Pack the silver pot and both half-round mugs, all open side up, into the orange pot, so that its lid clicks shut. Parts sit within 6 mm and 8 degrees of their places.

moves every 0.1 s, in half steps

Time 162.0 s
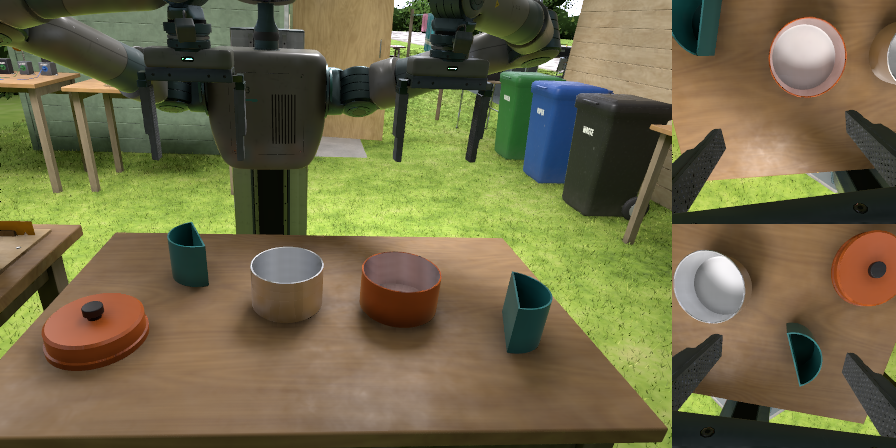C525 R441556435500600500401500489128e358500449 L544556447500600500401500489128e602504508

R498498502 L498498502
B500503506
B501510521
B502518539
B502523550
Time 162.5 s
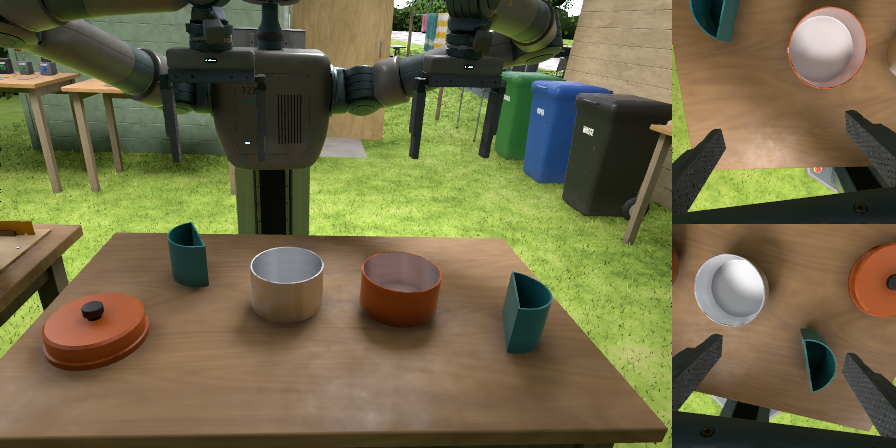C525 R454556434501600500402501482128e367500444 L556556454500600500402500481128e608503516

B502522548
B501516534
hold
hold
hold
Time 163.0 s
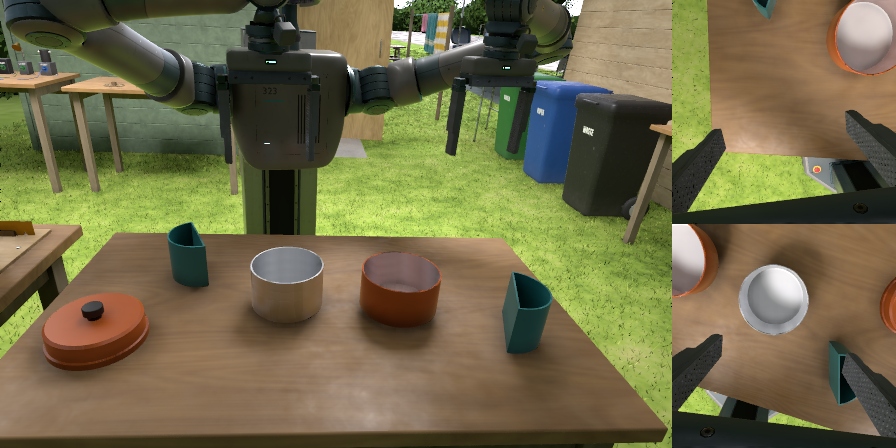C525 R471555436499600500403499474128e386500437 L572556464499600500404499474128e619503532

hold
hold
hold
hold
hold
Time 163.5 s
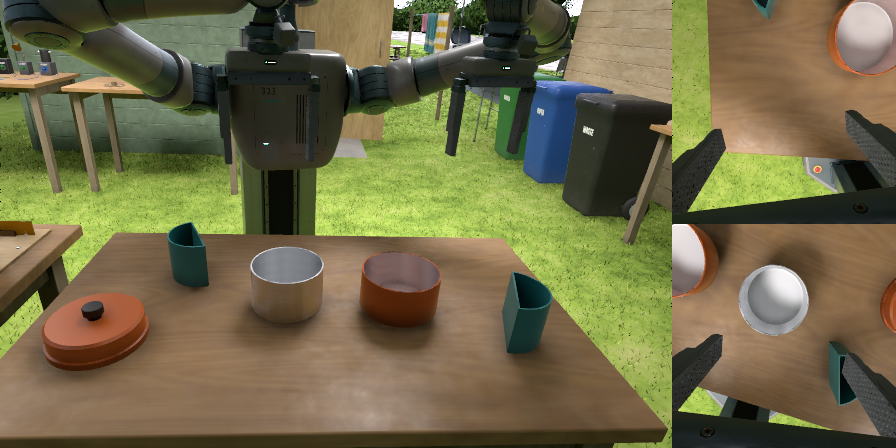C525 R471556435500600500404500474128e386500437 L572556464499600500404499474128e619504532

hold
hold
hold
hold
R490504505 L484502497
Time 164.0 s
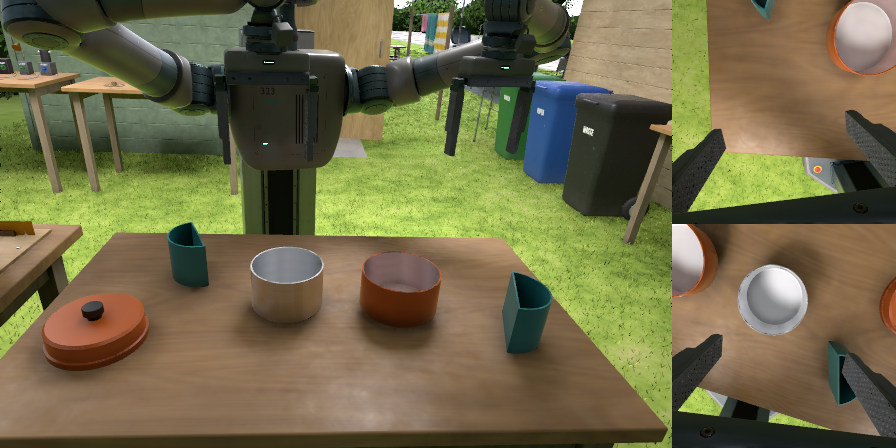C525 R470556435500600500403500474128e386500437 L571556463500600500404500474128e619504532

R479512508500498500460 L465508490500500500460
R458524515500496500460 L435520479500500500460
R442536518500494500460 L411528470500500500470
R428548525500492500460 L392538464e454484416
R421556527500490500460 L380542461e444482406
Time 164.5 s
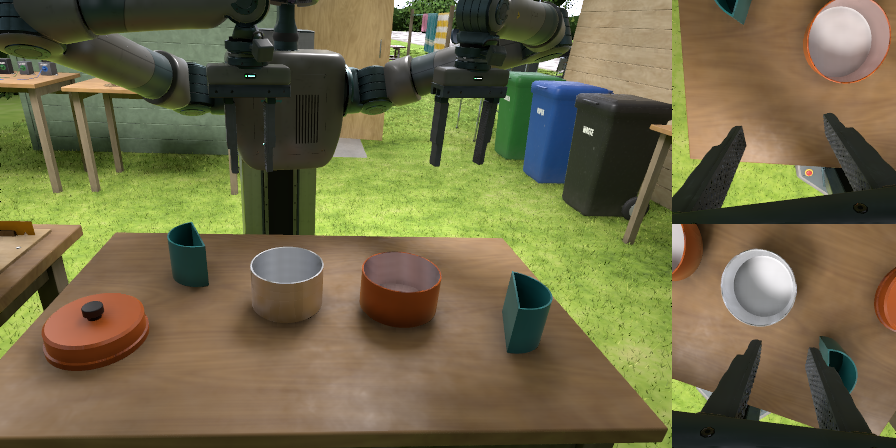C525 R461563439500600500405500470035e378504438 L556561458500600500404500474084e614502522

R416560530500490500465 L378544460
R416564531500488500500 L378546460
R416566531500488500500e417548521 L379548458
R418568530502488501500e415548525 L379550458
R418568530502488501500 L379550458
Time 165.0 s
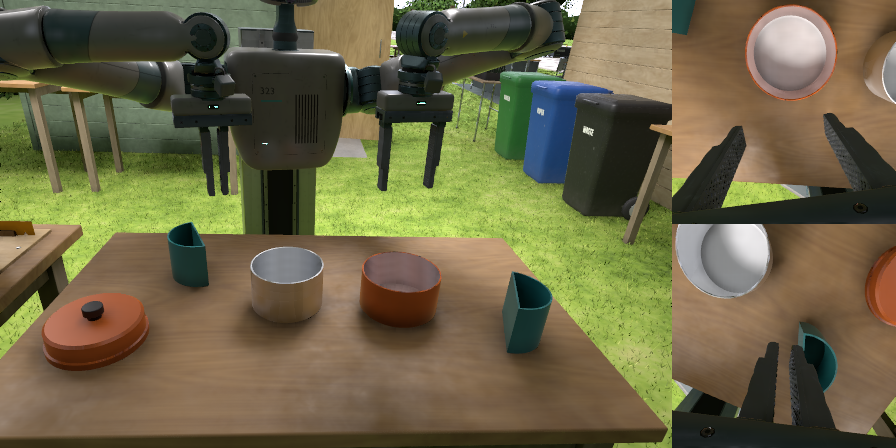C525 R443577444500600500407500462013e360513442 L531572449500600501404500474084e600499502

R420570531502488501500 L380552461
R423570529500490500500 L380552461e408510410
R427568529500490500500 L382552461
R436562525500490500500 L383554459
R448554522500492500500 L383554459
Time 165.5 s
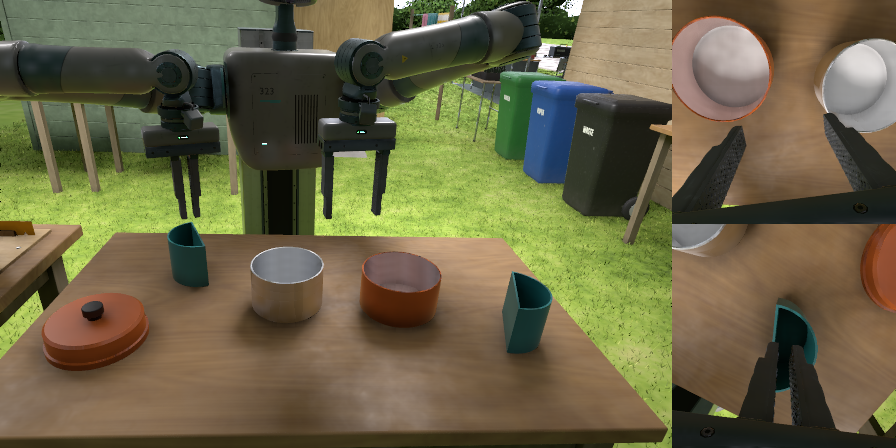C525 R428591450500600500411500455013e344524449 L505583440500600501404500473084e581502483

R464542516500494500500 L385556460
R476528510 L386556462e393530433
R488514507 L396554465e397534440
L409550469498500499500e408532452
R501500504 L432542478
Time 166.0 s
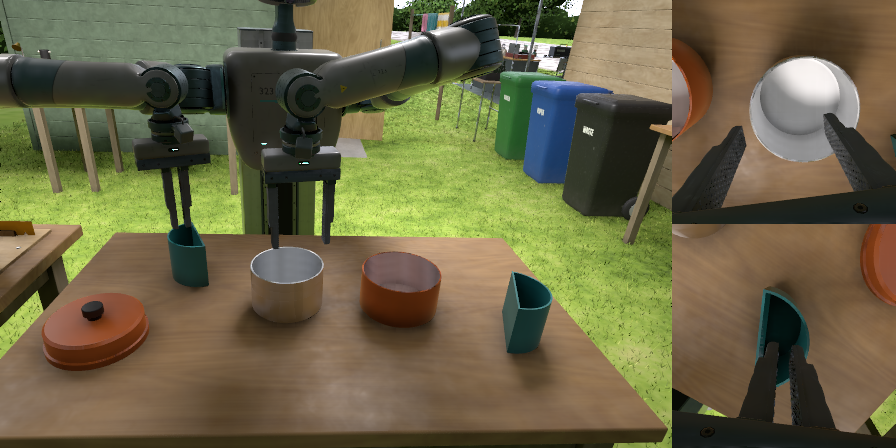C525 R423596451501600500411501453013e339529453 L483595432501600501404501473084e559508469

L453530484
L475516493
hold
R501498502
hold
hold
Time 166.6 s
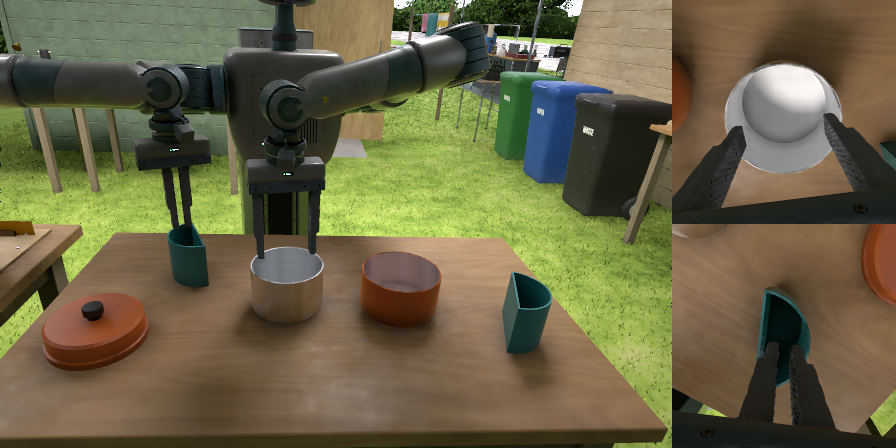C525 R423596451500600500411500454013e339529453 L478598430500600500404500474084e553511466

hold
hold
R503496503 L503496505
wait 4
L502506501
L502518501
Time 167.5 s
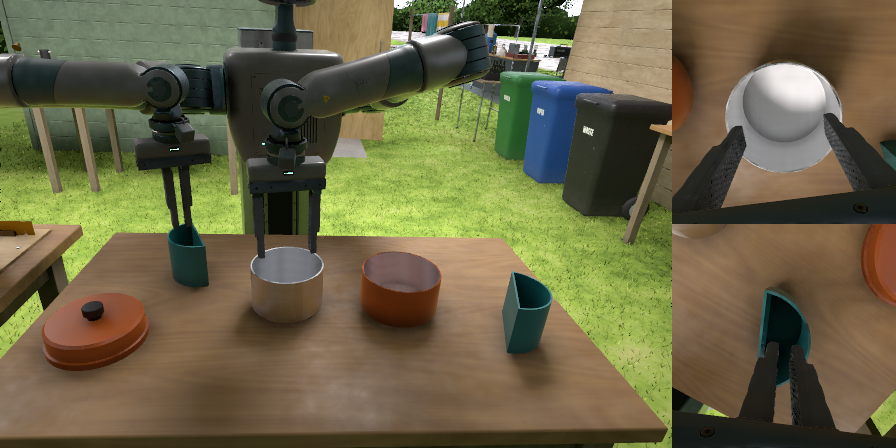C525 R424596451500600500411501454013e339529453 L478598430500600500404500474084e553511466

L502534501
L502544501
L501550502
L501552502
R501498504 L501538502
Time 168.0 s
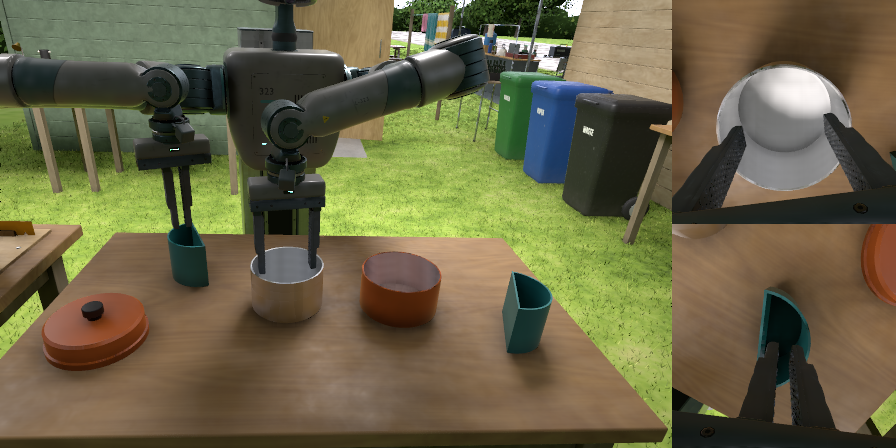C525 R424596451500600500411501454013e339529452 L479607430500600500404500473084e553517464

L501524502499500502527
L501510502
R501498502 L501506502
Le496500499
hold
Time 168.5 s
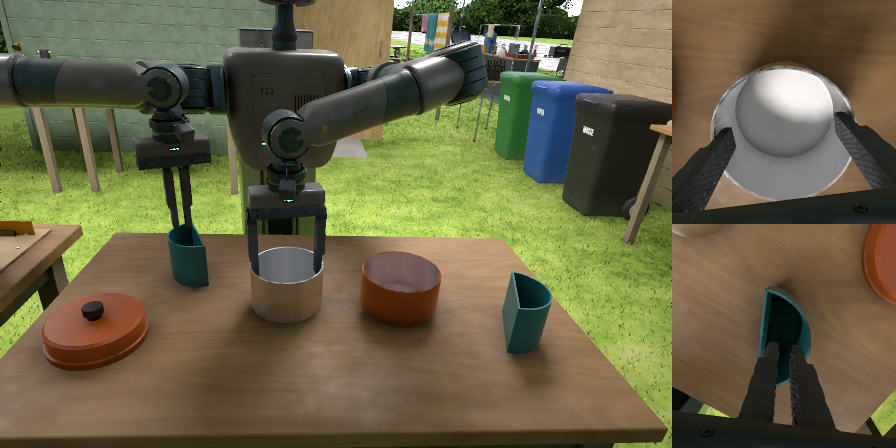C525 R424596452501600500411500454013e339529453 L478610430500600500404500473106e553519464

hold
hold
L501486502
L505466504
L514432502
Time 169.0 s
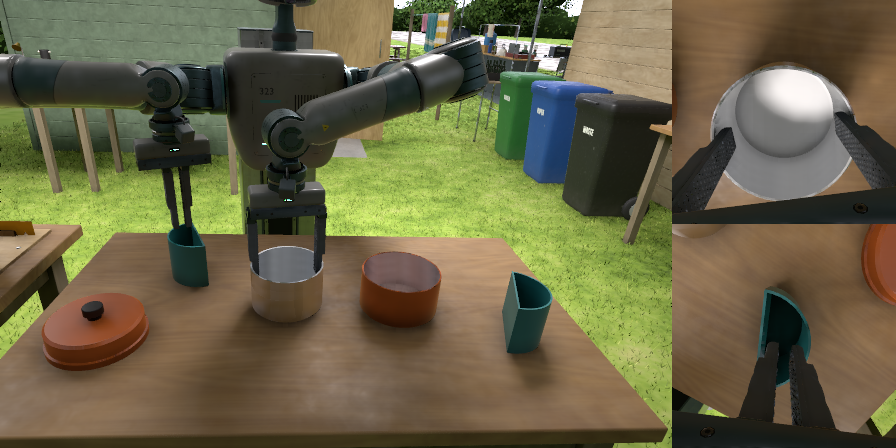C525 R424596451500600500411501454013e339529453 L479609430500600500404500474106e553517464

L528406504
L549396504
L572400504
L595414503e574456545
L613432504
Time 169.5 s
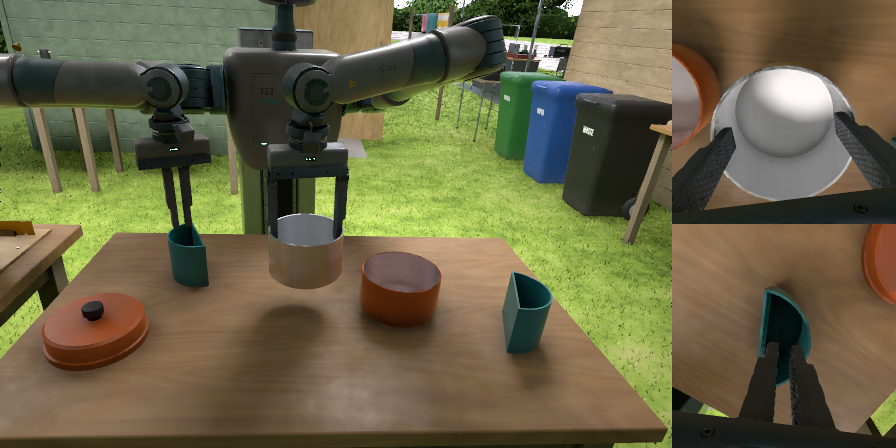C525 R424596451501600500411501454013e339529453 L489590430500600500404500474106e563507471

L624452505
L629468507
L630484505e589502553
L630496505
L620506504
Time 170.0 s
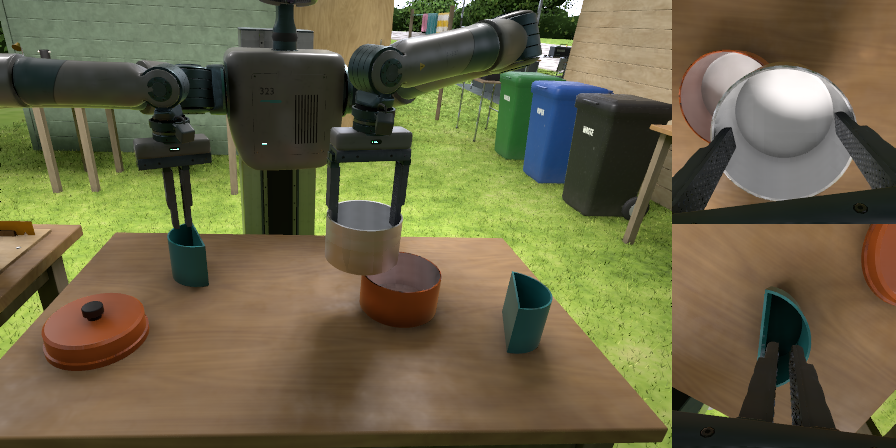C525 R424596451501600500411501454013e339529453 L516583430499600500404499474106e583505483

L607510506501500498500
L582512505
L557510504
L530506503
hold
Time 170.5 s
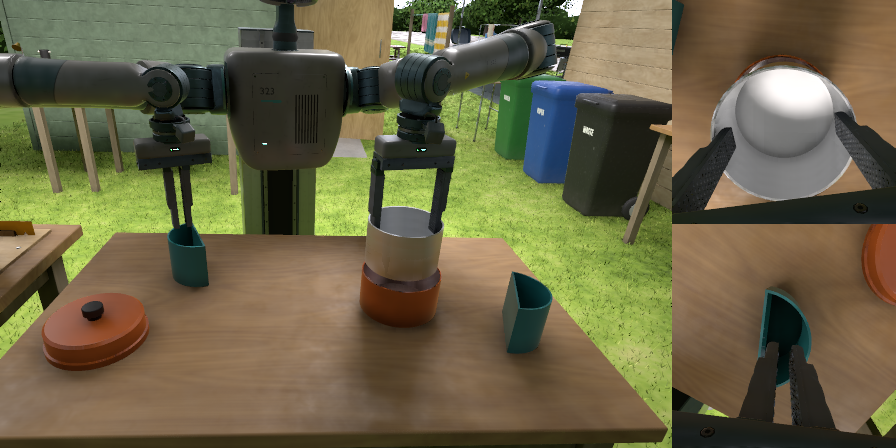C525 R424596451500600500411500454013e339529453 L532586431500600500404500474106e593509489

hold
L501496502
hold
hold
R501508502499498502500 L501504502
R502518501 L499510502
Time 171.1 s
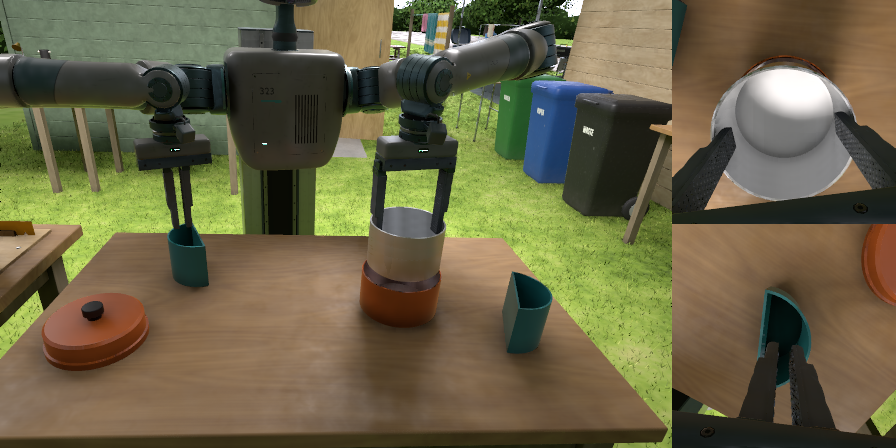C525 R424597451500600500412500453013e339529453 L533586431500600500404500474106e594509490

R502534501e504512493 L499524502
R502544501 L499534502
R499550502 L501550502
R499550504 L501562504e501528490
R499538504 L501570502
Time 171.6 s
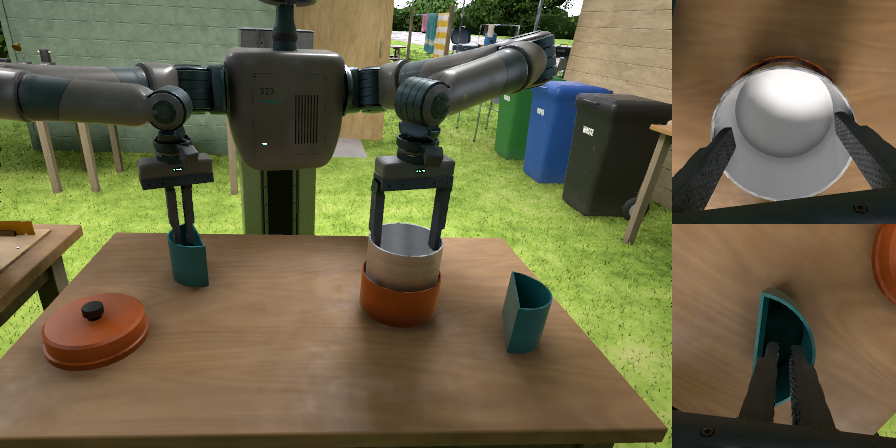C525 R424606451500600500412500453013e339533451 L533596431500600500404500474106e594513488

R501524502500500500523 L501570502
R501510502 L501562502
R501506502 L499550502
L499534502
L499520502
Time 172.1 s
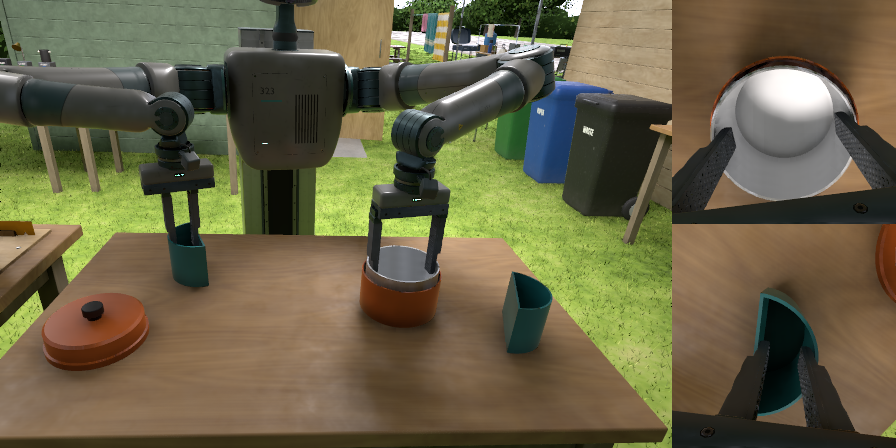C525 R424608451499600500412499453031e340534451 L533608431500600500404500474106e594520486

L499508502498500499500
L501502502
hold
hold
R513492500 L501496502500500500490
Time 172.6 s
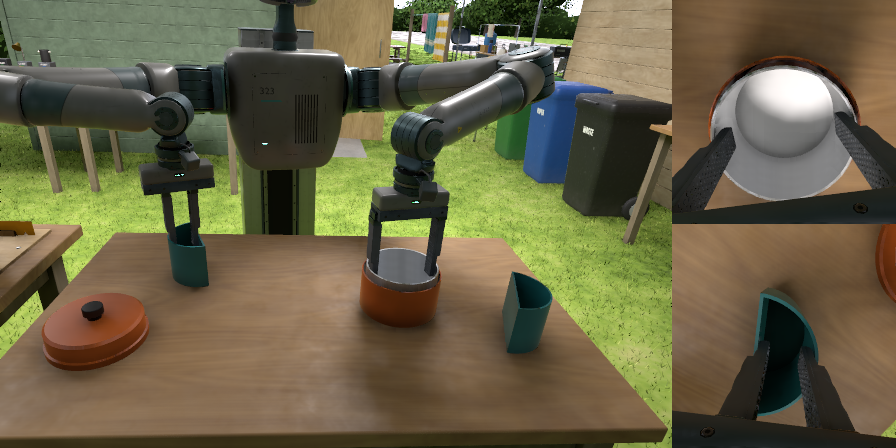C525 R424608451499600500412499453031e340534451 L533609431500600500404500474105e594520486

R528478496 L499494502500500500490
R560462488501502498500 L499484502500500500488
R586448484500506500500 L501474502
R610446480498512499500e613456433 L506456502
R623446478498514499500e624454434 L511440499500502500500
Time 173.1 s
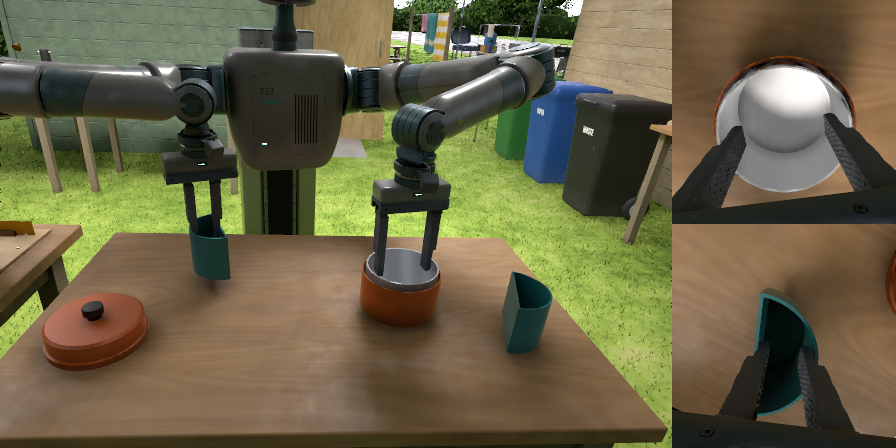C525 R439600448499600500410499456032e352530442 L533604431500600500404500474084e594519487

R628448477500516500500e626452441 L530430490500508500500
R628450477501518498500 L549428483500516500460
R628450475501518498500 L572442475500524500460
R630454476499518498500 L586456471500526500460
R632456476498518499500 L595474468500528500469e523504521
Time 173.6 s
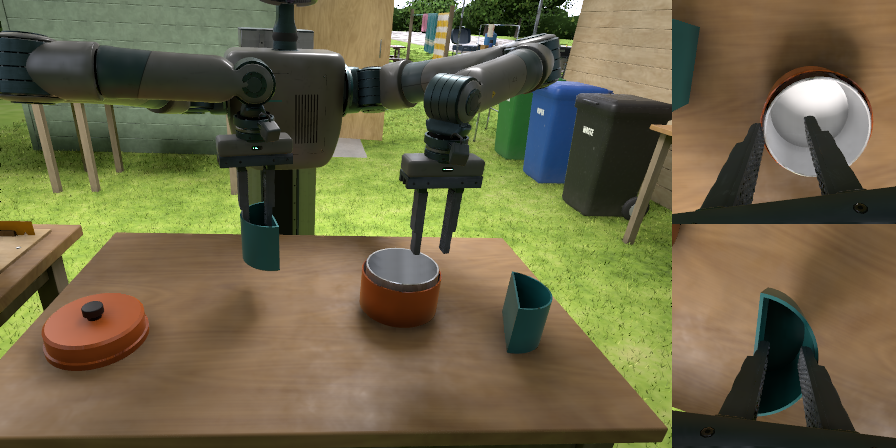C525 R466590443500600501405500468032e379521432 L545592426500600500401500487029e598514492

R632458476498518499500 L598486466500528500500
R631458474498518499500 L598496466500528500500
R631460474499518498500e624472495 L596500466498528499500
R631464474499518498500 L598506466498528499500
R631468474499518498500 L596508466498528499500
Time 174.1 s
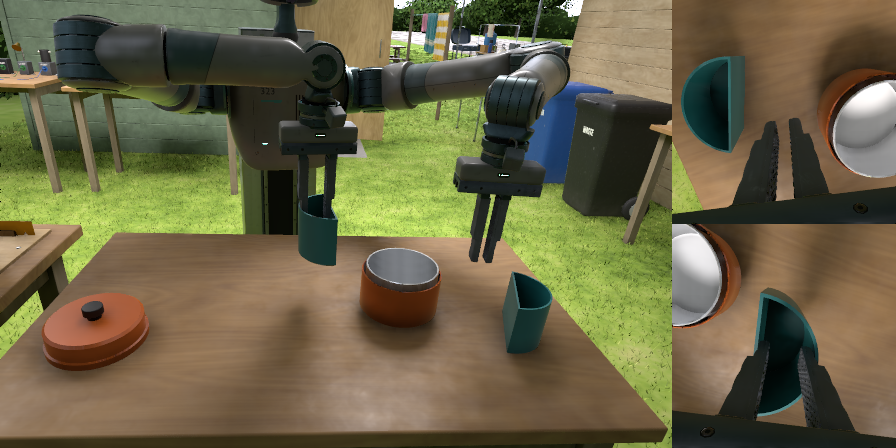C525 R494583437499600500402499481031e407515429 L566592419499600500400499507013e603517495

R631470474499518498500 L593514467501526498500
R631476474499516498500 L589516468501526498500e498524491
R622486475498516499500 L579516471499524498500e497518491
R609496478498514499500 L566514476499520498500
R582508484498510499500 L548512485499514498500
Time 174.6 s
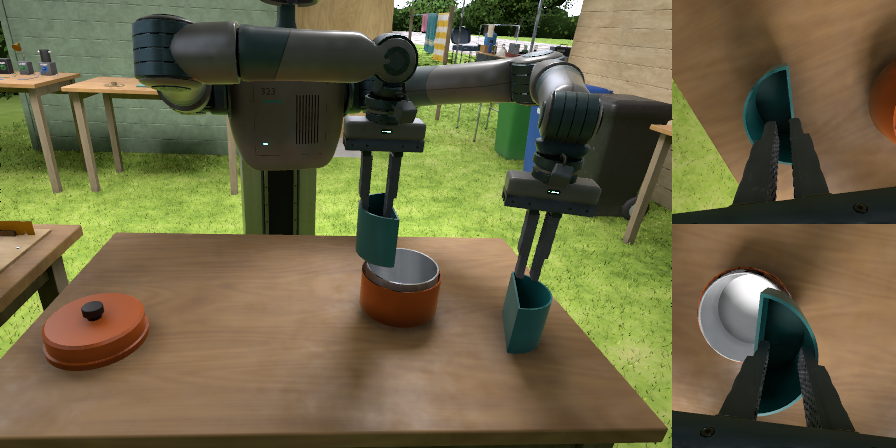C525 R520579432499600501400499493031e433513433 L584595412500600500403500525013e604522495

R553514489499506498500 L530508490
R525514493 L514502494
R507506496499502498500
hold
hold
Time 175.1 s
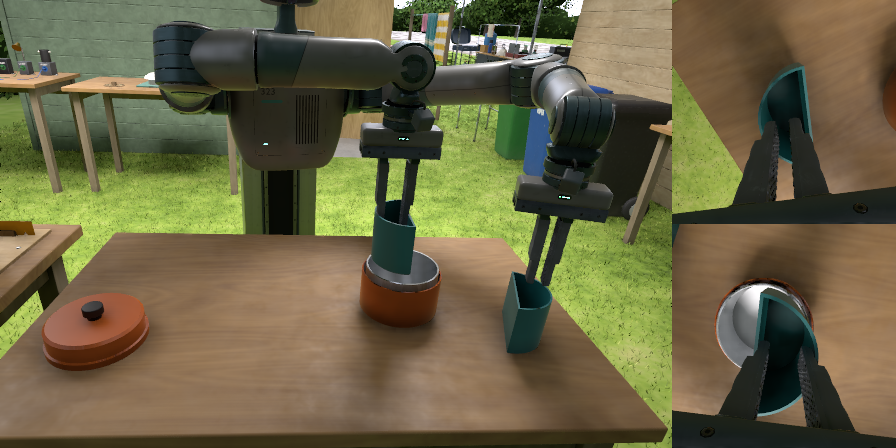C525 R525581430500600500400500495031e440515434 L587596411500600500404500527013e603523495

hold
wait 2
R493498502 L495498503
hold
L496496501
L496496501
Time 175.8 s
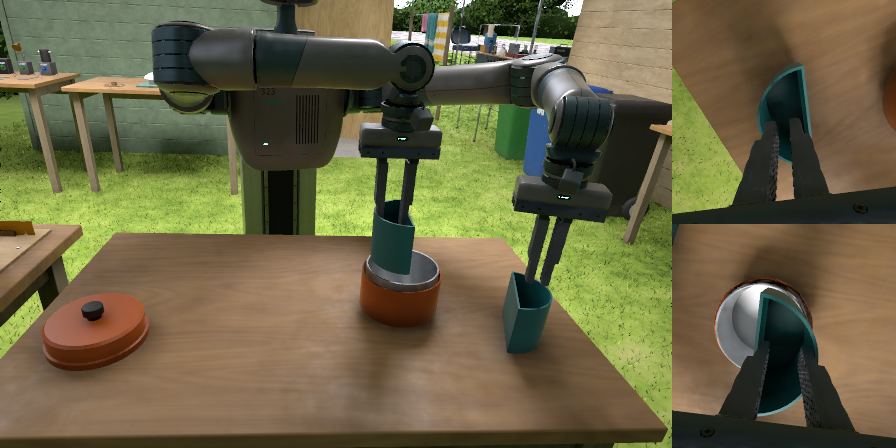C525 R525582430500600500400500495032e440515434 L587596411500600500404500527013e603523495

hold
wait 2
R497502503 L497506503
R498510506 L497516503
R498524506 L499532504499500502500
R499538504 L499544502
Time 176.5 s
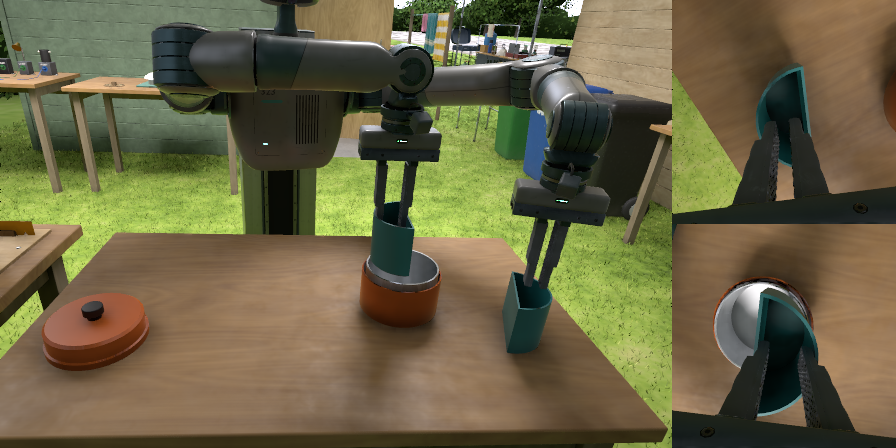C525 R525583431500600500400500495032e440516434 L586599411500600500404500527013e604524494

R498556501 L498550501
R498568499 L498550501
R496578501 L498538501
R497576503 L498522501500500500523
R497568503e506536495 L498508501
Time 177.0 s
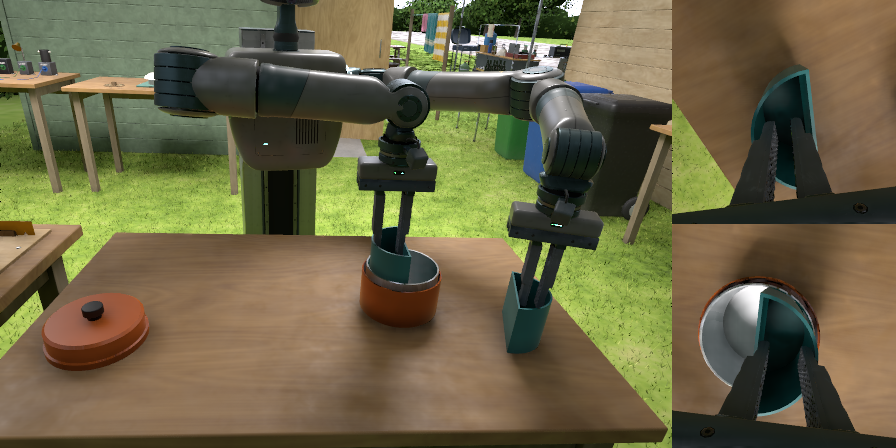C525 R525598431500600500400500495032e440525432 L587608411499600500404499527030e604530494

R498556501 L497504503
R498538501500500500500
R498524501 L497504503
L497504503500500500500
Le495500494
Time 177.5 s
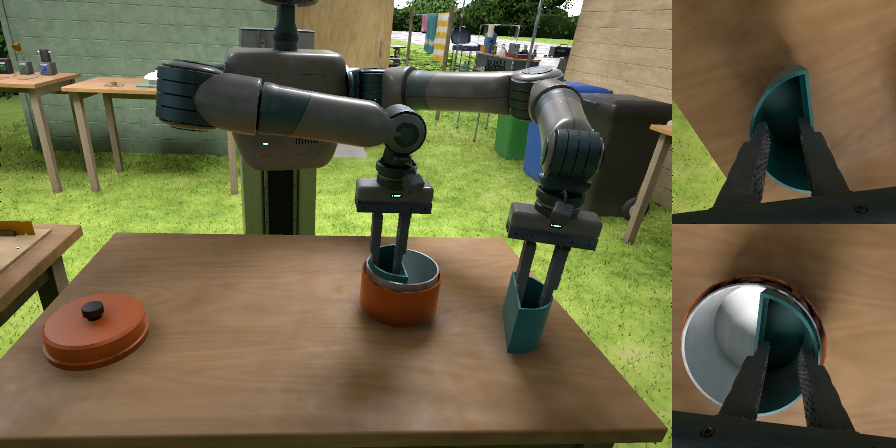C525 R525606431500600500400500495032e440528431 L586608411500600500404500527031e604530494

hold
hold
hold
R498496501500500500490 L497492503
R498492501500500500490 L495476503
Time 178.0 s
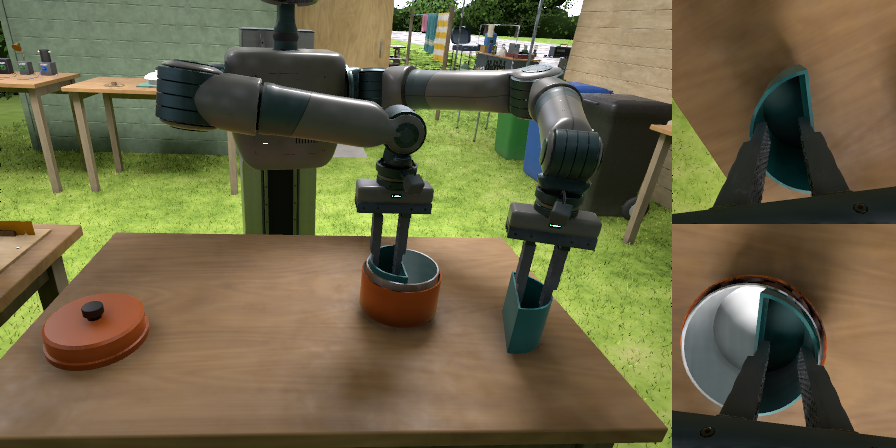C525 R525606431500600500400500495021e440528431 L586608411500600500404500527031e604529494

R498478501500500500491 L493456504
R496462501 L486434506500496500500
R484434499 L476420512500492500500
R466416494 L463414518500488500500e491454502
R436414485 L450414523500486500500
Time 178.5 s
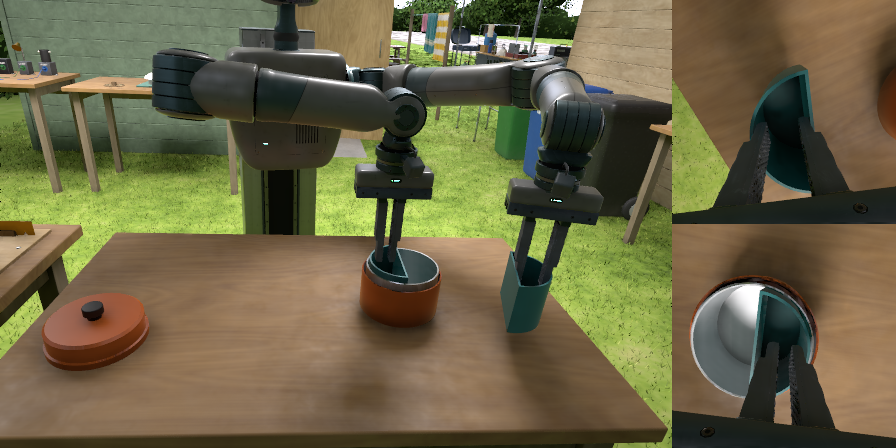C525 R523597430499600500400499495012e438523432 L584596412500600500403500523031e604523495

R406428479500500500540 L438420528500484500500
R383452474500500500540 L428430533500484500500
R371472470500500500536 L420440537500484500500
R369488472 L415450540502484501500
R367496471e374500494 L413458541502484501500
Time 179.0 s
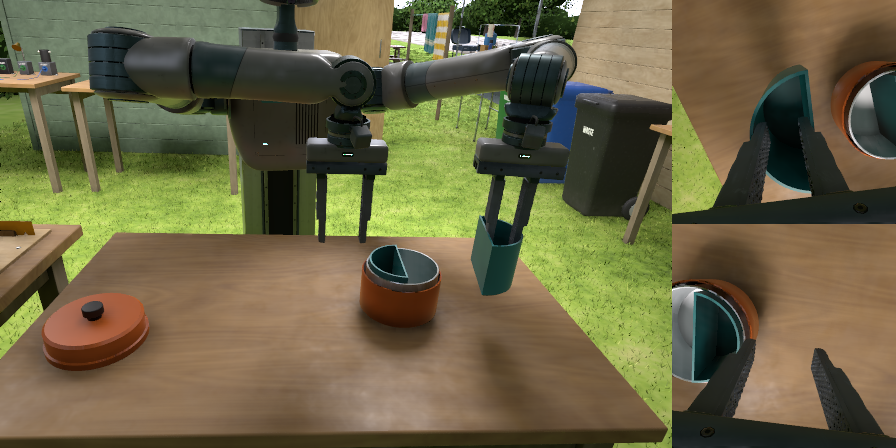C525 R503588425500600500400500495060e415518429 L571583418500600499401500513031e603514498

R367504471 L411464540502486501500
R365510469 L408472542500486500500e480470490
R367514469 L408480544500486500500e478472489
R367518469 L410488542500486500500
R367520469 L420496537502488501500
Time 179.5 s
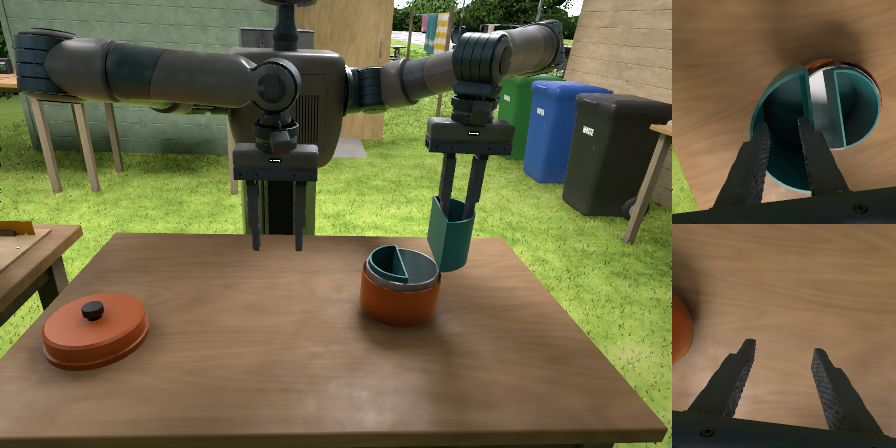C525 R473590418500600500400500495060e389520430 L550577427501600499400501501031e600507497

R369522472 L435502531502490501500
R369524472e391522530 L452506521501492502500
R371524470e394522535 L468510516
R371526470e399522539 L485506510
R371526470e402528542
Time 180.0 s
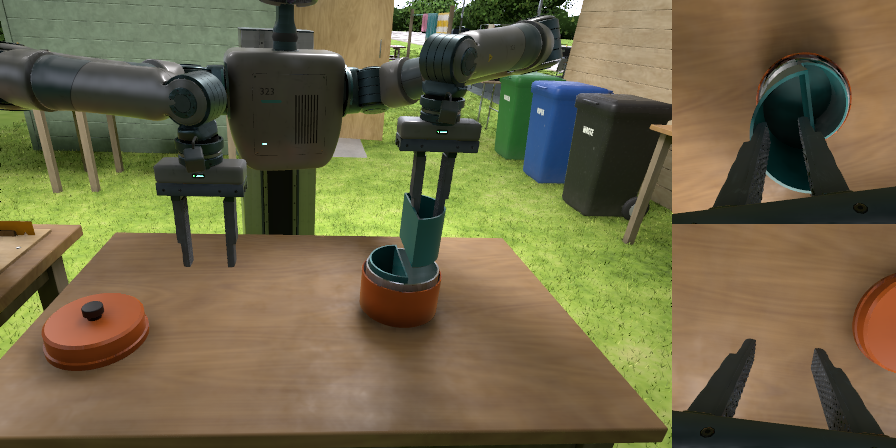C525 R445595411500600500400500495060e364525437 L540579431500600500400500496032e597506495

R371528472e407526546 L499500504500500500500
R371526470
R373526471500500500500
R375526472
R381524473
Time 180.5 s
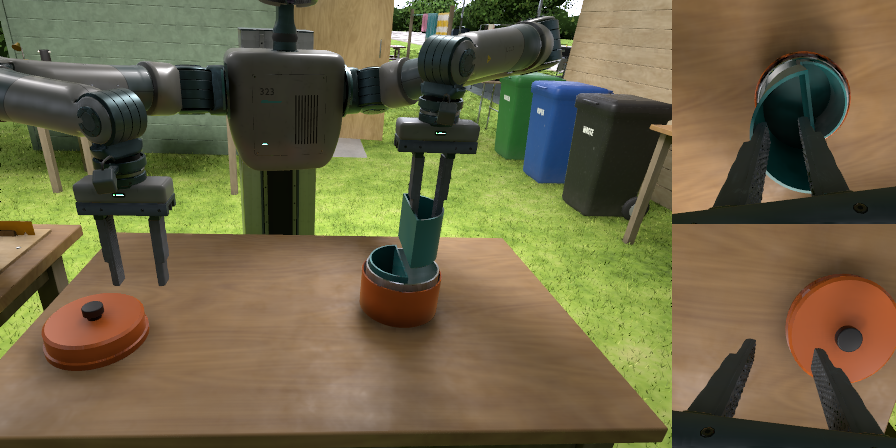C525 R419601405501600500400501495060e345531448 L540579432500600500400500496032e597507495

R394522477
R420514483
R443508487e478506519
R469502493e491498508
hold
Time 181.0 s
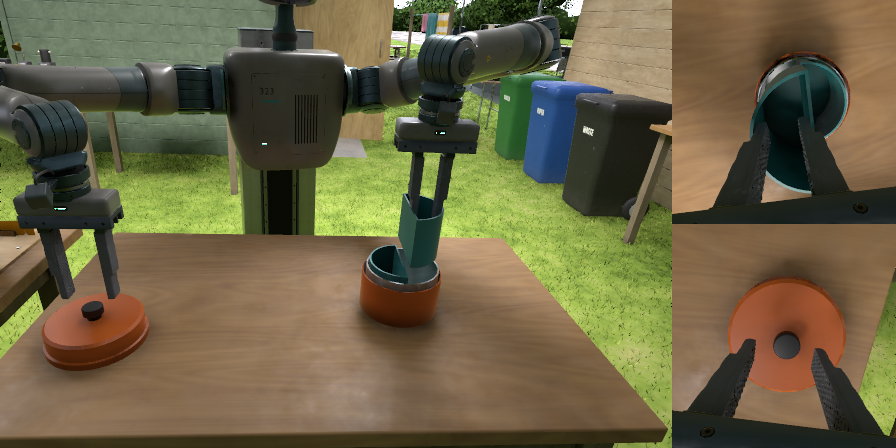C525 R402604401500600500400501495060e336534455 L540579432500600500400500496032e597506495

R498498501
hold
L501496502
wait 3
R505498504 L503498503
L505498504
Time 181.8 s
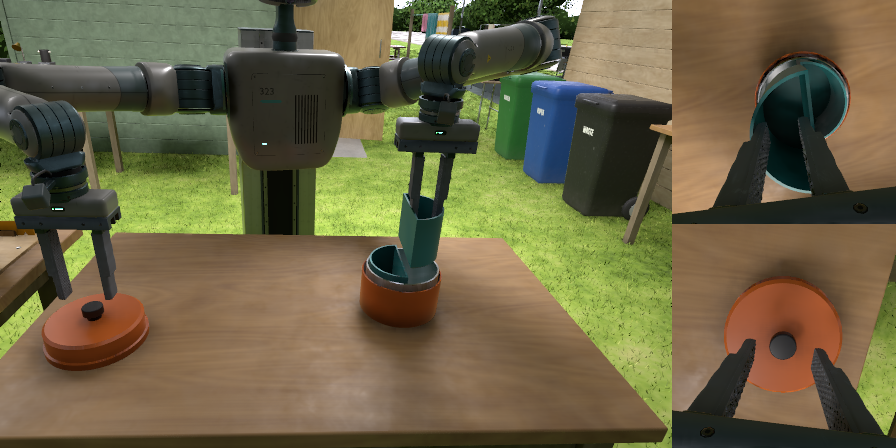C525 R401604401500600500400500495060e336533455 L540579432500600500400500496032e597507495

hold
hold
hold
hold
R502506501 L499504502
R500514500 L500512500
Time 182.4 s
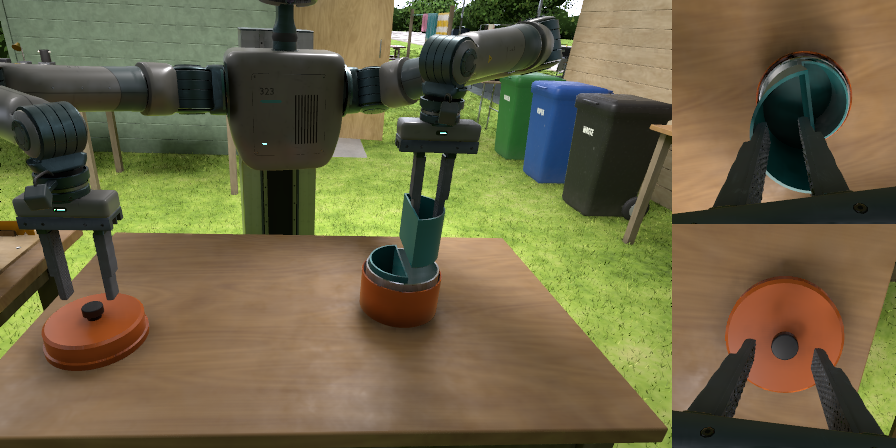C525 R402605401500600500400500495060e336533455 L540579432500600500400500496032e598507495

R500526500 L500522500501498498500
R500532500 L500532500
R501536502 L499544502
R501536502 L501556502
R501526502 L501568502e503534488
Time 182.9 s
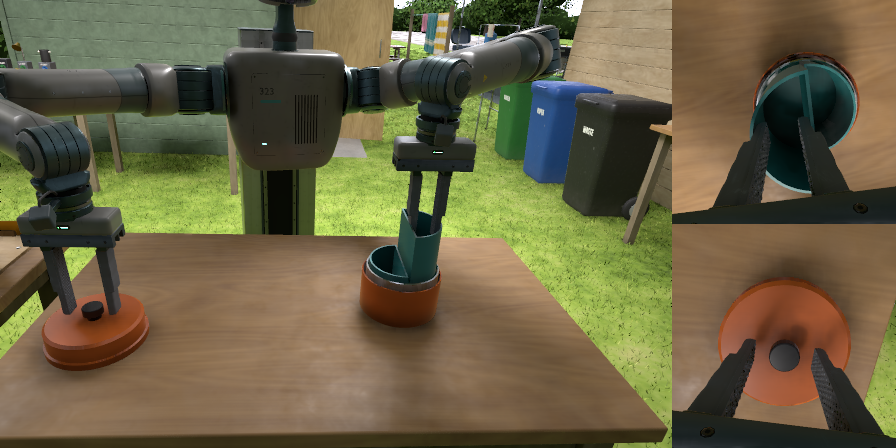C525 R402612400500600500400500495060e336536454 L540588431501600501400501495032e598511493

R501518502498500499460 L501574504e503534488
R501508502498500499460 L501574504e503538488
R499504502500500500460 L501568504e501538488
R501502502500500500490 L501558502e501534490
R501502502500500500490 L502548501e500526492
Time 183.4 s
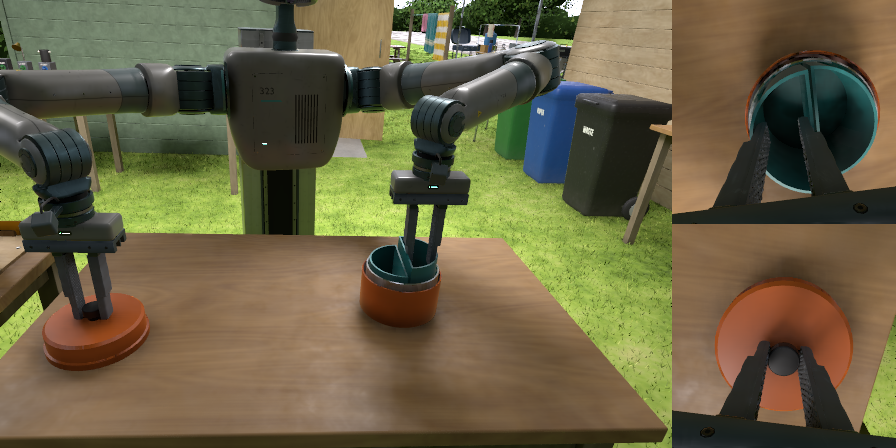C525 R402614400500600500400500495031e336537454 L541603432501600501400501495032e598518491

R501502502500500500490 L500532500
L499520502
hold
hold
hold
hold
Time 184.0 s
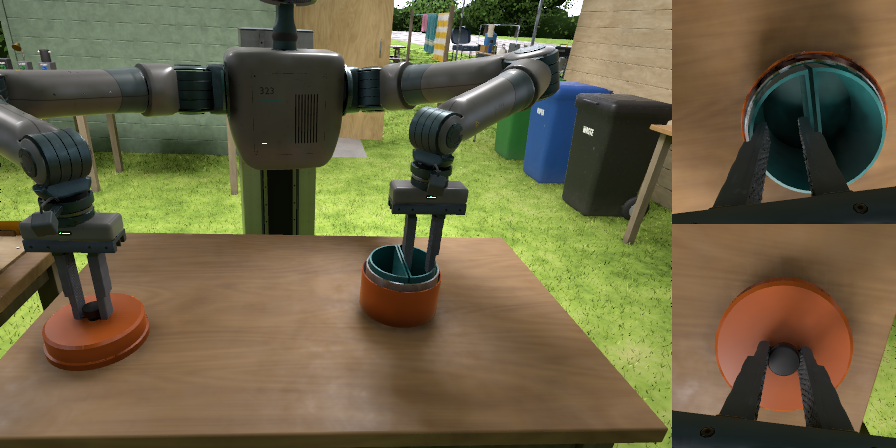C525 R402614400500600500400500495031e336537454 L540606431501600500400501495032e598520490

hold
R513490506 L501498502500500500490
R528478510 L501494502500500500490
R558462515 L501486502500500500490
R586452521 L501474502500500500491
R609446528e564468452 L503458505
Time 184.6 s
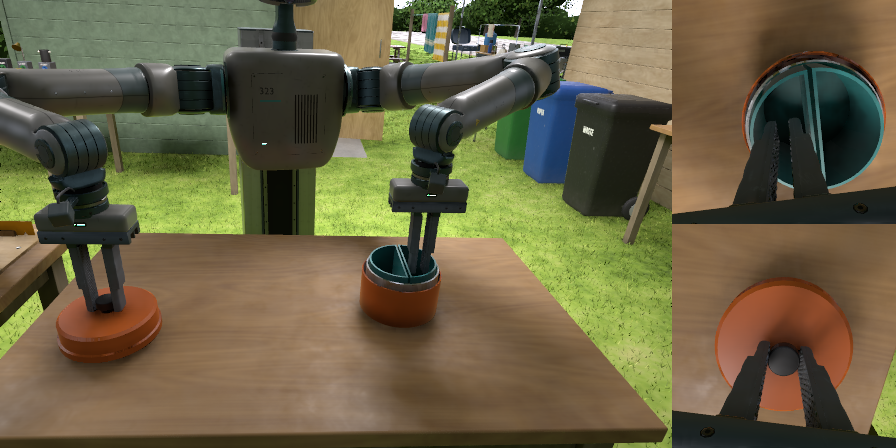C525 R409610402500600500400500495031e340535451 L540605431501600500400501495013e599519491

R620448531 L506442508
R624448532 L513428519
R626450533 L521420533500500500540e521460535
R626452531 L533422549500500500540e531460549
R628456532 L542432562500500500540e540464562
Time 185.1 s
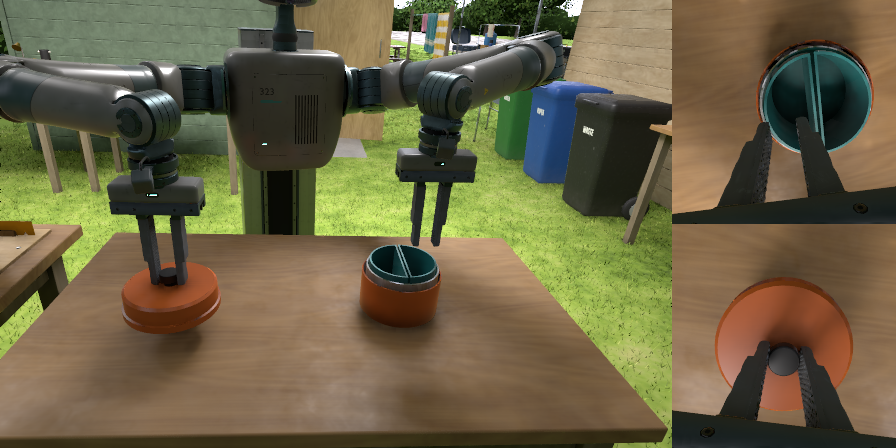C525 R435600408500600500400500495031e356528441 L543591436501600500400501495042e602512497

R628458532 L549446573500500500540
R630458532 L552456578500500500540
R628458532 L553464580500500500540
R628460533 L555472583502500501536
R628462533e621474473 L556478585
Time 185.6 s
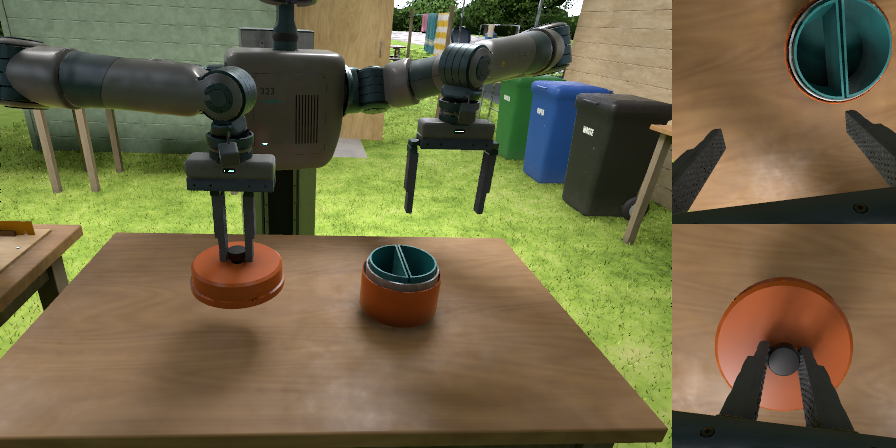C525 R462591414500600500400500495031e379522432 L554582451501600499400501495128e612509513

R628462532e621472479 L556484585
R628464532e625472485 L556488585
R628466532e626476491 L556494585
R628468532 L554498585
R628470532 L552502580
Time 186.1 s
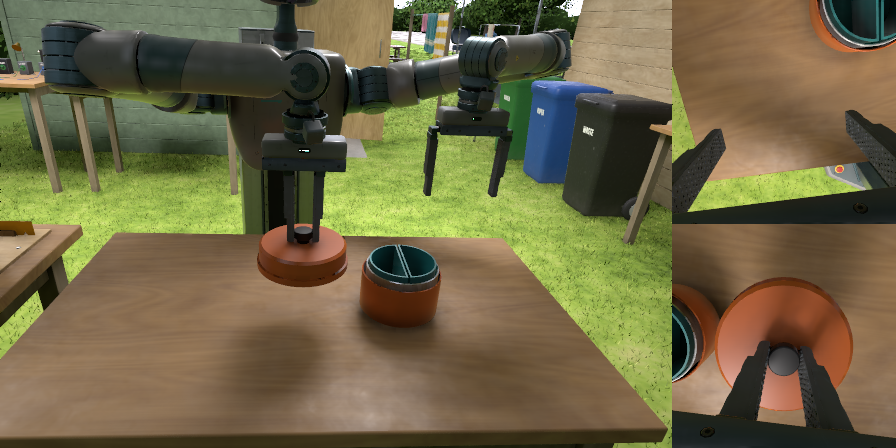C525 R489584421500600500400500495031e405516429 L566580469500600500400500495128e622513533

R628472532 L546504570
R628476533 L537508557
R628482533 L525510543
R626488531 L514510529
R619498529e623502530 L506506516
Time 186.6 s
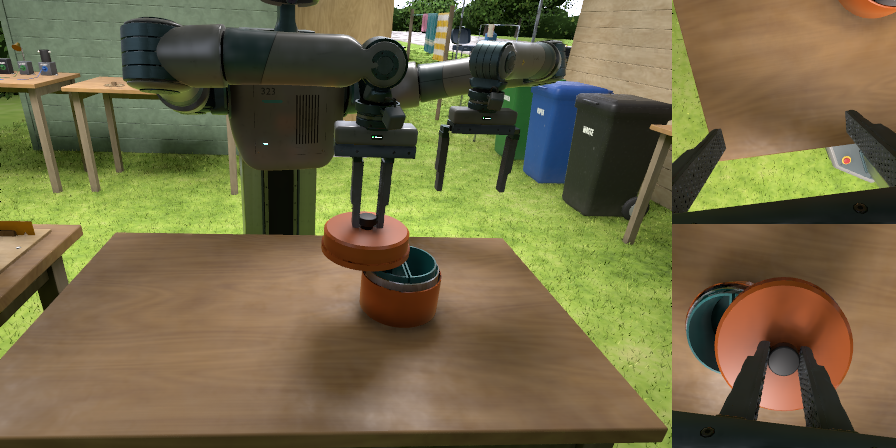C525 R517580427499600500400499495031e432515432 L574582480500600500400500495128e627518546

R605510527e610508530 L502502507500500500500
R575518520
R548522514
R521516506
hold
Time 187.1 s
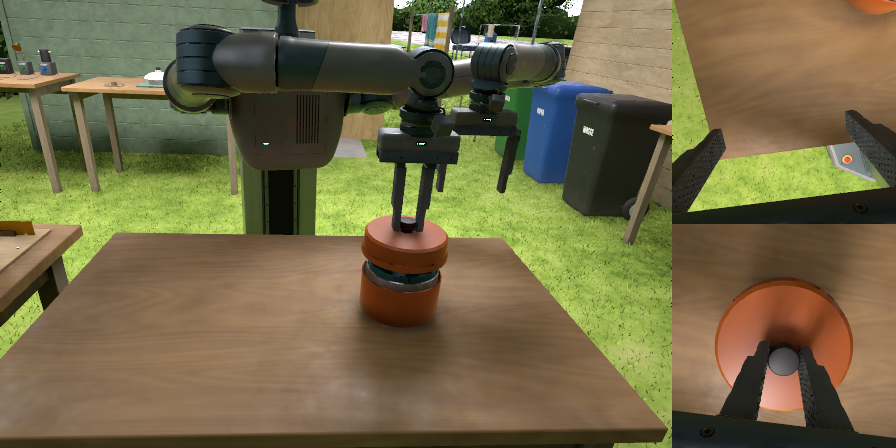C525 R533584431500600500400500495031e447517436 L575582481500600500400500495128e628519547

hold
hold
hold
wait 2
R494498500 L494498500
hold
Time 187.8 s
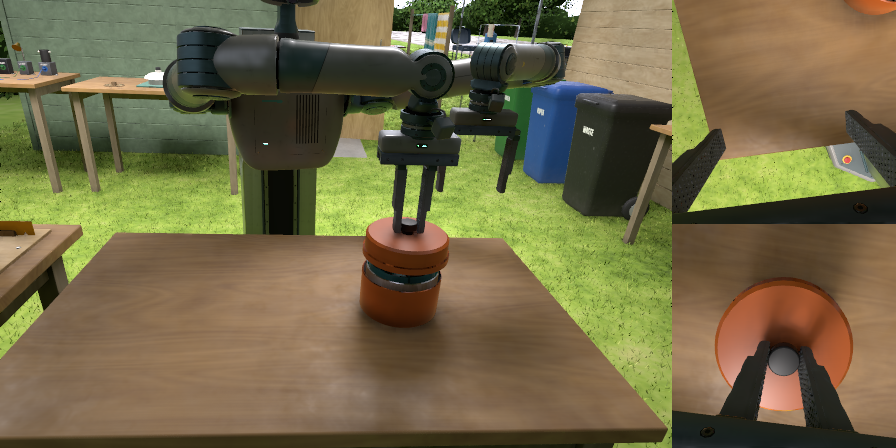C525 R533584431500600500400500495031e448517436 L575582481500600500400500495128e628519547

hold
hold
hold
R495502503
R493510502
R493522502
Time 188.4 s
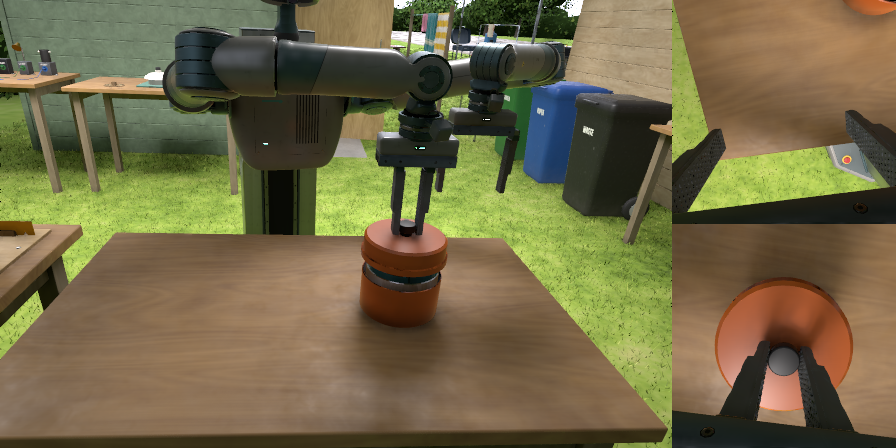C525 R532586431500600500400500495031e447517436 L575582481500600500400500495128e627519547

R495532503
R497538503
R498538501
R498532501
R498522501
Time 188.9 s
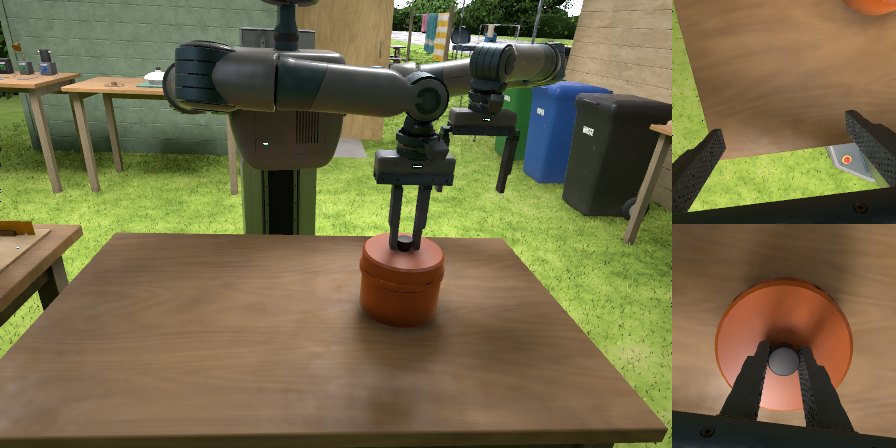C525 R532593431500600500400500495031e447522435 L575582481500600500400500495128e627519547

R498516501
R498512501
R498508501
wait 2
R497506503
R497512503
R497516503
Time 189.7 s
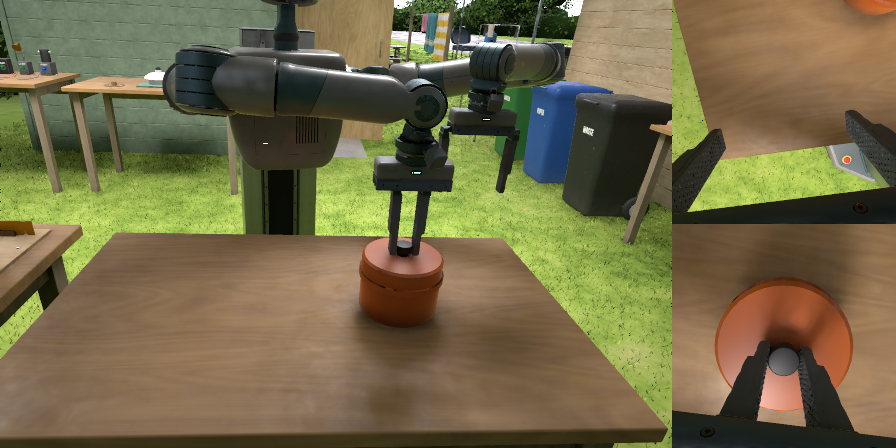C525 R532596431500600500400500495031e447523435 L575582481500600500400500495128e627519547

R498522501
R498528501
R498530501
R498532501
hold
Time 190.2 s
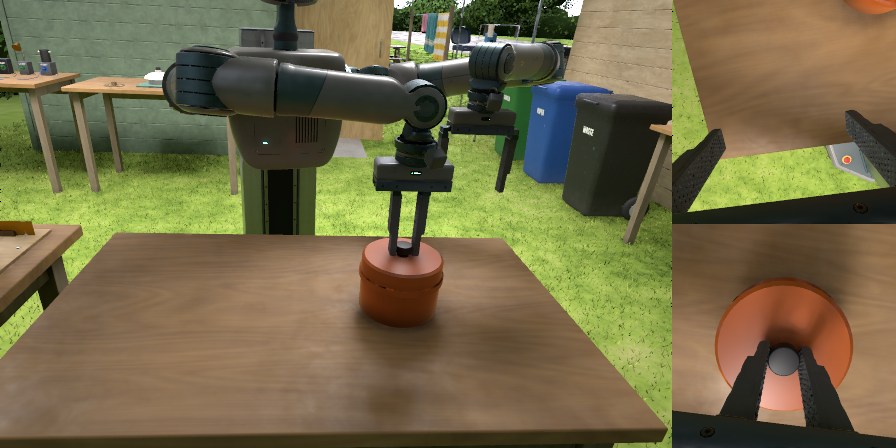C525 R532596431500600499400500495031e447524435 L574582481500600500400500495128e627519546

hold
R498516501
R497504503
R497500503
R497500503502500501540
R497498503500500500540
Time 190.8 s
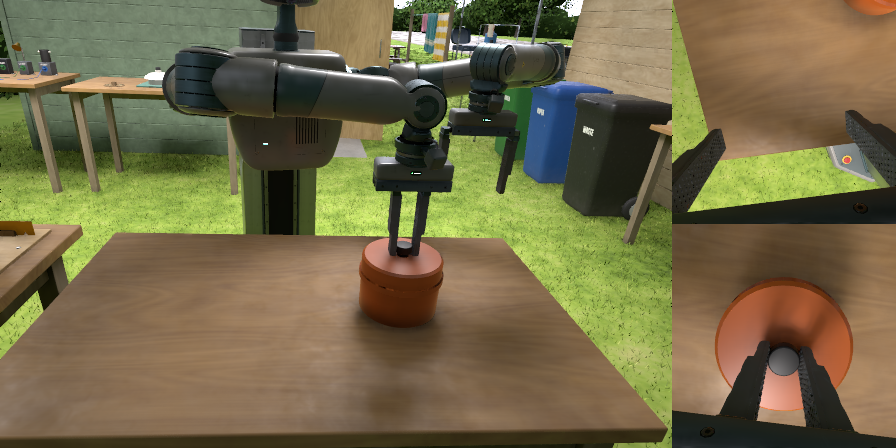C525 R532596431500600500400500495033e447524434 L575582480500600500400500495128e627519547

R498494501500500500540
R498484501500500500540
R495472503500500500540
R492454506500500500526
R487436509
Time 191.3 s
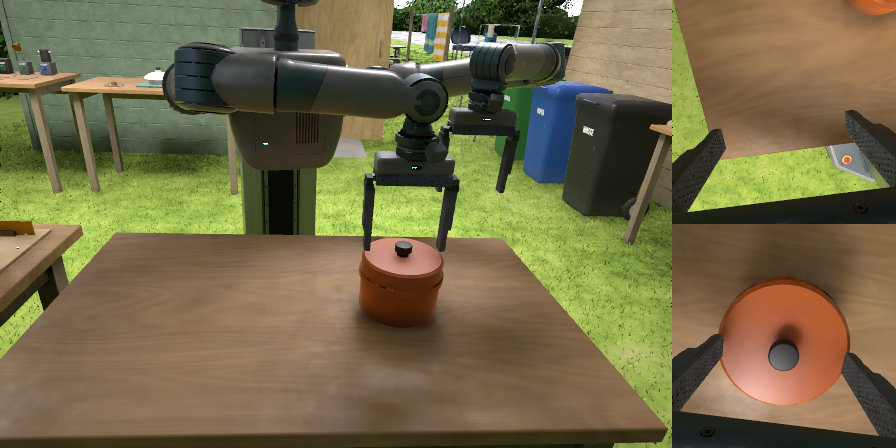C525 R532592431500600500400500495128e446522435 L575582481500600500400500495128e627519547

R478420517
R467414526
R459422534
R456434537e466452502
R461456532e470464502
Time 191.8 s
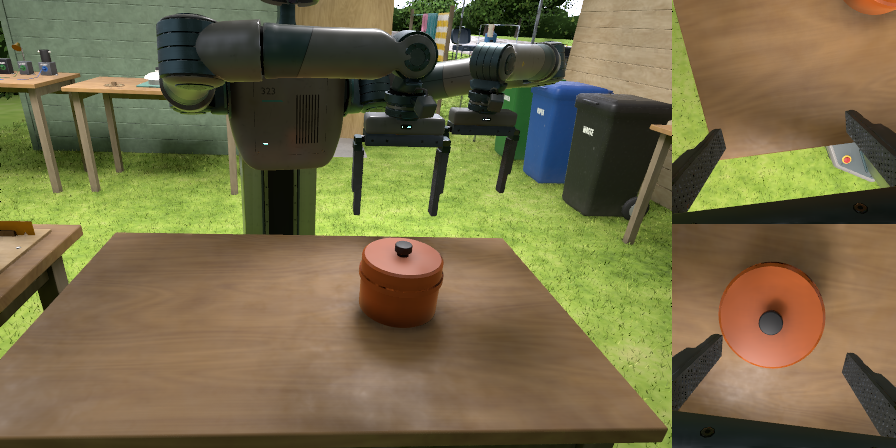C525 R526577436501600500400501495128e440512435 L575582481500600500400500495128e627519547

R472472523e481478501
R483488514
hold
R494498505
hold
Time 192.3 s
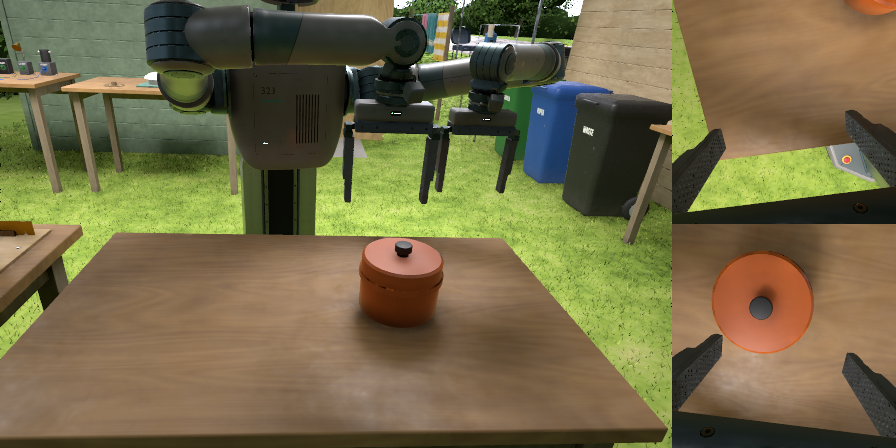C525 R523573439500600500400500495128e437509435 L575582481500600500400500495128e627519547

hold
R498498501
hold
hold
hold
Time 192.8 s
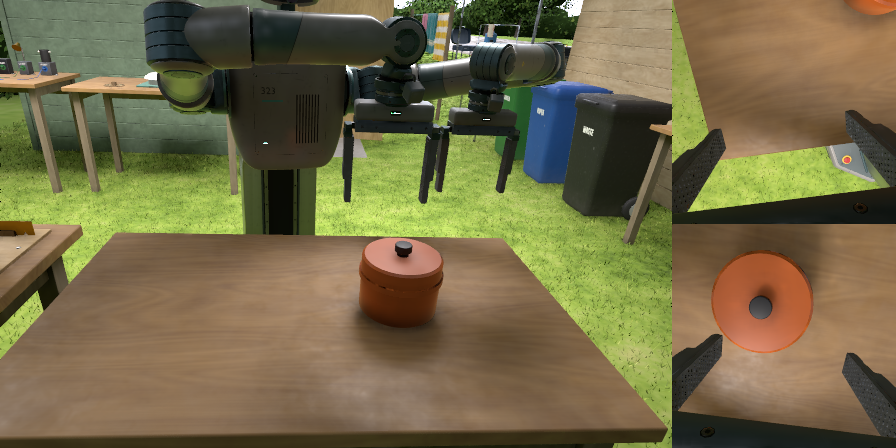C525 R522573439500600500400500495128e437509435 L575582481500600500400500495128e627519547

done
